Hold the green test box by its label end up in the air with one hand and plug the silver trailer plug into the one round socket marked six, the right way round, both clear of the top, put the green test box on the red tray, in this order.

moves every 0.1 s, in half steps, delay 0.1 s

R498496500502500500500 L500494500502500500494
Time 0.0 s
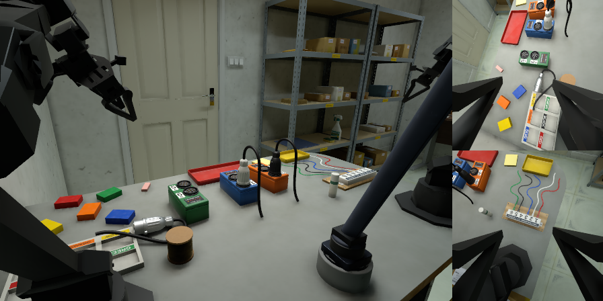C518 R653521458457586528555500584066 L447522378518584551559532426066

R487496508503498506500 L501496508500504502500
R467498520504492511500 L501498518499512506500
R439496534506486523500 L502504532498522511500
R410496543508480531500 L502510544497532515500
R390488543507478539500 L503514550495538515500
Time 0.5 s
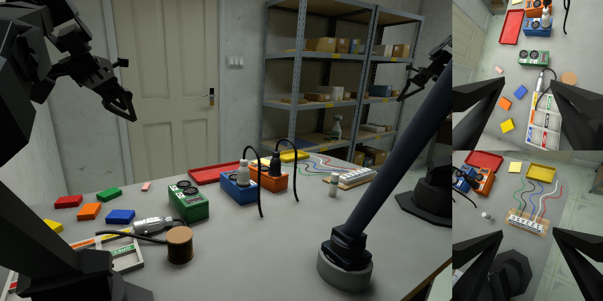C518 R646520461448581528550502587066 L447524381519586547550533420060

R375482537504476544500 L506518556493542518500
R367476527501476547500 L508522555493542518500
R361476520497478547500 L512528555493544518500
R359474508492480546500 L516530554493544518500
R359472496488482547500 L516532554495546517500
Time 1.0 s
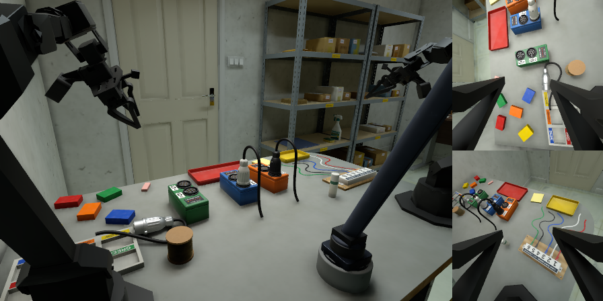C518 R624517466426564520535512593066 L448529390521591537524532408060

R361472485482482546500 L520534553495546517500
R365474476478484545500 L522536551495546515500
R370476467473486542500 L525538548495546515500
R372478459468488538500 L529538546495546517500
R377484452464488535500 L533538545497546517500
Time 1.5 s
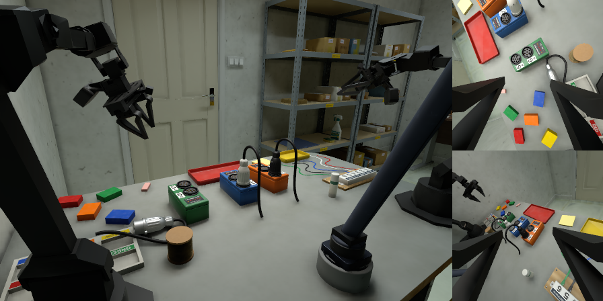C518 R598512463409541505519531593066 L452537399520595525491527404060

R382490447461490534500 L534538542497546517500
R389494441456490528500 L534538540497546517500
R394498434454492525500 L533540537497546515500
R399502429453492519500 L535540534497546515500
R405508424452494515500 L536540532499546514500
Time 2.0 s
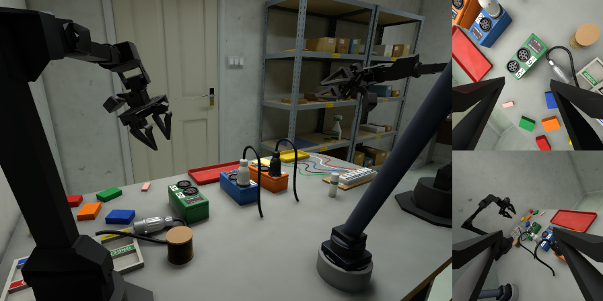C518 R576510452403521490504557582066 L458547405516598514459520411060

R410514421449494509500 L538540530499546514500
R414522418448496506500 L540538529499548514500
R419530415447496500500 L540538527499546514500
R426538410448498495500 L539538525499546514500
R433546405450498491500 L539538523498546513500
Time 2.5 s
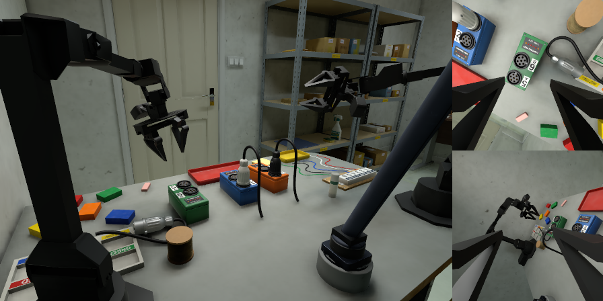C518 R559514437402511482498581559066 L465556409509599506432511428060

R440552397451498487500 L540538521498546513500
R448556398452498482500 L538534519500544510500
R459556400456498482500 L536530518500540510500
R470552414464498482500 L532522517501534508500
R479544431473500485500 L525516514501526506500
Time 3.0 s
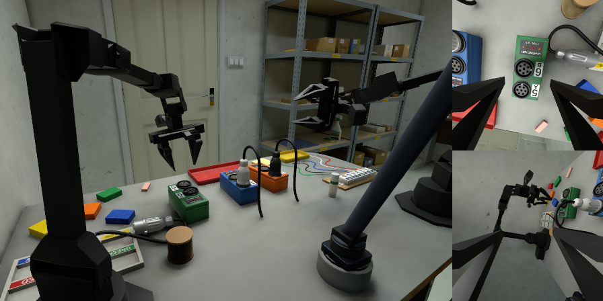C518 R548524418404514477506595531066 L472565412502600501413503451060

R485530454481500487500 L518508511503518504500
R491518473
hold
hold
R500498498 L503496508
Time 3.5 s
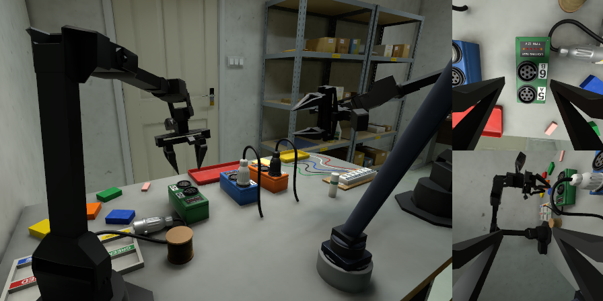C518 R546529411405518475512597522066 L474567412500600500409500459060

L503510506505504503500
L503528504503508508500
L501548504506510511500
L499558506506510511500
L500562510508508511500
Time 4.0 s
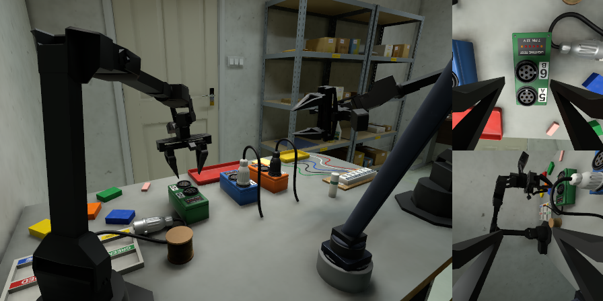C518 R546529411405518475512597522066 L474572413496600502407497462060

L500562510508506509500
L499554506505504505500
L499542504
L498526502
hold
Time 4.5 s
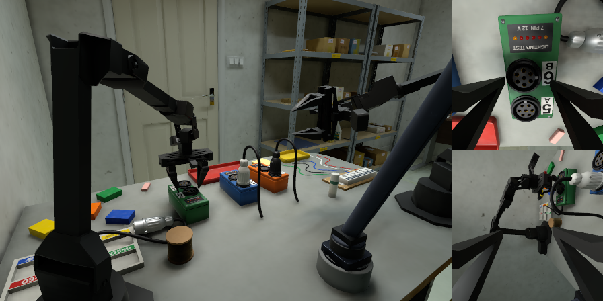C518 R546529411405518475512597522066 L473583414492600505406494465060

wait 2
L508498501500504500500
L514494499500506500500
L516494499
hold
L512494500500504500500
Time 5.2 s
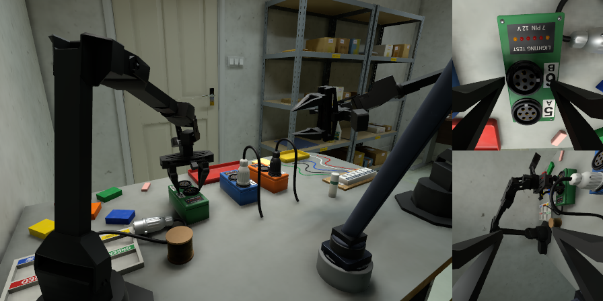C518 R546529411405518475513597522066 L474583414492600505406494467060

hold
hold
hold
L507494505500502500460
L505494505500502500460
L505494505502502500460
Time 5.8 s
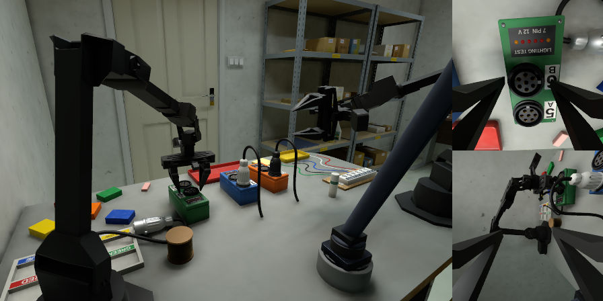C518 R546530411405518475513597522066 L475583413492600504406493468059

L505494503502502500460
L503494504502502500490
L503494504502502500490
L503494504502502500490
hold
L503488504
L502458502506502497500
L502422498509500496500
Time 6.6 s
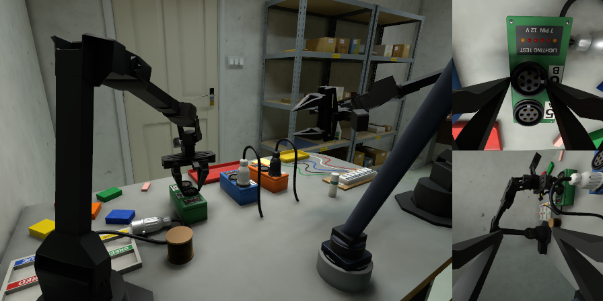C518 R546530411405518475513597522066 L475583413492600504406493468047

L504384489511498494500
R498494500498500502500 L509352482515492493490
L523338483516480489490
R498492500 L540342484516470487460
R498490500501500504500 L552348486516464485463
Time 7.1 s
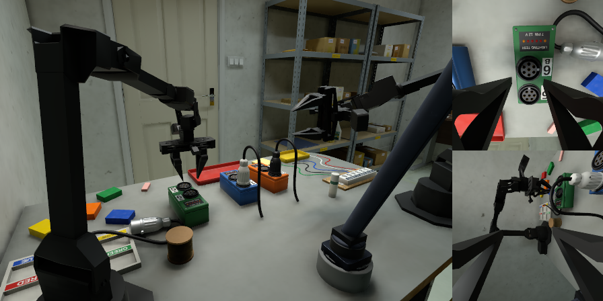C518 R546530411405518475512597521066 L476567410493600505408496462035

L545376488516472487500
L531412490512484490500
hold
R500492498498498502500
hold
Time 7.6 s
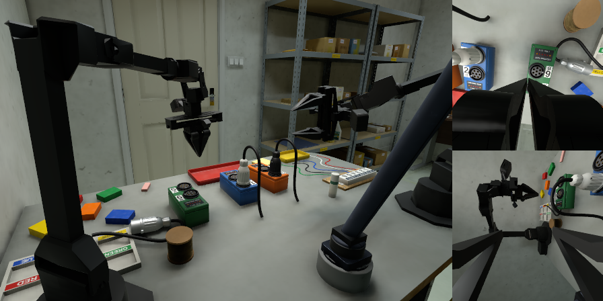C518 R546529411405517475512597522066 L482553408497600508414501448000

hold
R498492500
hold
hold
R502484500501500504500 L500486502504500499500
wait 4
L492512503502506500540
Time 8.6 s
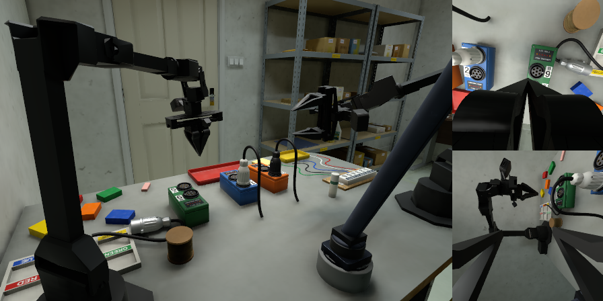C518 R546529411405517475512597522066 L483553408497600507414501448000

L483538505498512502540
L471564507499518504540
L463578511497520505540
L459582512499520504539
L461580511499520504500
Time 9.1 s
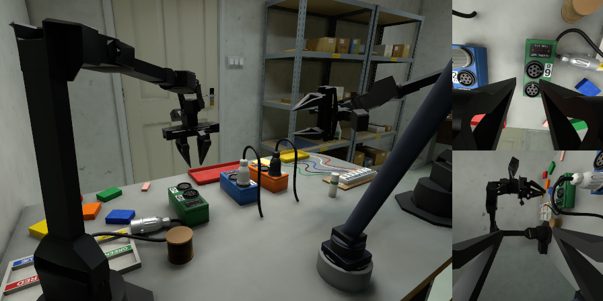C518 R546529411405517475512597522066 L479563409495600506410499457035

L468570512499518504500
L476556511499514504500
L483536507
hold
hold
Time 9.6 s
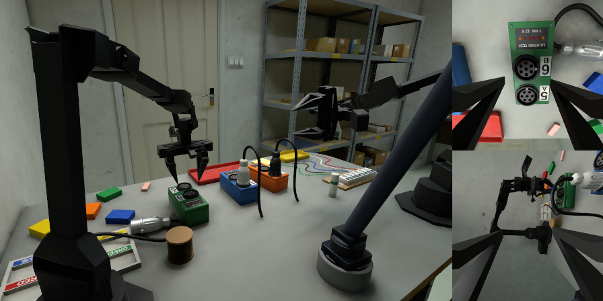C518 R546529411405517475512597522066 L474575411493600505406496466060

L496500503502502500500
hold
hold
L504508499
L509518496500502502500
L513532494500504502500
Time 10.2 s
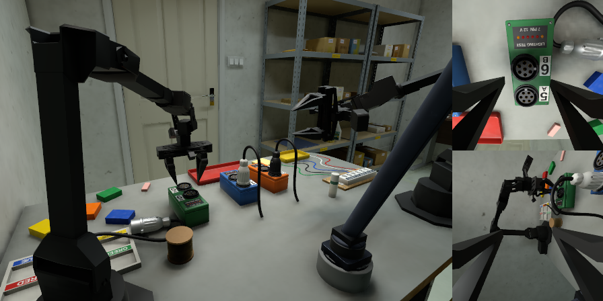C518 R546529411405517475512597522066 L473575411493600505406496467060

L515542493
L509540496
L504532501
L502520502
hold
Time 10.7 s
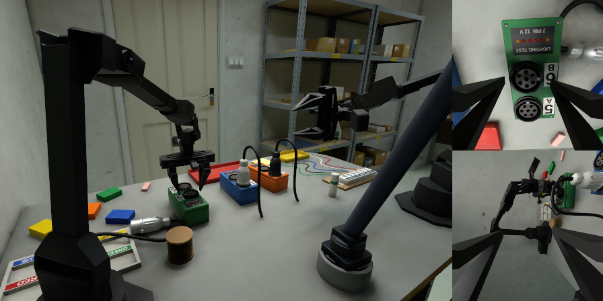C518 R546529411405517475512597522066 L475582410493600505405495469060

hold
hold
L500500502502500500460
L500500502502502500460
L502500502502500500460
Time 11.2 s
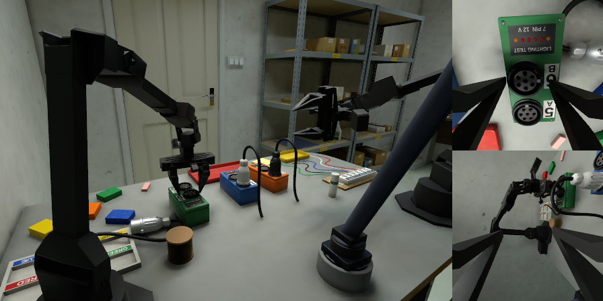C518 R546529411405517475512597522066 L475583410492600505405495468054

L500500500500502500460
L500500500500502500490
L500500500500502500490
L500500500500502500490
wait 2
L500462500504502499500
L502424500508500497500
L503384495509496494500
L509346496515492491500
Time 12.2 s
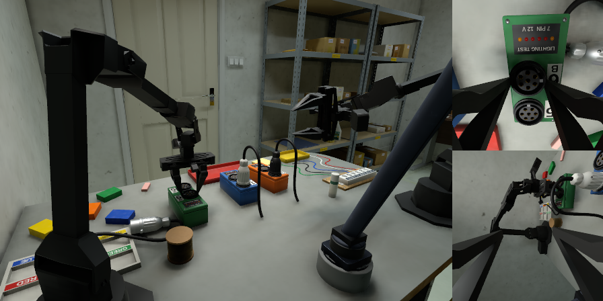C518 R546529411405517475512597522066 L475583409492600504405494469044

R502480500499500504500 L516330499518482488500
R500478500 L523330502520470486500
R500476500499500506500 L533334500519464484500
L538340495521460482500
R500472502 L544346486519458480500
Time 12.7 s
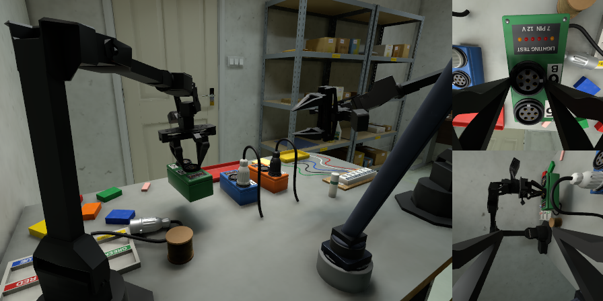C518 R546529410405517475512597522066 L477560409495600507411499455044

R500472500499500508500 L547350477518458478500
R498470502 L551356470518458478500
L555362465516460479500
R500470502 L561378466514460479500
R500470500 L567394467510460480500
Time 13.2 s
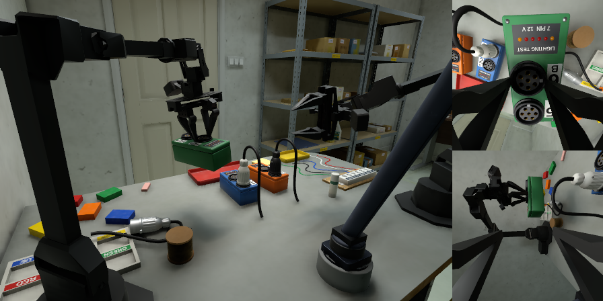C518 R546529411405517475511597522066 L486539406502599512429510431044

R500470500 L572408472511458482500
R500468500499500508500 L577422478511458482500
L581440489511458482500
R500468500 L587458500509460484500
R500468500499500508500 L589470508507462484500
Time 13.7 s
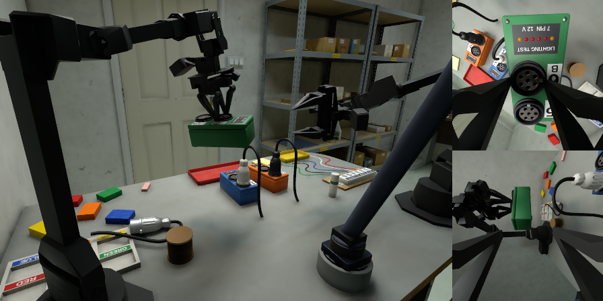C518 R546528411405516475511597522066 L500526401508598518455519413044

L585478511507466484500
R500468502 L571482509507472484500
L554484508508480486500
L536484506
R500470500 L521482504507494493500
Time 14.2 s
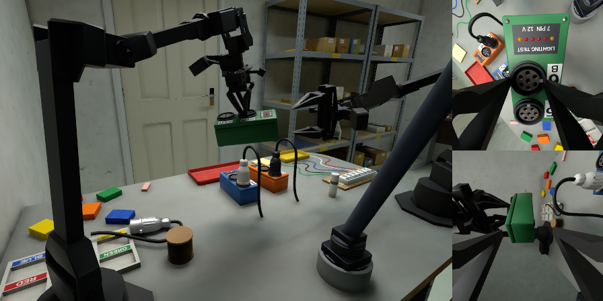C518 R546528411404516475511597521066 L515524403511597522478524405044

R500470500
hold
R498472498
R480476493500502502500
R461480489502502498500
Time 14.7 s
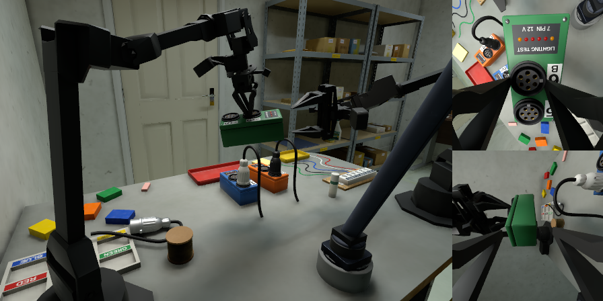C518 R546528411404516475510597521066 L517524403512597523481525405044

R451484487501504496500
R453484486
R467482488502502500500
hold
hold
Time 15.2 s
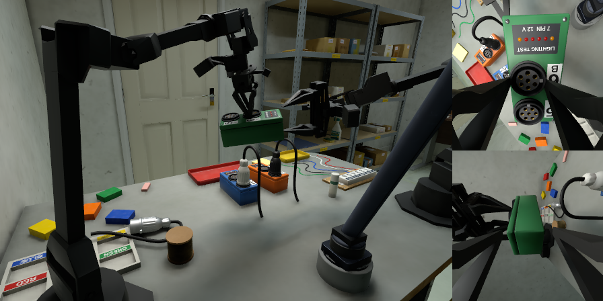C518 R539526409404518477513597522066 L517524403512597523481525405044

hold
R485486497
R472488493
R459490489
R451490487501500504500
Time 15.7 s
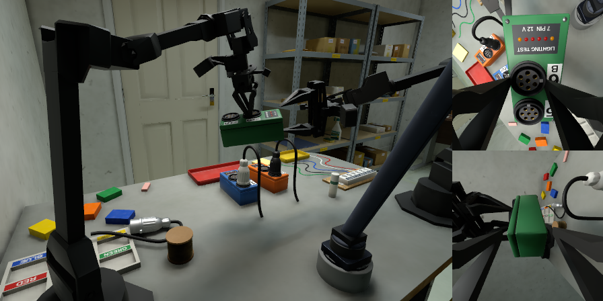C518 R536526408405519477514596522066 L517524403512597523481525405044

R446492486
R446492486
R453490486500498502500
R461488489
hold
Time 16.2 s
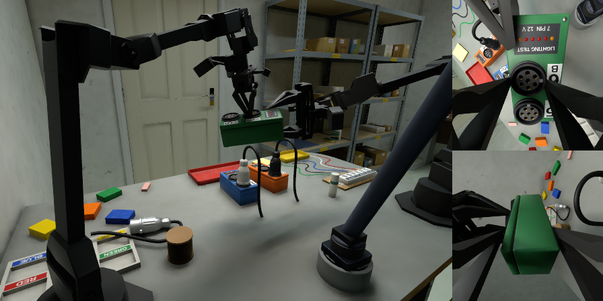C518 R528528406405519477514596523066 L517524403512597523481525405044

hold
R493484497501500504500
R495484497
hold
R495484497499500504460
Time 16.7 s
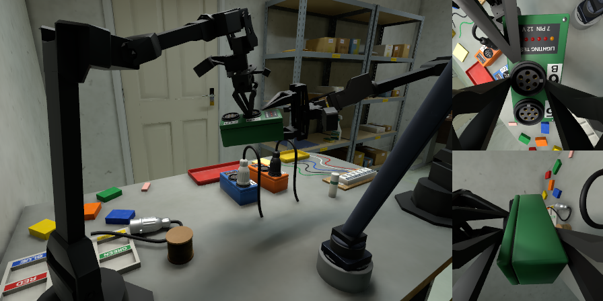C518 R525528405405520477514596524066 L517524403512597523481525405044

R495484497499500504460
R495484497499500504460
R499478494499500504460
R499478494499500504490
R499478494499500504490
R499478494499498504490
hold
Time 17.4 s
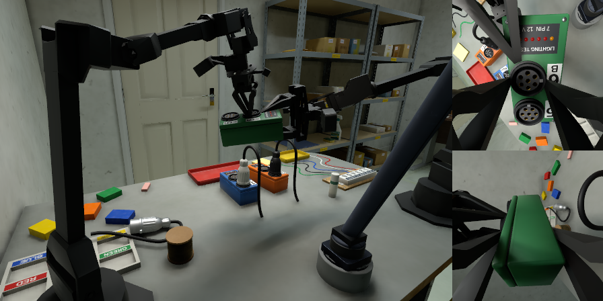C518 R525529406405520477515596524058 L517524403511597523481525405044

hold
hold
hold
L504482499503500495510
hold
hold
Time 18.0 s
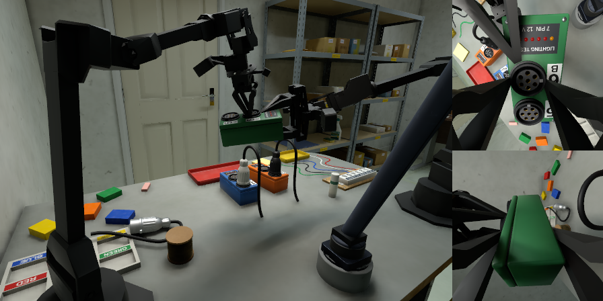C518 R525529406405521477515596524058 L517524403512597523481525405048

hold
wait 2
R504462497499500508500 L501474496
R508440501500502512500 L496452491502500500500
R515430516504510511500 L484428481502504502500
R523430538508522509500 L464410468505512503500
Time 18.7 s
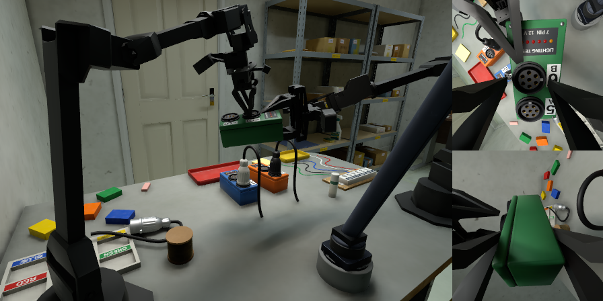C518 R525529406405521477515596524058 L517522403512596524481526405054

R530422551510528508500 L446418461503524506500
R528412552510528510500 L429440458498534511500
R524414544508524511500 L416454454496540513500
R519416537508522513500 L412466453494542513500
R514414532509518515500 L414478453492544514500
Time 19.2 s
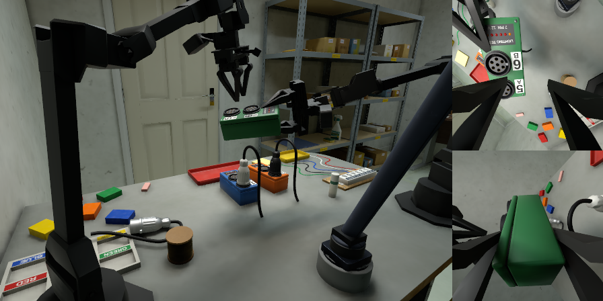C518 R526527414403525493522594527058 L508513398508598519463520409054

R509410529509518515500 L418484452492546514500
R505416528506516513500 L422488453492546512500
R499428527506516511500 L426490453490546512500
R493434528506516511500 L429496456490544512500
R491434528506516511500 L433500459490542512500
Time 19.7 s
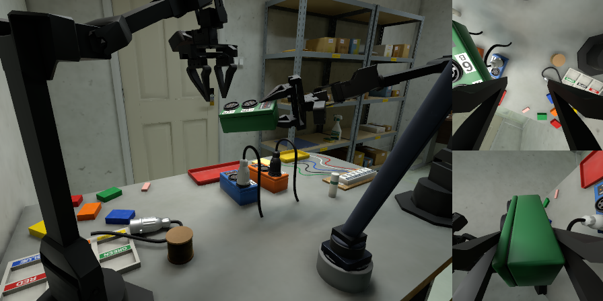C518 R526524421404525507526592529058 L494514391501600509434507426054

R489434528506516511500 L439504465490540512500
R487438529508514511500 L443508468490540510500
R485440529508514511500 L447514469488542510500
R485440529508514511500 L450516471487542508500
R483438530508516511500 L453520474487540508500
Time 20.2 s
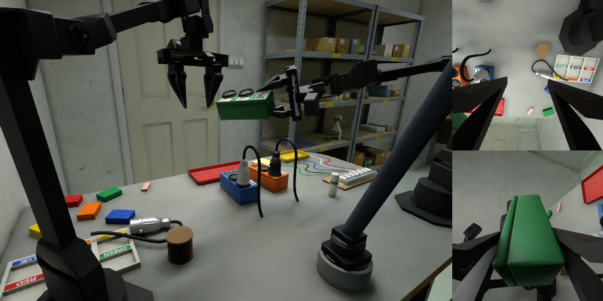C518 R524517427404522519527591531058 L483519386492600498413492452054

R483438530508516509500 L455522478487540508500
R483438528506516509500 L458528481487540508500
R484440525506516509500 L461534485485540509500
R484440523506514511500 L464540490485540509500
R484442521506514511500 L467546496483540509500
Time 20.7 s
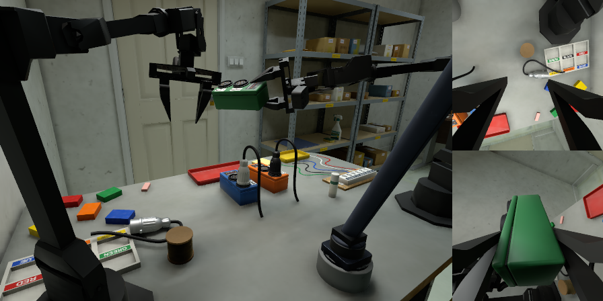C518 R520511433407519530529590532058 L476527383483598488404481481054

R483442519506514511500 L469550500481540508500
R485444517506516509500 L472552501479540508500
R487448517506516509500 L474556503477540508500
R486450515506514509500 L476558504479540508500
R486452513506514509500 L477560506479540508500
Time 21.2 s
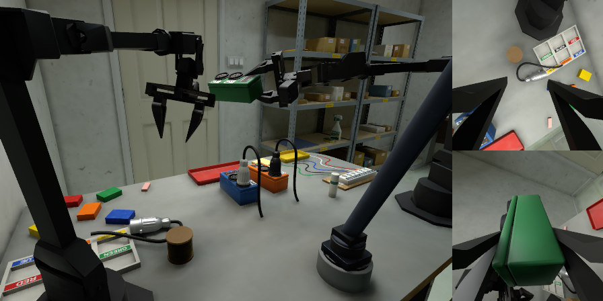C518 R517507437410517539530590532058 L471536382474595481404475510054

R488454510504514509500 L477560508479540508500
R490458510504514509500 L477560510477540508500
R489460508505514507500 L480560514477540506500
R489464506505514507500 L481562516477540506500
R491466504505514507500 L481562516479542506500
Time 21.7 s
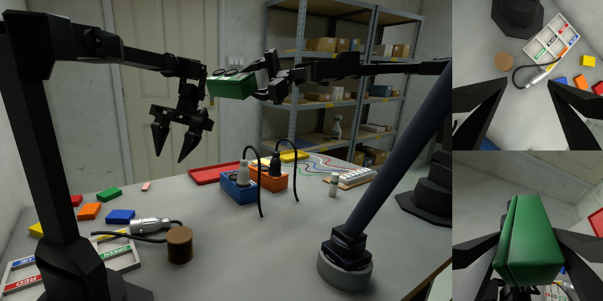C518 R514506440414515549533589531058 L467549384462589475413475543054

R492468501505514507500 L481562518478542504500
R494472499505514507500 L483562517476542504500
R496474499507514505500 L485562519476540504500
R495476497507514505500 L487562519476540504500
R497478494507514505500 L490562520476540502500
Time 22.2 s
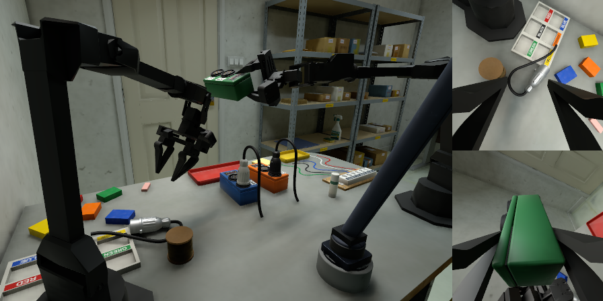C518 R512507441419515556537588530058 L464560387453584474428481567054

R499478492505514505500 L492560522476542502500
R500480490505512505500 L492560522474542501500
R500478490507512507500 L492562522474542501500
R500480490507512507500 L491562520476540500500
R502478489507512507500 L491558518478536500500
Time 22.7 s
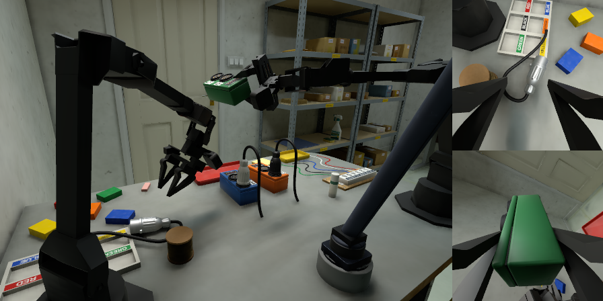C518 R510510440424515564541587529058 L462572391445579473450495587054

R502478489505510507500 L493550516480530500500
R504474491505508507500 L494540511484524501500
L496528509490518500500
hold
R504464499503502508500
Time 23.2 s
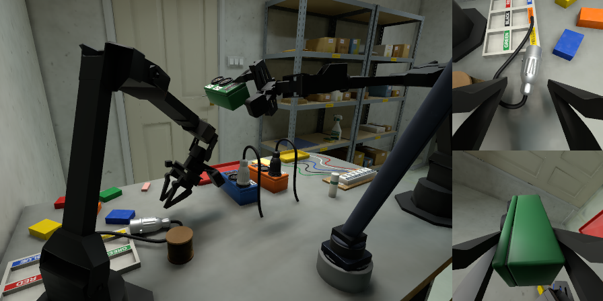C518 R510513438429514569544585528058 L461582394440576474468507595054

R504462499
hold
L493506497498502500500
L480516493496504501500
L468530490494508499500
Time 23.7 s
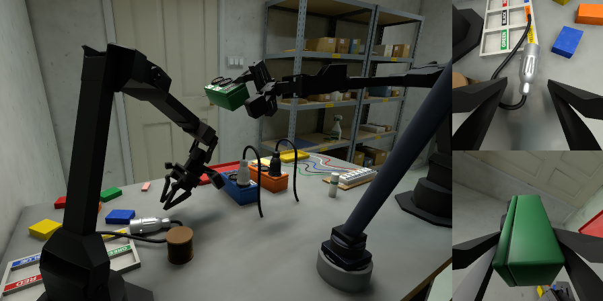C518 R510513438429514569544585528058 L460583394440576474470509595054

L457540488492510499500
L451546487491512498500
L448550485491514498500
L453546486491512498500
L459538489492510499500
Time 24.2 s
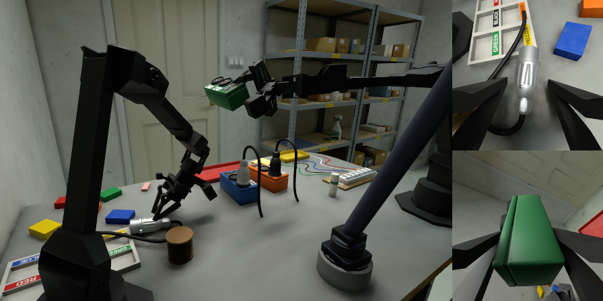C518 R510513438429514569544585528058 L453590391439575474476514596054

L470526491
hold
hold
L496502501500502500500
hold
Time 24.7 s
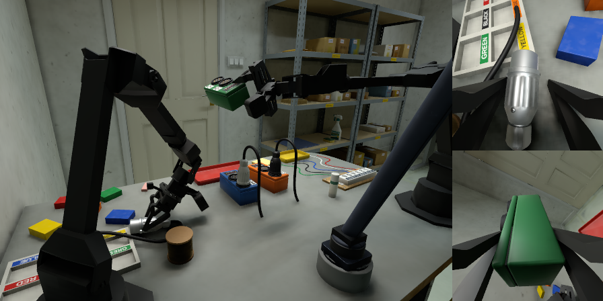C518 R510513438429514569544585528058 L448595390438574474480517597054

hold
hold
L496500501500502500460
L496500501500502500460
L496500501500502500460
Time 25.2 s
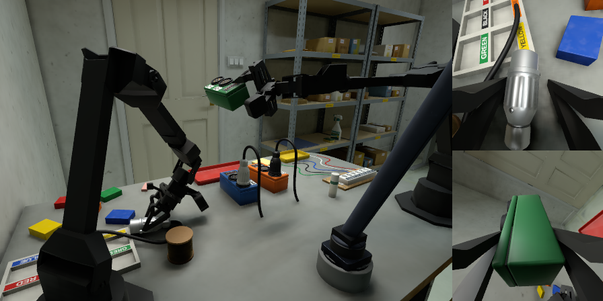C518 R510513438429514569544585528058 L448596390438574474481517597049

L496500503500502500460
hold
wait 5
L499480504502500500500
L502444510506500499500
L505402513509498496500
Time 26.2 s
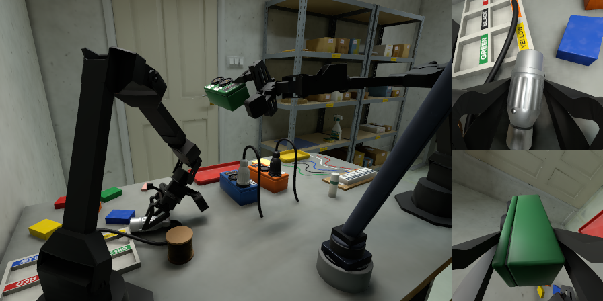C518 R510513438429514569544585528058 L448595389438573473481519596039

L505364515511498496500
L502342510
L496336499
L495334493513496495500
L495336493517494495500
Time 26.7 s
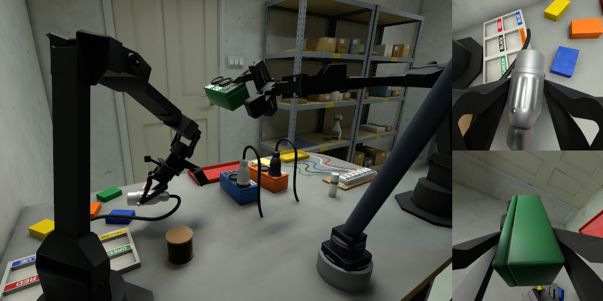C518 R510513438429514569544585528058 L448574390438574474481518597039

L498354502527488493500
L507384517539484489500
L514412532548480485500
L518428541552476482500
L519434549554476482500
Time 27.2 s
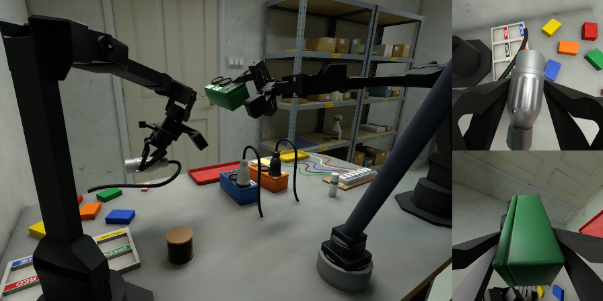C518 R510513438429514569544585528058 L449554392443580482473502596039

L520432551554476482500
L520428551555476480500
L519424549553476478500
L517420548553476478500
L514414544553476478500
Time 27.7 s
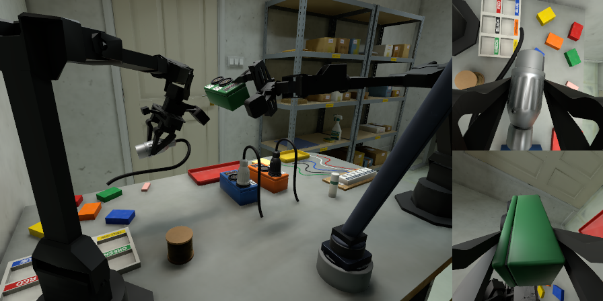C518 R510513438429514569544585528058 L454545401454589499456479587039

L512408541554476476500
L511404539554478476500
L509398537554478476500
L509392535554478474500
L508386533554478474500
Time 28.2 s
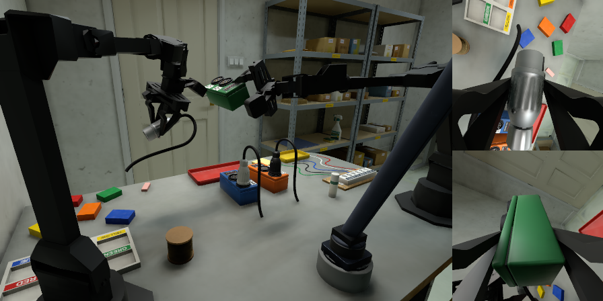C518 R510513438429514569544585528058 L456534410465592519440462570039

L507380529554480474500
L507376525552480474500
L504372520552480472500
L503370516554480472500
L502368512554482472500
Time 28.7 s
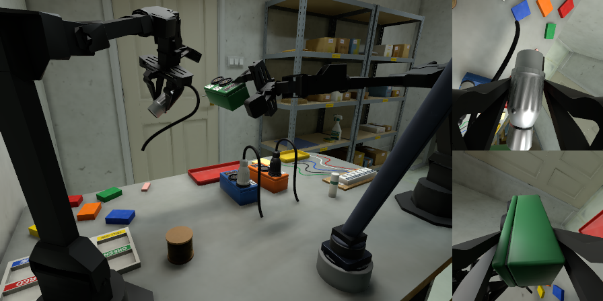C518 R510513438429514569544585528058 L459516417475587542423456546039

L503368508554482472500
L503366504553482470500
L504366501553482468500
L504368497551484468500
L505370495551484466500
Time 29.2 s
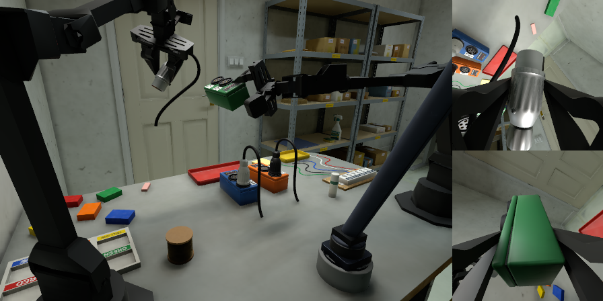C518 R510513438429514569544585528058 L461499421483577561412460526039

L507372495551484466500
L512378498548484465500
L518388501544486463500
L527400505542486464500
L535410512540488462500
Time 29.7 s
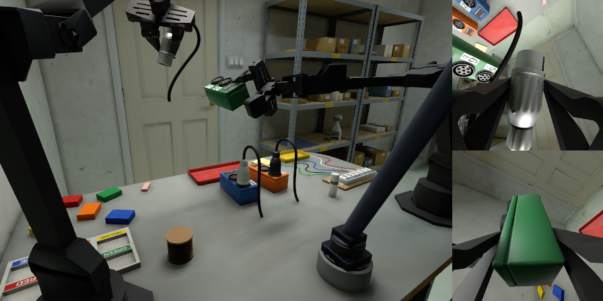C518 R510513438429514569544585528058 L464482423490563577403476506039

L544420516537488461500
L551428521535490459500
L557438524530492456500
L564444525528494456500
L569450524526494454500
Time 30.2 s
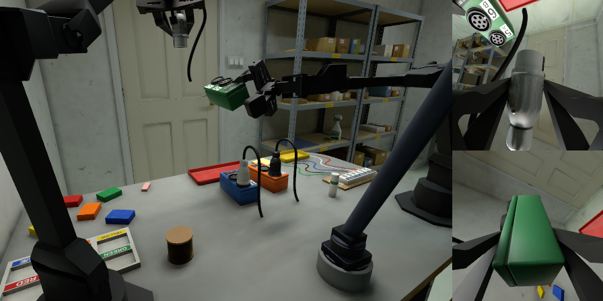C518 R510513438429514569544585528058 L472471427498547588400504495039

L575456523526496453500
L579462520522498453500
L579466518520500456500
L572470513517502462500
L558472507515502469500
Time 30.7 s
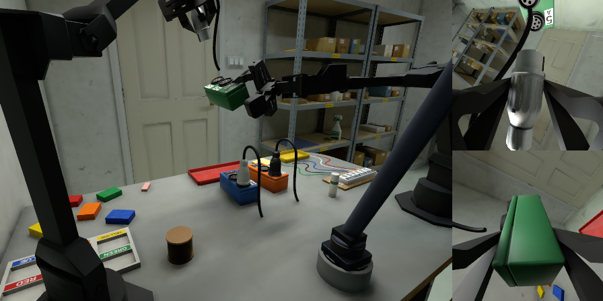C518 R510513438429514569544585528058 L487467432507536593407536494039

L539474503512502477500
L522476498
hold
hold
hold
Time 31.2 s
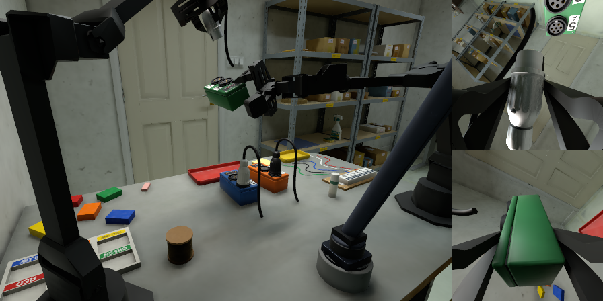C518 R510513438429514569544585528058 L493466434512531594411546496039

L502480498509508496500
L506484499513514494500
L514500510515520493500
L516512511515520493500
L517518505515514491500
L511524496
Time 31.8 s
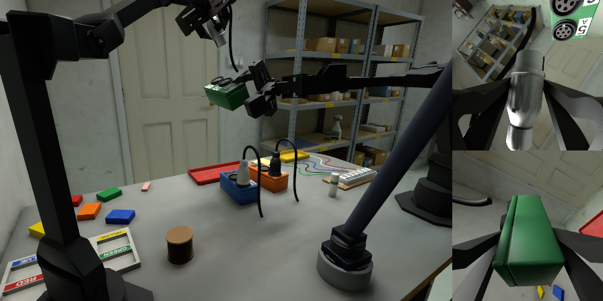C518 R510513438429514569544585528058 L498472438521529593412547506039

L491528483
L473526475
L460512469
L458498469
L466482472
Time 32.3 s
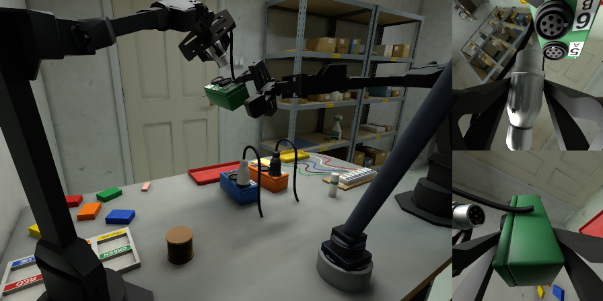C518 R510513438429514569544585528058 L498485439524528593413548508039

hold
hold
hold
L495478485507500503500
L504500489505498513500
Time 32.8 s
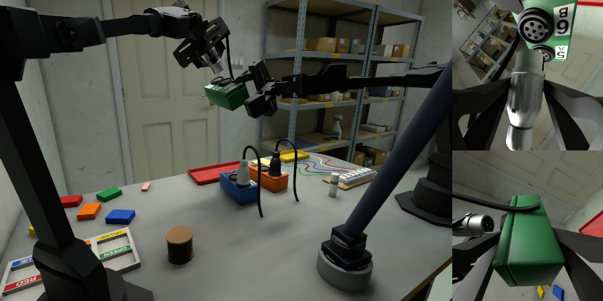C518 R510513438429514569544585528058 L495488439524528593413548508039

L514512489504498522500
L524520487503498526500
L524520489502498524500
L521516492502498520500
L513508494503500514500
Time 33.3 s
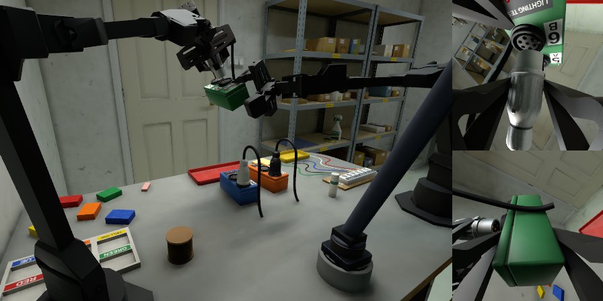C518 R510513438429514569544585528058 L498492437519530594407537507039

hold
hold
hold
L506488497504502497500
L509482496507504495500
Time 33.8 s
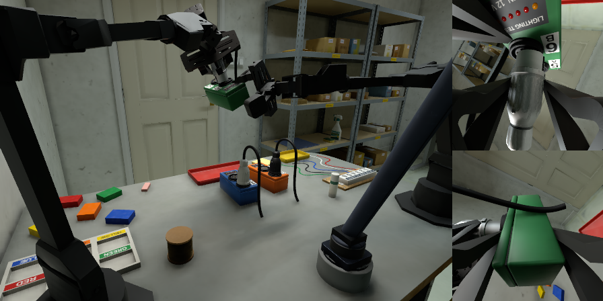C518 R510513438429514569544585528058 L500493437517530594405532507039

hold
L508482497
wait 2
L501484496506502497500
L499484496507502495500
L502496500505502495500
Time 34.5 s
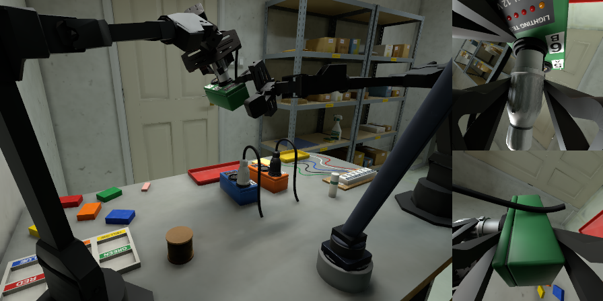C518 R510513438429514569544585528058 L501493437518529594406533508039

L505504503504504497500
L503506506504508501500
L503504506507512503500
L503504504504506501500
L502502500499496496500
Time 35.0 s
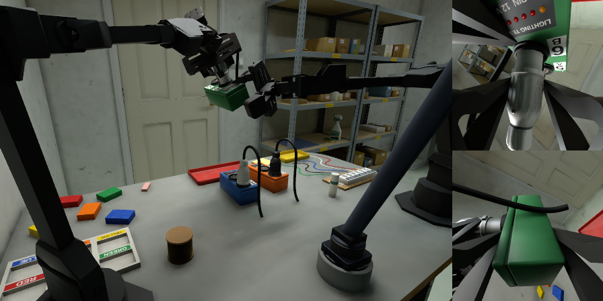C518 R510513438430514570545585528058 L502495438522527594406533512039

L500500498497486492500
L502500500495482493500
L504498501498492498500
L506498501502504502500
hold
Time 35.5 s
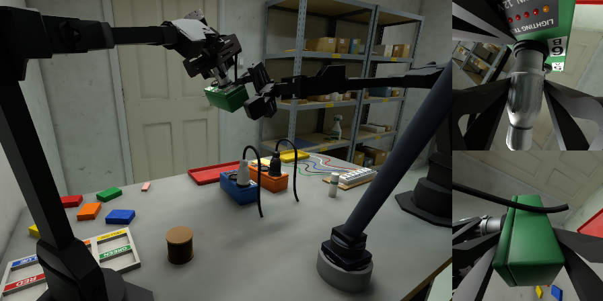C518 R510514438430515570545585528058 L501495438517528595407536506039

L506500501502508502500
hold
hold
L506500497504514501500
L505502495507524505500
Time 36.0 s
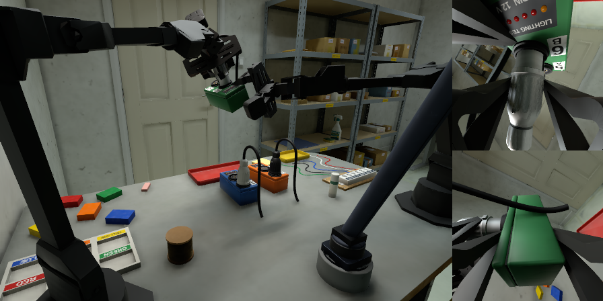C518 R510514439430515570545585527058 L501496438519527594406534509039

L503502493504512499500
L501498492497490492500
L495490493494470487500
L497488494494466487500
L502488500501486496500
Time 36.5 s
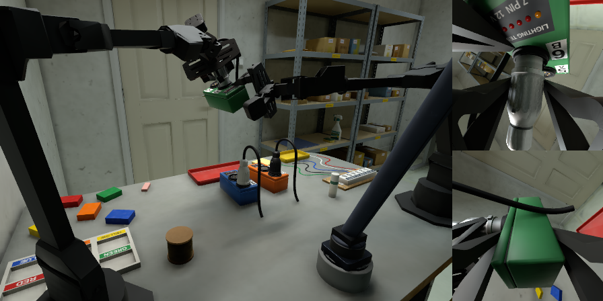C518 R510515438430515570545585527058 L502498438520529594407535510039

L506488501507508503500
L508490501507516505500
hold
L505490495504508501500
hold
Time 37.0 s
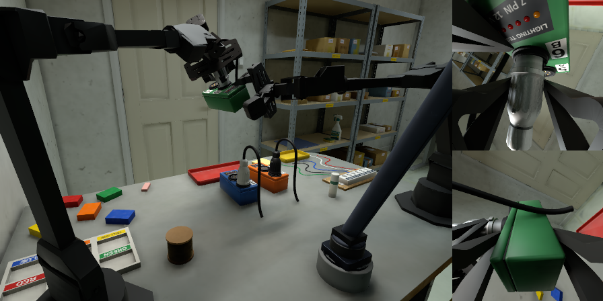C518 R510515439431515570545585527058 L502498439518528594407535507039

L505492493
L509504496501506496500
L514518499499508492500
L517532503496508491500
L521546504492508489500
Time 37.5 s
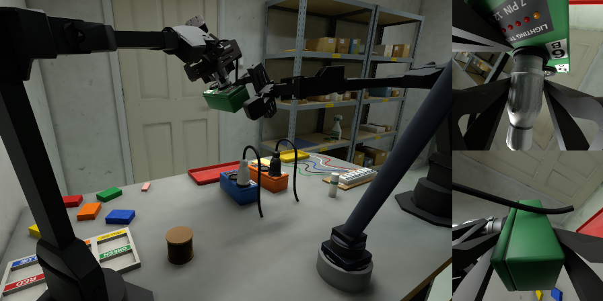C518 R510515439431515571546585526058 L502498440520527594407536509039

L525556505490510490500
L530566509488510488500
L535574512486512490500
R507436482505494515500 L537580513486510490500
R505432483491496528500 L539580513485510495500
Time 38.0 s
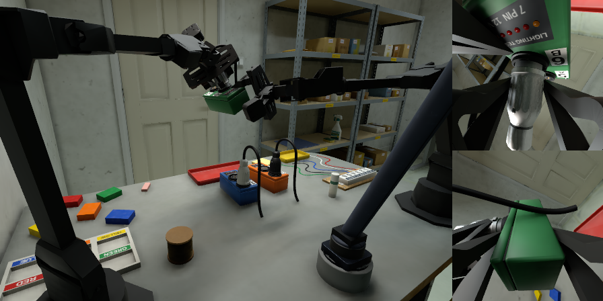C518 R510517440432517571547585525058 L502503441526527593411544512039

R504428479479498542500 L538576509485508497500
R504424477480498544500 L540572507
R506418479492496534500 L538568505485506497500
R507412482526490499500
R507410482556484471500 L535564504485506495500
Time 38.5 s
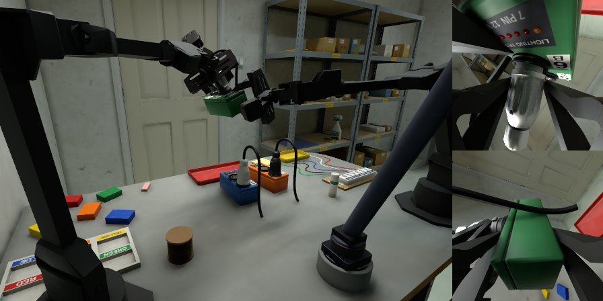C518 R510520440432519571541590515058 L503505442528527592412545514040

R507410482559482467500 L535564504
R506408479540486486500 L539560503485506497500
R505408471499492529500 L541558501
R504408465467498561500
R504408465461500566500 L542556498488508500500
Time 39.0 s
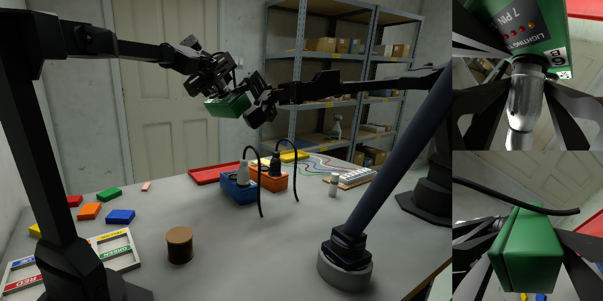C518 R510520442433519572555578530058 L502507443528528592413548512040

R504408469480496546500 L543558500
R505408475523488504500
R506408479554482472500 L541560501
R506408479559482469500 L543562500
R505408475544484484500 L543560500487508498500
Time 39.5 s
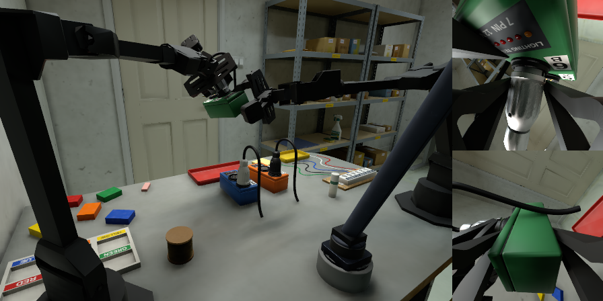C518 R510520441433519572550583525059 L502508443529528591414549512040

R504408469515490514500
R502408465496492533500
R501408463491492538500 L544550498
hold
R502408465503490526500
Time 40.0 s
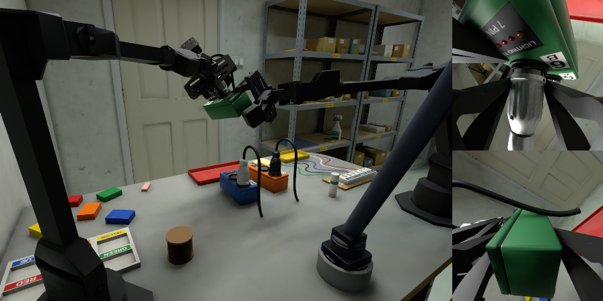C518 R510520442434519572552581526059 L503509444529529591413548512040

hold
R502406467504490524500
R502406467490492536500 L544554498487508498500
R502406467479496551500 L546556498
R502406467479496549500 L546560498
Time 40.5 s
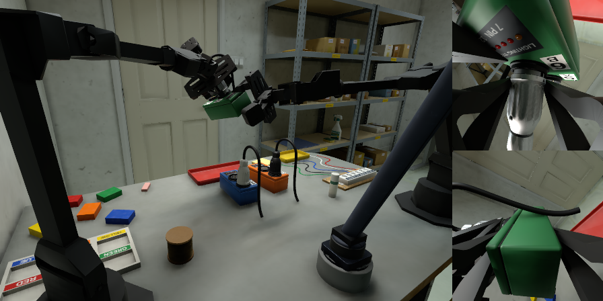C518 R510520442433519572549584523059 L503509444529529591413548513040

R503406471494494534500 L548562497485508497500
R503406475528486499500 L548564497
R503404475558480471500 L548566497483508495500
R503404475561480468500 L551568499483508495500
R503404471541484488500 L555566498
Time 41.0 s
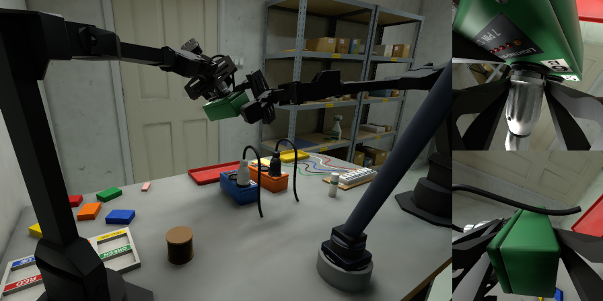C518 R510520442434519572551582525060 L503510444530529591414549513041

R502404465501490528500 L557568498486510499500
R499404460463498566500 L556566496485510497500
R498404458458498571500 L558566495485510497500
R498404458479494553500 L560570495482510493500
R499402462522486508490 L560572495
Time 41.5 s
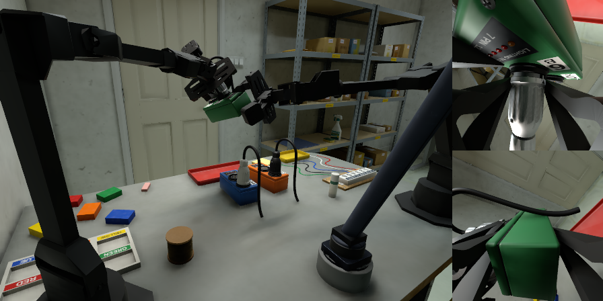C518 R511521443434520573546587518061 L503511445531529591413547514041

R500400465556478473490 L562574495480508490500
R500400465560478471490 L562576495
R499400464539482491500 L564574492480510491500
R499400460500490533500 L566572492
R498400456464496570500
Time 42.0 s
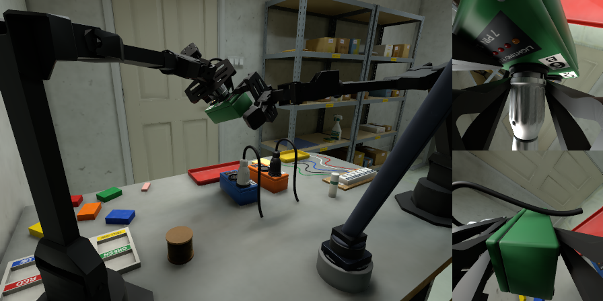C518 R511521443435520573558576531062 L503513446531530590415551512041

R498400456461496572500
R498398458481492552500
R499398464524484508490
R500398467558478473490
R500398469561476468490
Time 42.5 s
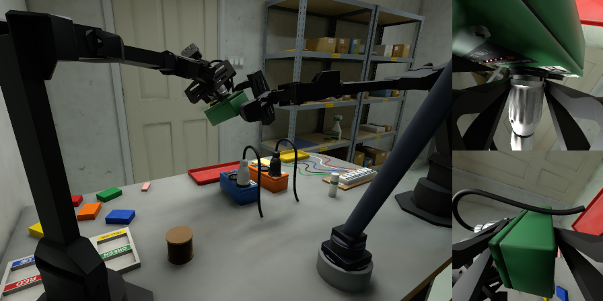C518 R510521442434520572543589514065 L503513446532530590414549514040

R500398469543480488500
R500398465500490533500
R499398464464498570500
R499398464461498572500
R500396465481494552500 L566558484
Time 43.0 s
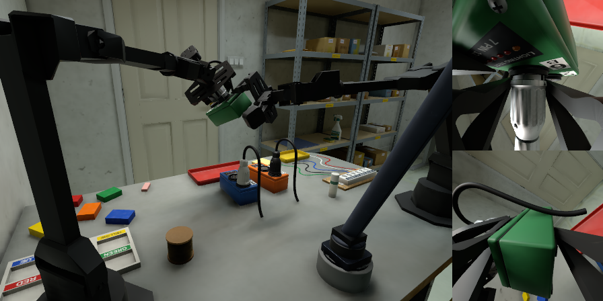C518 R511521442434520573551582524066 L503514446532531590415551512041

R502394467524484508500
R502392469554478476500
R502392469560476471500
R502392467541480490500
R502392467496490535500
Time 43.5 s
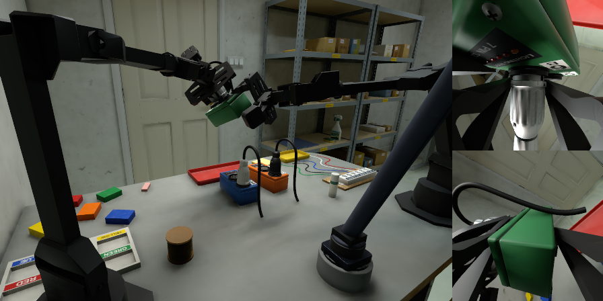C518 R510521442434520573556578528066 L503514447532531590415551512041

R502392467462498572500
R502392467461498574500
R503392471481494552500
R504390477526486507500
R506390477558480475500
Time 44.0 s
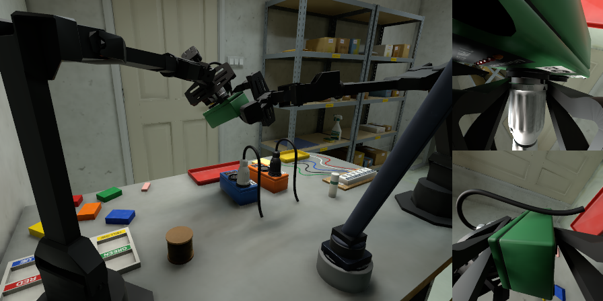C518 R510522441434521572543589514066 L503515447531531590414549513038

R506390479562478470500
R506390477545482488500
R505390475515488517500
R505390475492494542500
R505390475488494545500
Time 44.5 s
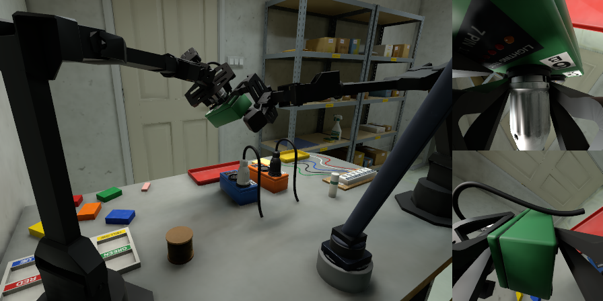C518 R510522441434520572558575532065 L503515447531532589415551511039

R505392475493494540500
R505392475500492533500
hold
L567542479
L561526477492506501500
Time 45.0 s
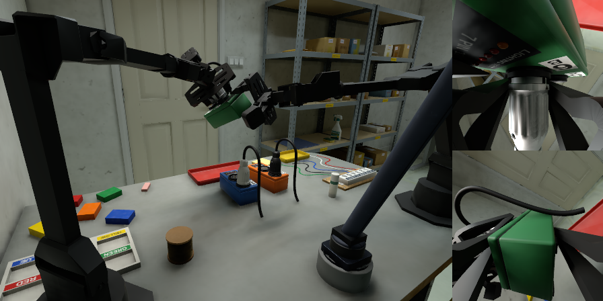C518 R510522441434520572552582525065 L503516447531532589414550512039

L552506472497502507500
L545484467505498513500
L536462465512496518500
R507392480 L528444464516496521500
R507394484510492521490 L520428466520494521500
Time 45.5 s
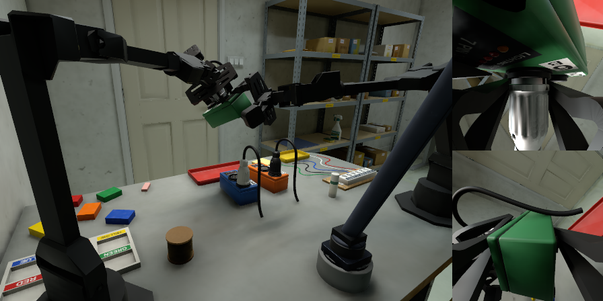C518 R510521440433520571549584524063 L503514445523532592410544507038

R510396486510494519490 L510414468522492518500
R512400488508494519490 L502402467526492518500
R512406488507494517490 L494400469525492516500
R514412489507494515460 L489400472525492512500
R515418491506496513490 L487406474522496508500
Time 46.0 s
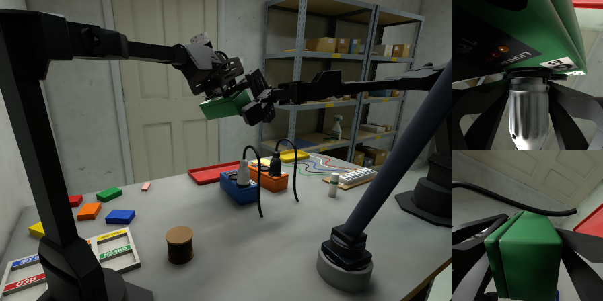C518 R509518439431516571547585526059 L503508443513528595405532504038

R515426493506498511490
R515432495504498509490
L488428480
hold
hold
R516436499502498512510
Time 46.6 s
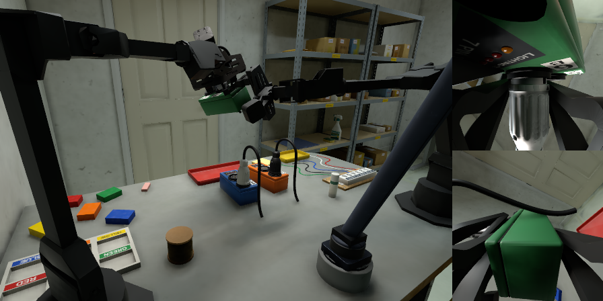C518 R509516438430515570545585528059 L503505442510525596404528502038

hold
R516436499502500512500
hold
R520428500500496512500
R527418501494490511500
R531414500488484510500
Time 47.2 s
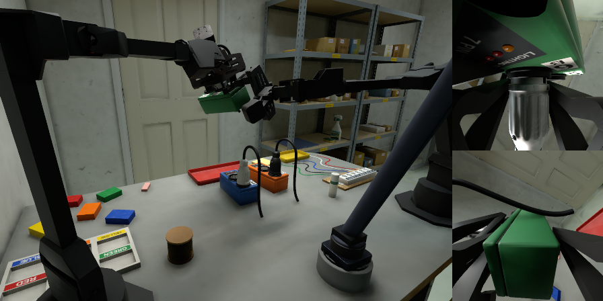C518 R509516438430515570546584529065 L502504442510525596404526503038

R531418500483480507500
R529422503481478508500
R527424505479478506500
R525422505479478508500
R524418508477480508500
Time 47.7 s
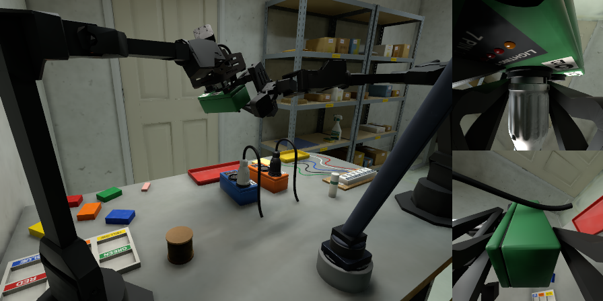C518 R509516436423526558548584527065 L503503441510524596404527503038

R524416510480482512500
R525414512482486513500
R523414514484492515500
hold
hold
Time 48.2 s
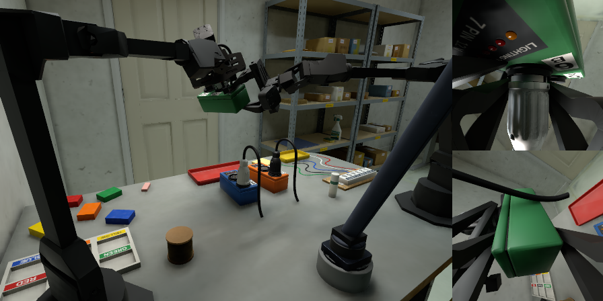C518 R508517435418536543550583524065 L503503441510524597404527503038

hold
hold
R524412522500504520500
R523416524502504522500
R522422529507502525500
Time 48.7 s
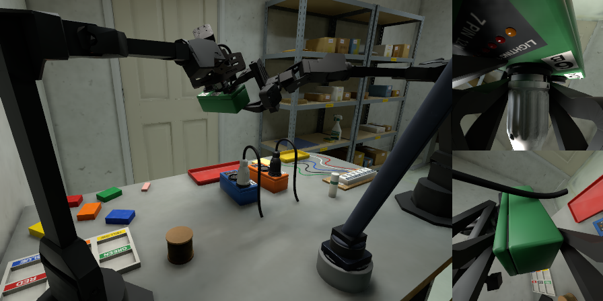C518 R508517435417538542550584523065 L503503442510524597404527503038

R522424531511500528500
R522424531513498528500
R524426528513496526500
R522428518512496522500
hold
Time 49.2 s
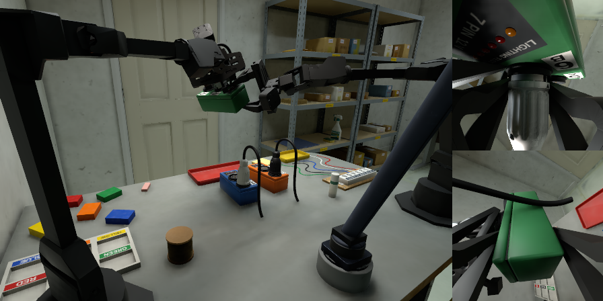C518 R508515438414528542542586529065 L502503442509524597404526503038

R519438505507498515500
hold
R518444501
hold
hold
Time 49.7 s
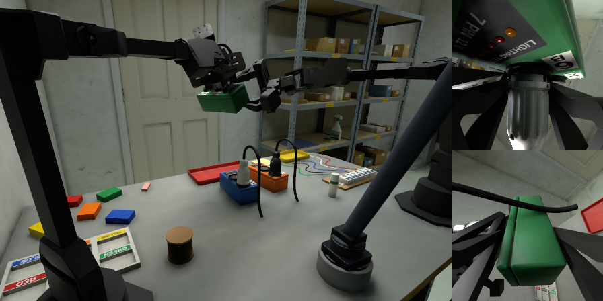C518 R508514439412523542539586532066 L502503441510524597403526503038

R519448492
R518452487500498512500
hold
hold
R519446492502498512500
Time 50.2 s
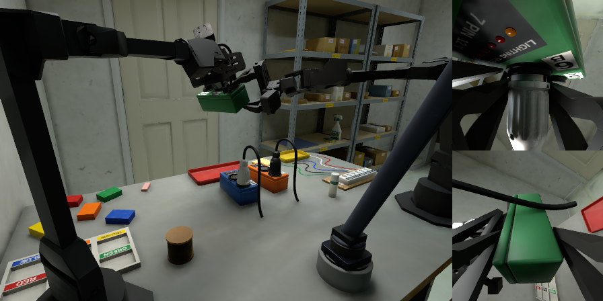C518 R508515438412523542538587532066 L502503441510524597403526503038

hold
R517444495
hold
R517444495500498510460
R517444495500498510460
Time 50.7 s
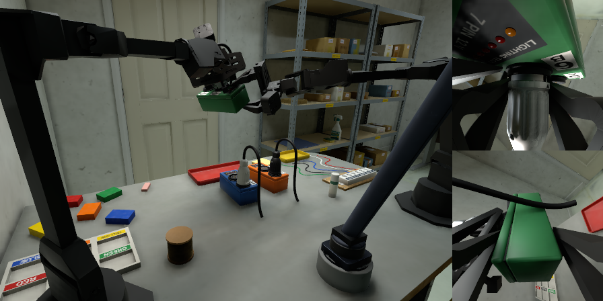C518 R508515438412522542538587533065 L502503441510524597404526503038

R517444495502498510460
R517444495502498510490
R517444495502498512490
R517444495502498512490
hold
hold
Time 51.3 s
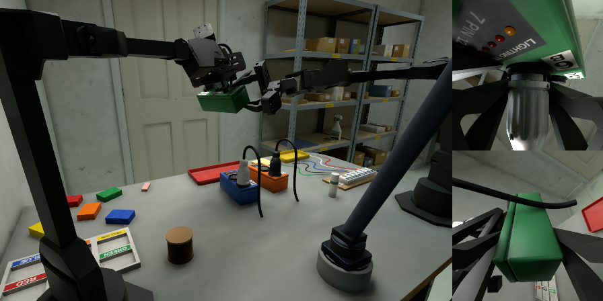C518 R508515438412522542538587533058 L503503441510524597403526503038

hold
hold
R520432496500498512500 L491444483511500494521
R522420496501498514500 L491446483
R522418496 L491456485504492491500
R522414496 L494468487498484490500
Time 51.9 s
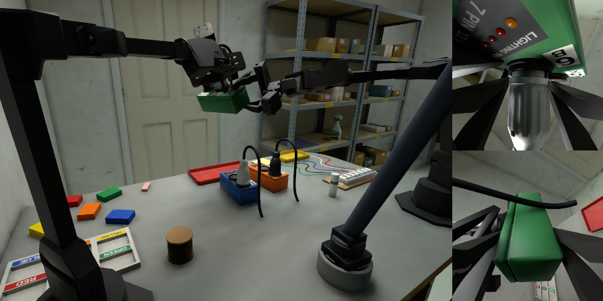C518 R508516438412523541538586533058 L503502441509524597404526503057

R522412498503500518500 L492472487492476487500
R522412498 L495476487487472484500
L497484486485468484500
L497484484485466483500
L497484484485466483500
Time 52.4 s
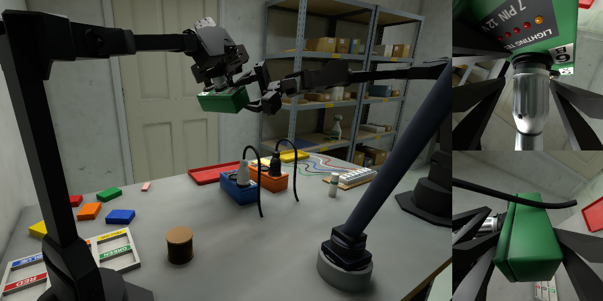C518 R508515438412522542538587533058 L501500439495531595407533484059

L497484484487466482500
L497484486487464484500
L498486488489464484500
L498488490491468485500
L499490492494476489500
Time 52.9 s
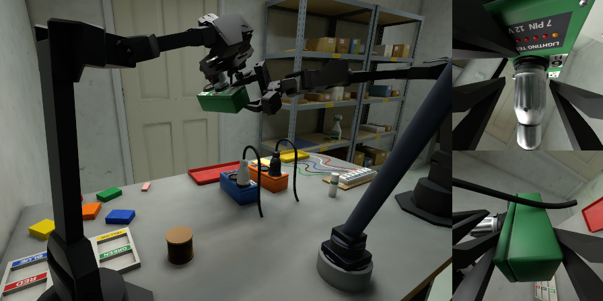C518 R508515438412522542538586533058 L500499437476542587417539459059

L499488494499484492500
hold
hold
hold
L492484503503496495500
L483482507503494493500
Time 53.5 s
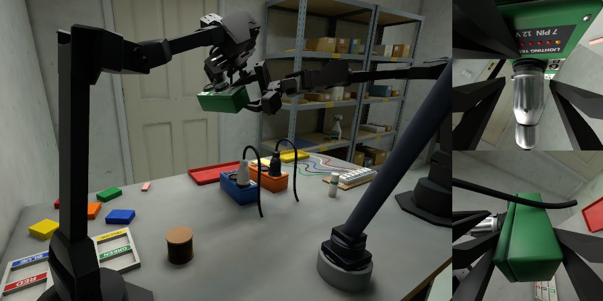C518 R508515438412522542538587533058 L500500436470546584423540451059

hold
hold
L491486504
hold
L494488501502498498460
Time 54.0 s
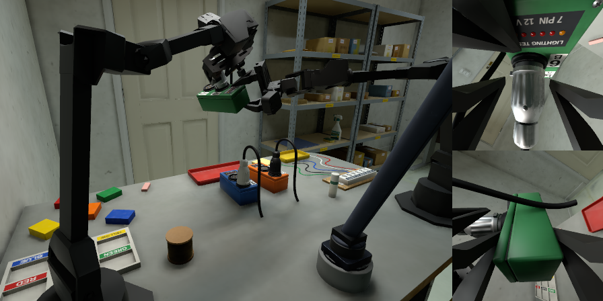C518 R508515438412522542538587533058 L498499437470546583424541449059

L494488499502498498460
L496488499502498500460
L496486499502500500460
R522418500501500516500 L496488499502500500490
L498488498502500500490
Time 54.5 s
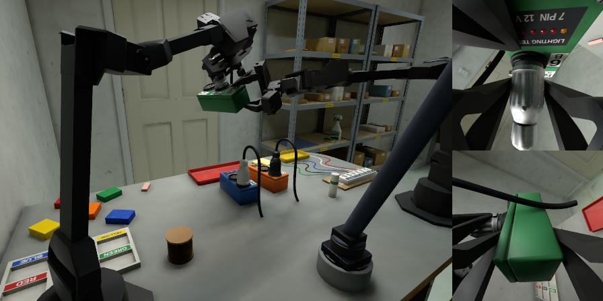C518 R508515437412522542537587533058 L498499437469547583425542448038

L498488498502500500490
L498488498502500500490
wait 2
L498490500
L503502504501502496500
L506518509501504492500
L510532512500506488500
L515544514497506484500
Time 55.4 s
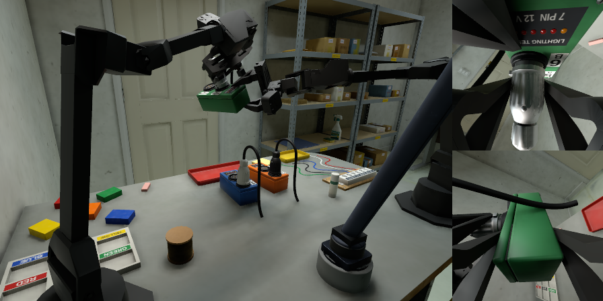C518 R509515438412523542538587532058 L498500438470546584425543450037

L519556513493508485500
L523566514491508483500
L527576515489508484500
R515406481 L534584516487508484500
L537592515485510483500
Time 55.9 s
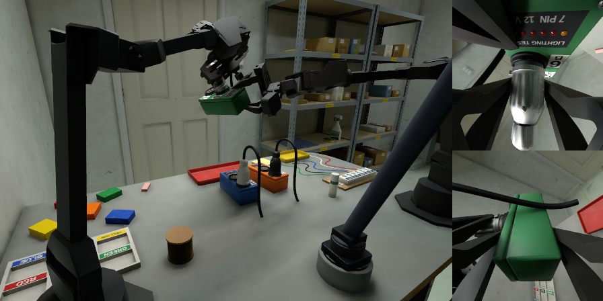C518 R509517440414525544540586531058 L498503441477547585427550453037

R513396473500492524500 L541598515483510483500
R513390469484496534500 L543594510
R512382463467498543500 L543588504
R513376461466498545500 L545584502484506489500
R513376463486494535490 L551576499
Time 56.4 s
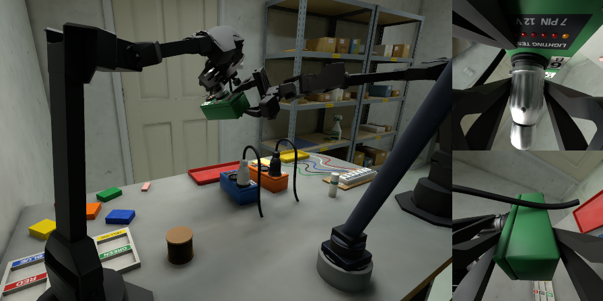C518 R510520442415527545540588524060 L497508444481548585429553454038

R514376467531484515490 L557572498
R514376467568474495490 L558572497486510488500
R514376465572474493490 L560572497
R513376463546480506500 L562572497
R513376461494492532500 L562572495
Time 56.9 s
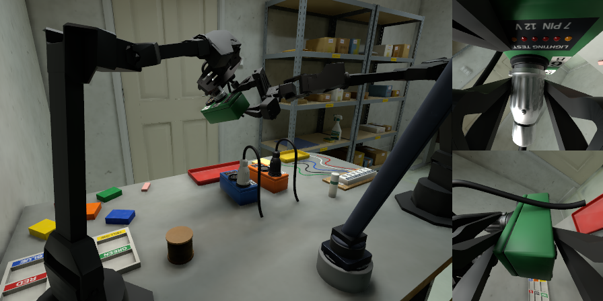C518 R510520442415527545546581537062 L497510445482549585432557453038

R511374459455502551500 L562574495483514497500
R511374459449502554500 L562576495
R511374461472498544500 L562576495
R511374461522486520500 L562574495
R511374461559476501500
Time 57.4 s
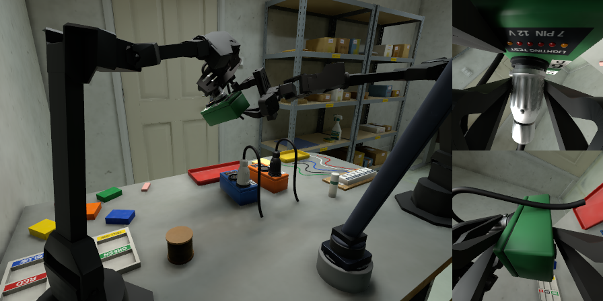C518 R510521442415527545540590520063 L497510445483549585430555454038

R511374461567474498500
R511376459548478505500
R510374457514486522500 L562570493483512497500
R510374457490492534500
R510374457485492537500
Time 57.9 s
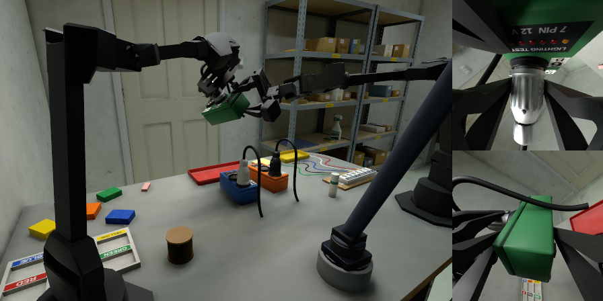C518 R510520443415527546546580538064 L497511446483550585433558453038

hold
hold
hold
hold
R511374461485494537500 L564568492
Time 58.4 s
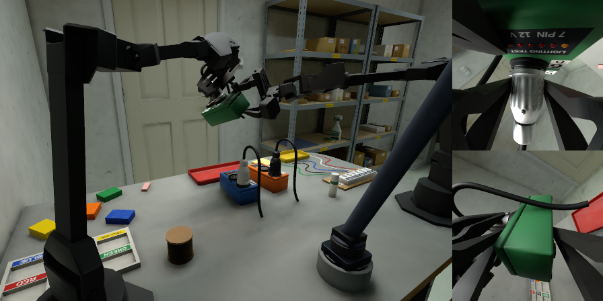C518 R510520442415527545543585530064 L497511446484550585432557453038

R511374461470498544500 L564570492
R511376461470498544500
R512376463485494537500
R512376463526484518500 L564570492484510493500
R512376463561476499500 L566572492
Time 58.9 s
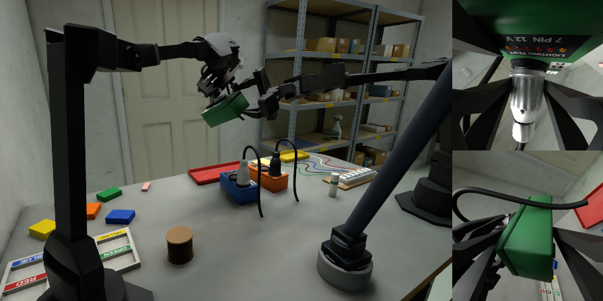C518 R510520442415527545539590520065 L497511446484550585431556454038

R512376463566474496500
R512376463546478506500
R511376459496490531500 L568570492
R511374459455500551500
R511374459449502554500 L568572492
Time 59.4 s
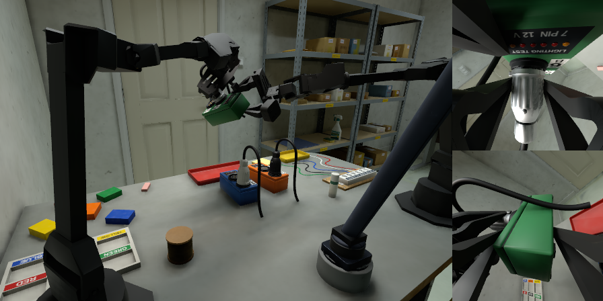C518 R510521443415527546546581537065 L497512446484550585434558453038

R511374461472496544500
R512374463520484521500 L567570490485512495500
R512374463559476501500
R512374463565474498500
R511374461546478508500
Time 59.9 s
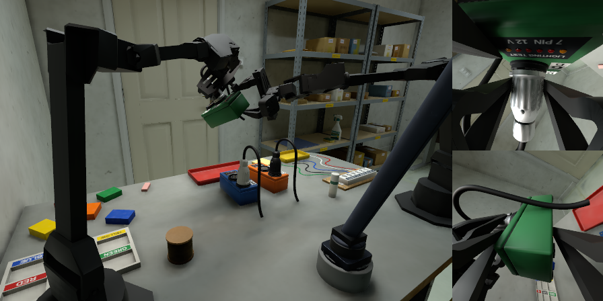C518 R510521442415527545542587527065 L497512446484551585432556453038

R510374457498490531500
R510374457457500551500
R510374457451500554500
R511374459472496544500
R511374461518484521500
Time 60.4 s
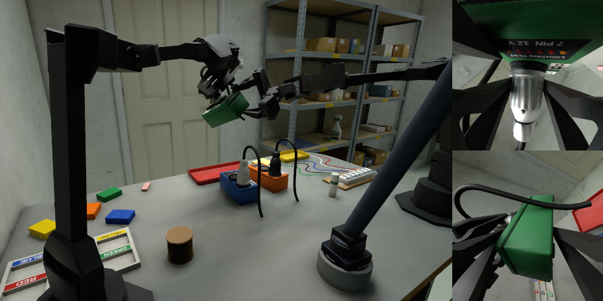C518 R510521442415527545541588523066 L497513446484551585432556454038

R511372461557476502500
R511372461565474498500
R511372459550478505500
R510372457516484521500
R510372455494490534500
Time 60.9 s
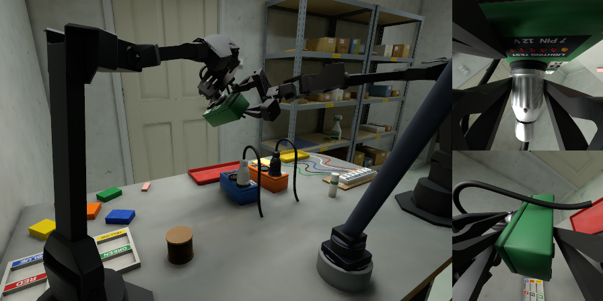C518 R510521443415527546546581536066 L497513446484551585435559453038

R510372455488492537500
hold
hold
hold
hold
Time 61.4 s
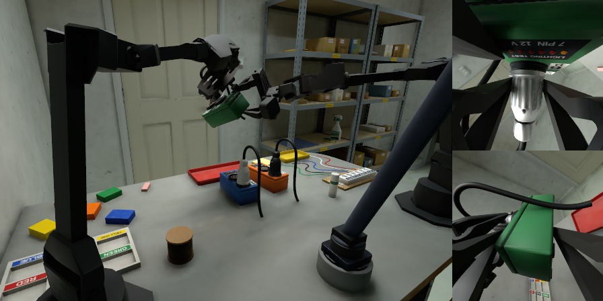C518 R510521442415527546543585530066 L497513446484551585433558453038

R511374459487492537500 L564566492
R511372459470496544500 L562568495
R511374459468498545500 L562568497
R511372459481494538500
R511372459522484518500
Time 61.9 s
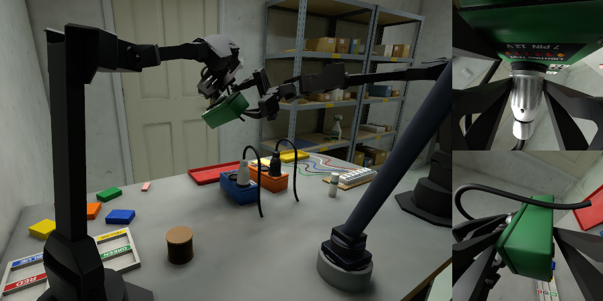C518 R510521442415527545540589521066 L497513446485550585430556454038

R511372461559476501500 L560568495
R511372461567474498500
R510372457546478508500
R510372455500488531500
R510372453460498550500
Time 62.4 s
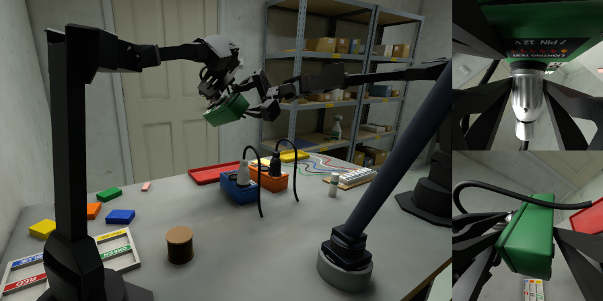C518 R510521443416528546546581536066 L497513446485551585434559453038

R510372453453500553500
R510372457473496544500
R510370457518484521500
R510370457557474502500
R510370457565474498500
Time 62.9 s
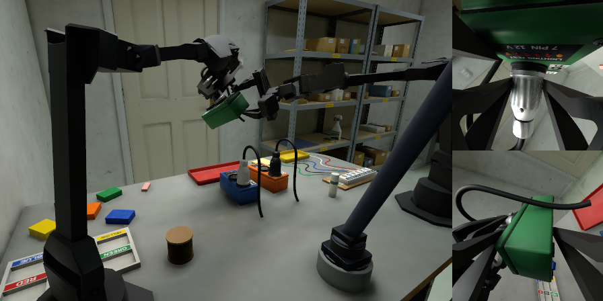C518 R510521443415528546541588524066 L497513446485551585431556454038

R510370455550476507500
R510368453515484524500
R509368451494490536500
R509368451490490536500
R509368451492490536500
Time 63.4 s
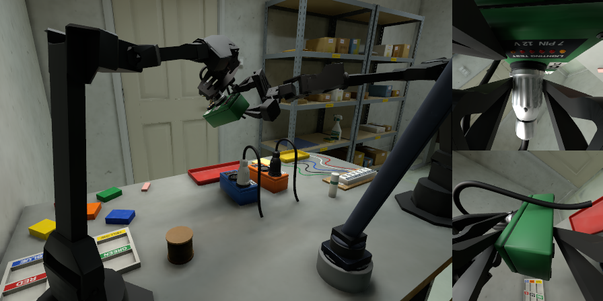C518 R510521443416528546545583533066 L497513446485551585434558453038

R510370453502488530500
hold
hold
L554546486489508504500
L547528481492504510500
L542508474497500515500
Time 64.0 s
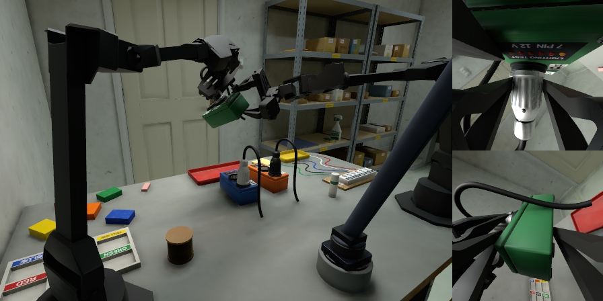C518 R510521442415527545543586528066 L497513446483551584433557452038

L537488471499498518500
L531470470504498520500
L524456467506496519500
L520444468510496519500
L517438468510496519500
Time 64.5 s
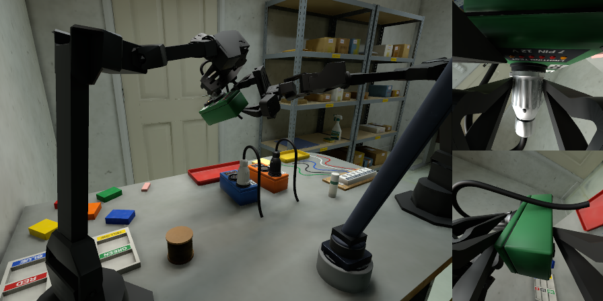C518 R509518439413525543539587529064 L497508441471546584430550448037

L511438473511496516500
R521404490509496517490 L508440476511496514500
R519410494507496515490 L505450483
R520414496507498515490
R520420498507498515460
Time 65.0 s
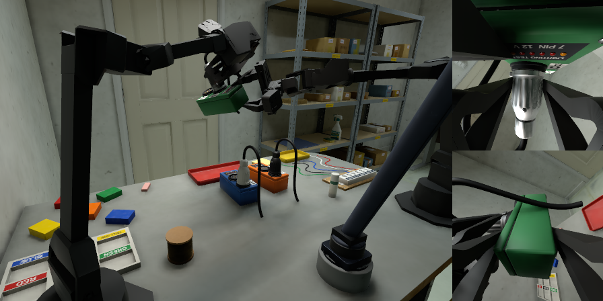C518 R509514437412522542537588531060 L498502438464541584428546448037

R520424498505498513490
R520426500505498513490
R520426500505498513490
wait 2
L494460491503506493515
L490448488500510488500
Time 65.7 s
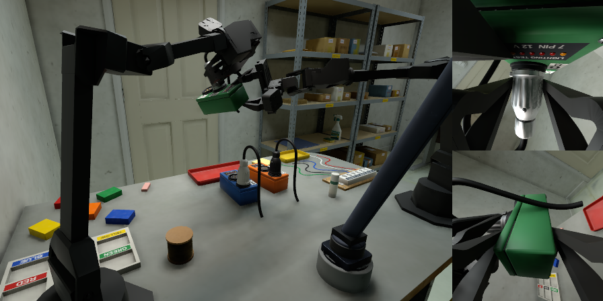C518 R509514437412522541536588532060 L498501438464540584428546448037

L487446486499510484500
L481444487501508482500
hold
L483446487506504487500
hold
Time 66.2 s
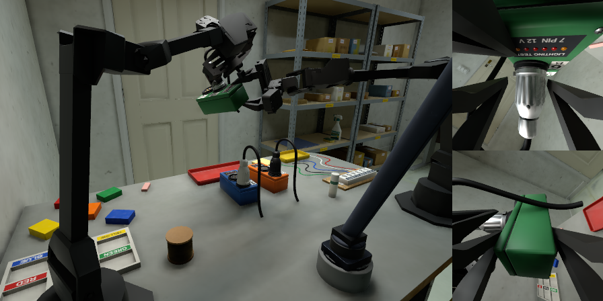C518 R509514437412522541537587532060 L498500438470546583427546449052

hold
L473460497509500494500
L464470505508500497500
L464472505
hold
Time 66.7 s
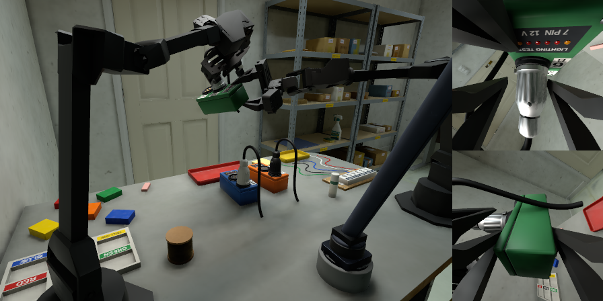C518 R509514437412522541537587532060 L497500439471547583428547449052

hold
hold
L486460488507500495460
L486460488507500495460
L486460488507500495460
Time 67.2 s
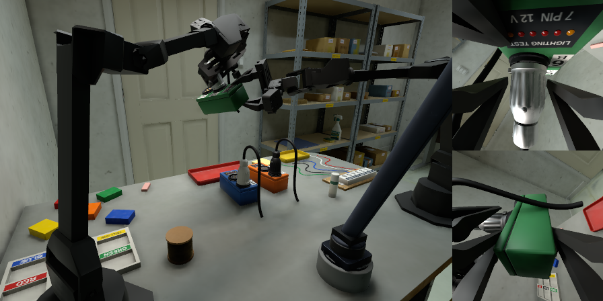C518 R509514437412522541537587532060 L495501441471548583428546448047

L486460488507500495462
hold
hold
R520426498503500514510
hold
hold
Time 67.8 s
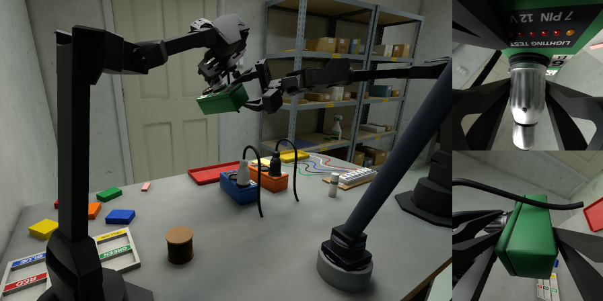C518 R509514437412522541536587533066 L495502440471548583428546448037

R518430499
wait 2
R524434496502498512500 L470456493511500496500
R533442492 L444456504511502496500
R550438509510494510500 L434464514508510501500
R573424541523488512500 L442470517503522504500
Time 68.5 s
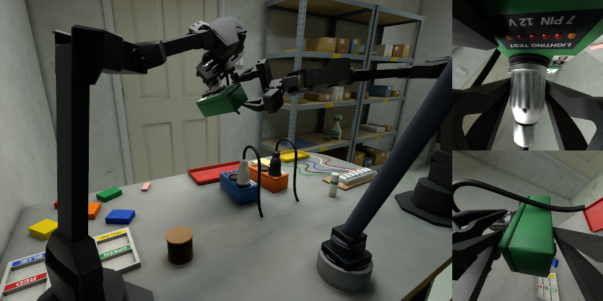C518 R510514437412521541536587533066 L493504442472549583427545449037

R584414572535482512500 L472480513497532507500
R590408591543478512500 L506494509494540509500
R587406586545474512500 L529498505492544510500
R584406570547470510500 L543498500492546510500
R577402555546470508500 L551498499494546509500
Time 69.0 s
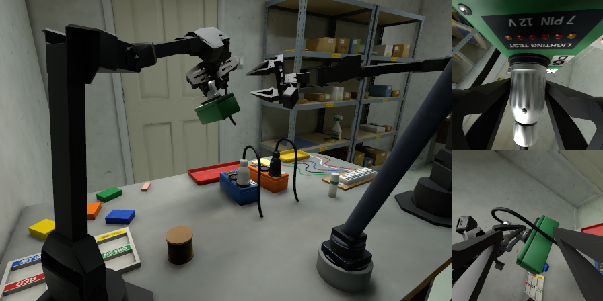C518 R522506451406511532528578556066 L493511447487556582412532464037

R570394540545470510500 L555502498496548509500
R564392529543472510500 L555504500498546509500
R557392520542472508500 L553502500498544509500
R548398518542472506500 L549498499501540506500
R537416515539470503500 L544492498503538506500
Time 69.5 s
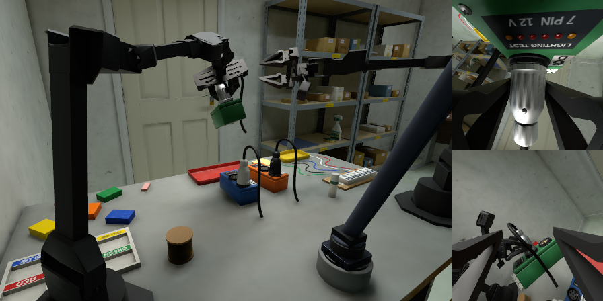C518 R530495459401505514514560579066 L504516447507562578403521492037

R530428511539470501500 L542484498507536503500
R525440505538470497500 L540484497507534503500
R521454502538470495500 L540482497509532502500
R520460498535472493500 L538480497510532500500
R517468495535470493500 L538478497512532500500
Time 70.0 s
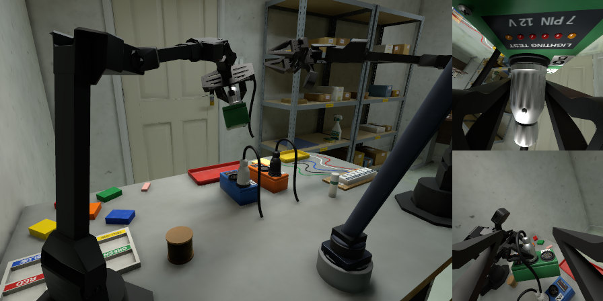C518 R535486461400507495498538592066 L512518446523562575403516516037

R517476493535470491500 L536478497512530500500
R516488489535470490500 L536478497512530500500
R516498487534468488500 L536478495514528499500
R513508483532468488500 L534474498516528499500
R513516481530466486500 L534472498516528499500
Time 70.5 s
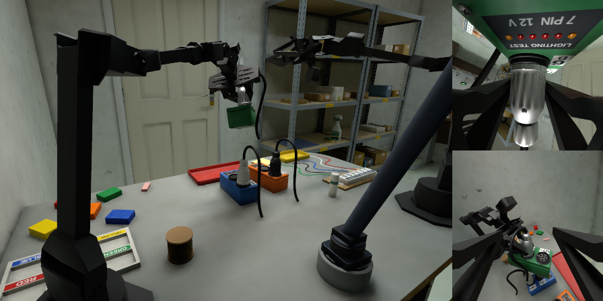C518 R538485459404518477480518596066 L520519446537560571408512537037

R510524478528466487500 L532470498518528499500
R507530474526464485500 L530466498518526499500
R507534472524464485500 L528462499520522496500
R507534472522466488500 L526464497520520496500
R507530472519470490500 L522462498518516497500
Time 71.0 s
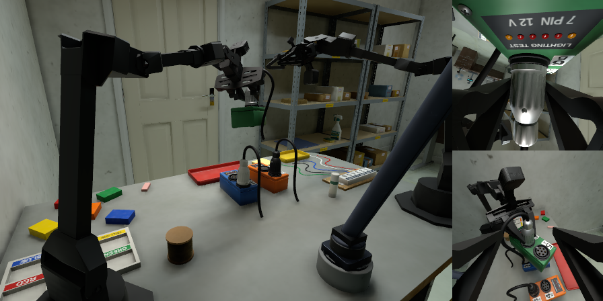C518 R539493454415534460459505591066 L526518445548555568416505555037

R508522476515476493500 L516466499515514495500
R505512481509482496500 L512468498
R504500487
L500468500507502495500
hold
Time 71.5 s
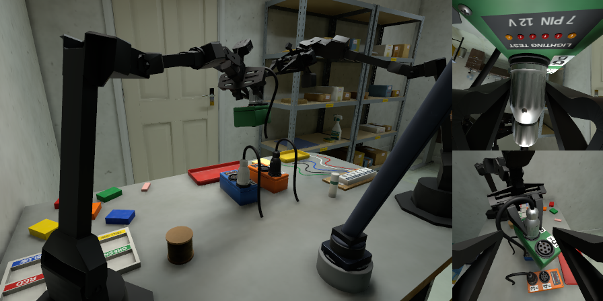C518 R540498451423542452448502585066 L529517445553552567421502561037

hold
hold
hold
R484488491499496504478
R467488486495492507500
R447494479492490510500
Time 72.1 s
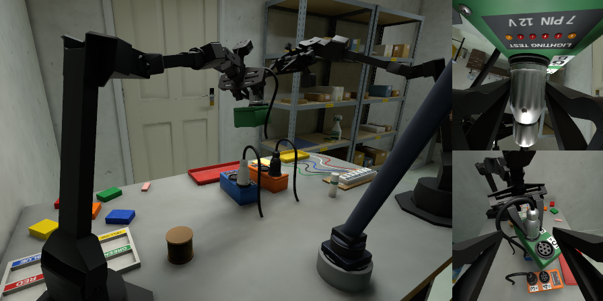C518 R539498451423541451447502585061 L530518445554552566421502562037

R436498473490490510500
R433504468492492510500
R434506463
R447504465
R460498469
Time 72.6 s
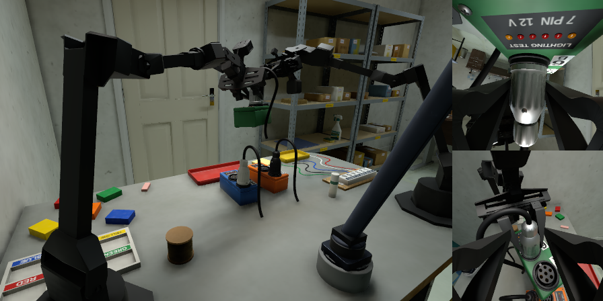C518 R527502447425536445442505582044 L530518445554552566421502562037

R476492478
hold
hold
hold
R500484498503500504460
R500484498503500504460
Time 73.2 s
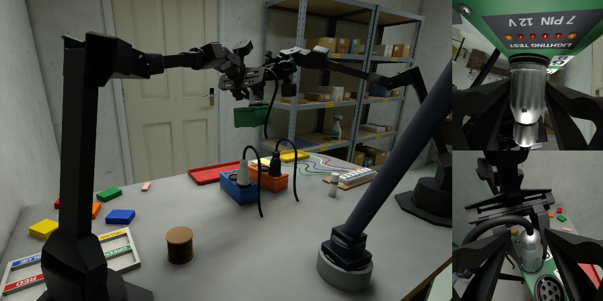C518 R523503444425536444442505581044 L530518445554552566421502562037

R499484496501500504460
R501484496501500504465
hold
L496466501507498495500
hold
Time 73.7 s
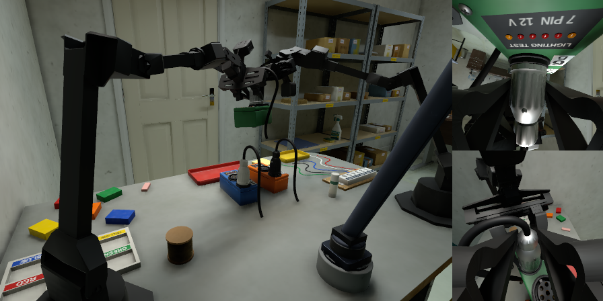C518 R523503444425536445442504582023 L530518445554552566422502562037

hold
L496466501507498495523
hold
hold
hold
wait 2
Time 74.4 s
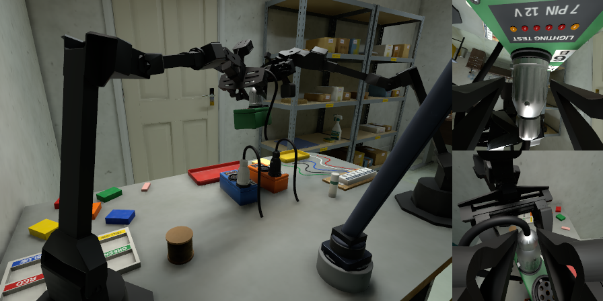C518 R523504444425537445442505582023 L530518445554552567421502562060

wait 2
R504468491 L488460488
R505458493500502510500 L474446468506500497500
R503460506500506510500 L457432445
R497472525501514508500 L441412421
R491492550501522506500 L438408418
R486514578503532504500 L446422429
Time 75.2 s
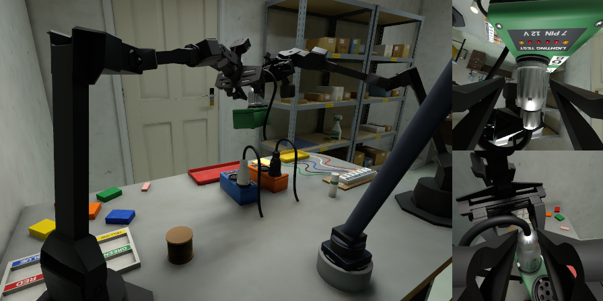C518 R522504446424536447444504583023 L526516441553553566421502562060

R483530597501540504500 L457440443
R484534611503544504500 L467452453
R489534616503544506500 L472458456507500495500
R495534617503544506500 L474460458
R501538614503544506500 L474462458
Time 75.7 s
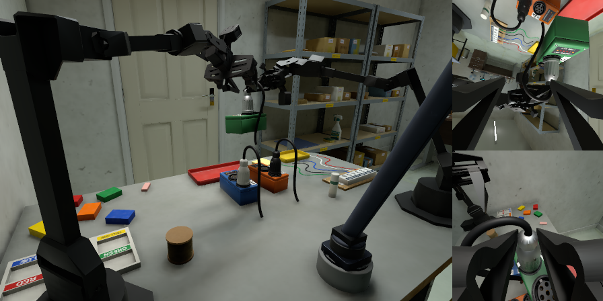C518 R518514463414538467466504594023 L519511432554552566421502562060

R502544608503544506500 L474462460
R502548597505540503500 L474464460
R501550583506536501500 L473464462
R500544567508530501500 L475464466
R501532551508522501500 L478464471
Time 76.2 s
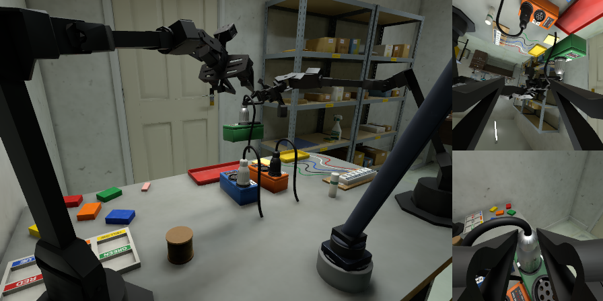C518 R518527484408539492492502600023 L516511426554553566422502562060

R500514535507516503500
L487466484
hold
hold
hold
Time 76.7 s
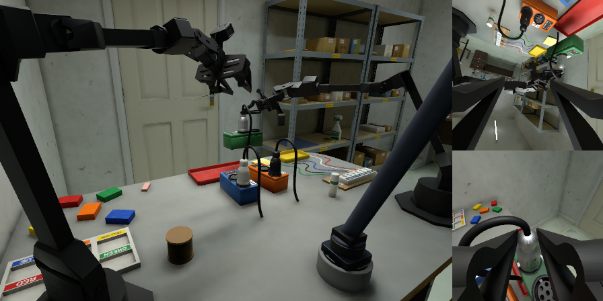C518 R518536490409542502502499600023 L514512424554553566422503562060

R502470502
R504476501
R509488502506500509500
R511508506506500511500
R514532510508500511500
R514540512
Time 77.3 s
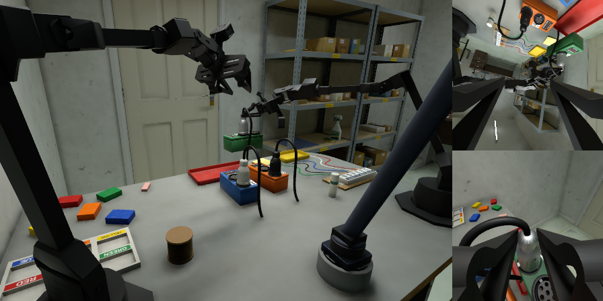C518 R518540490409541502501497600023 L514512424554553566422503562060

R512536510506502509500
R510520508
hold
R503482506
hold
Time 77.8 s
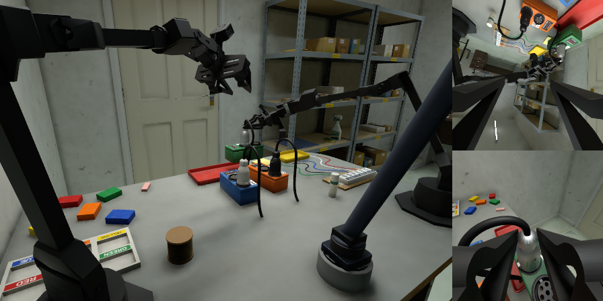C518 R520551491408539502500494600023 L514512424554552566421503562060

hold
R484470499503504506500
R464468494
R442468484505504505500
R428464475
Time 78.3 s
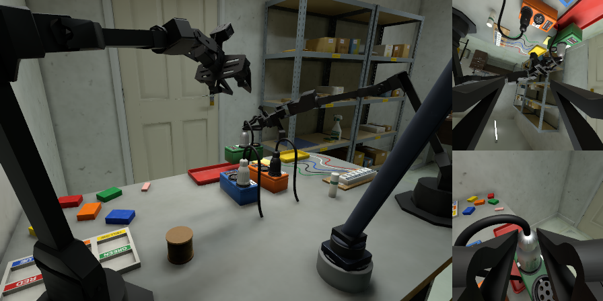C518 R519552492408540503502495600023 L514512424554552566421503562060

R423464469
R421464468
R423464468506500509500
R424466465
R426472465
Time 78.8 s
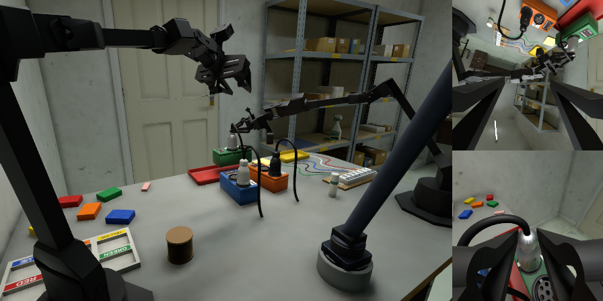C518 R506553486409540504502495600023 L514512424554552566421503562060

R426476465504502509500
R429482468
R434484472
R447484479506500511500
R463480485
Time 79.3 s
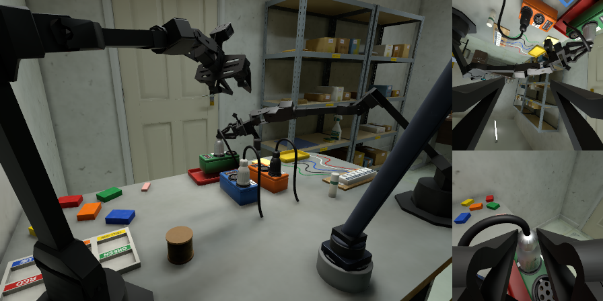C518 R493558480409540505503495600023 L514512423554552566421503562060

R479470494
hold
hold
hold
R494452501502502510518
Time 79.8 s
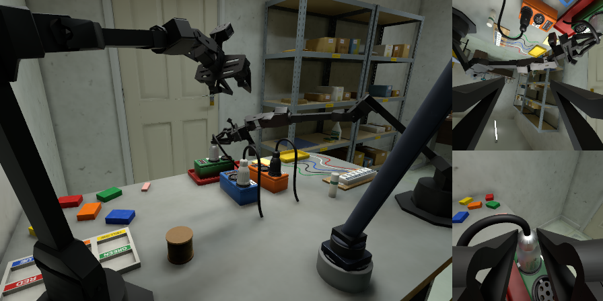C518 R489562478408539504502494600023 L514512423554552566421503562060

hold
hold
hold
R496456501503500508500
hold
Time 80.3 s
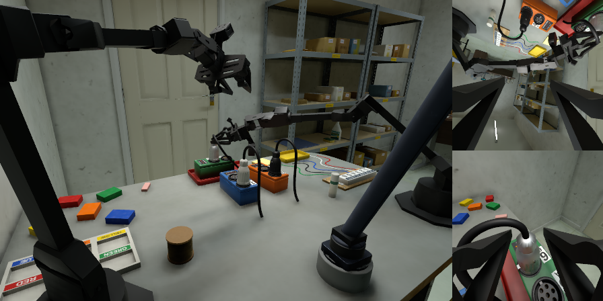C518 R488561478408539505503494600041 L514512423554552566421503562060

R500452502
R518426501504500509500
R542396498506500511500
R567368498
R581340497505502513500
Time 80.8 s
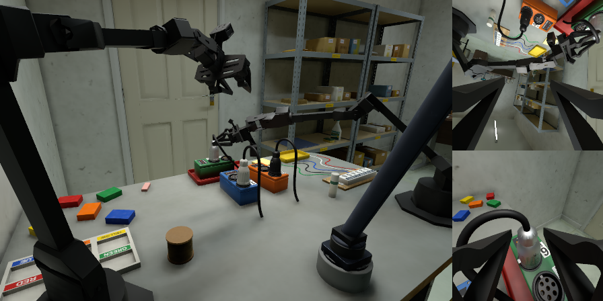C518 R491562477408540504501494600041 L514512423554552566421503562060

R583340497505502513500
R582350495
R580358493504500509500
R576360492
R568372494
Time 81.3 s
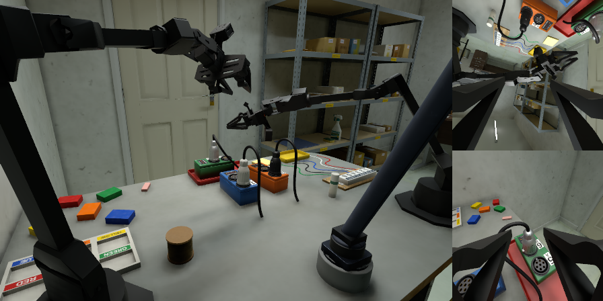C518 R505545477408539504502494600041 L514511423554552566421503562060

R556388494
R540408495
hold
hold
hold
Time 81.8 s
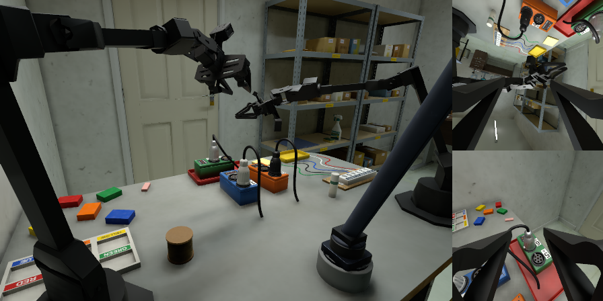C518 R512537477408539504502494600041 L514511423554552566421503562060

R513440494
hold
hold
hold
hold
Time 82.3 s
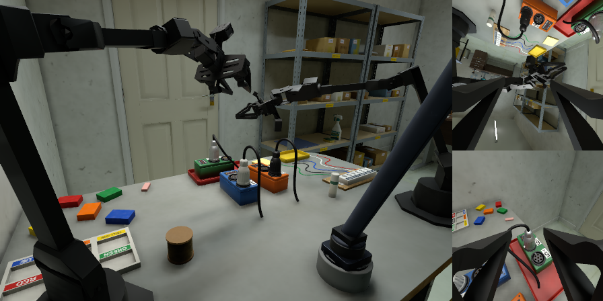C518 R512537477408539504502494600041 L514511423554552566421503562060

hold
hold
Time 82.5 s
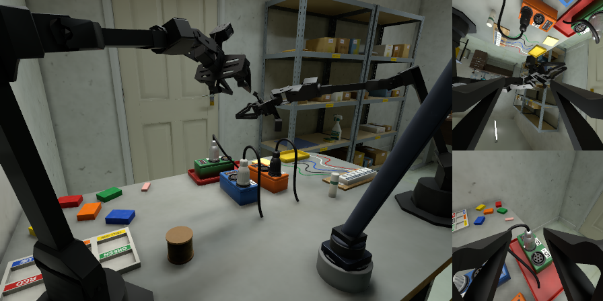C518 R512537477408539504502494600041 L514511423554552566421503562060

hold
hold
hold
hold
hold
R511438496506500509500
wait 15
R511438494
done
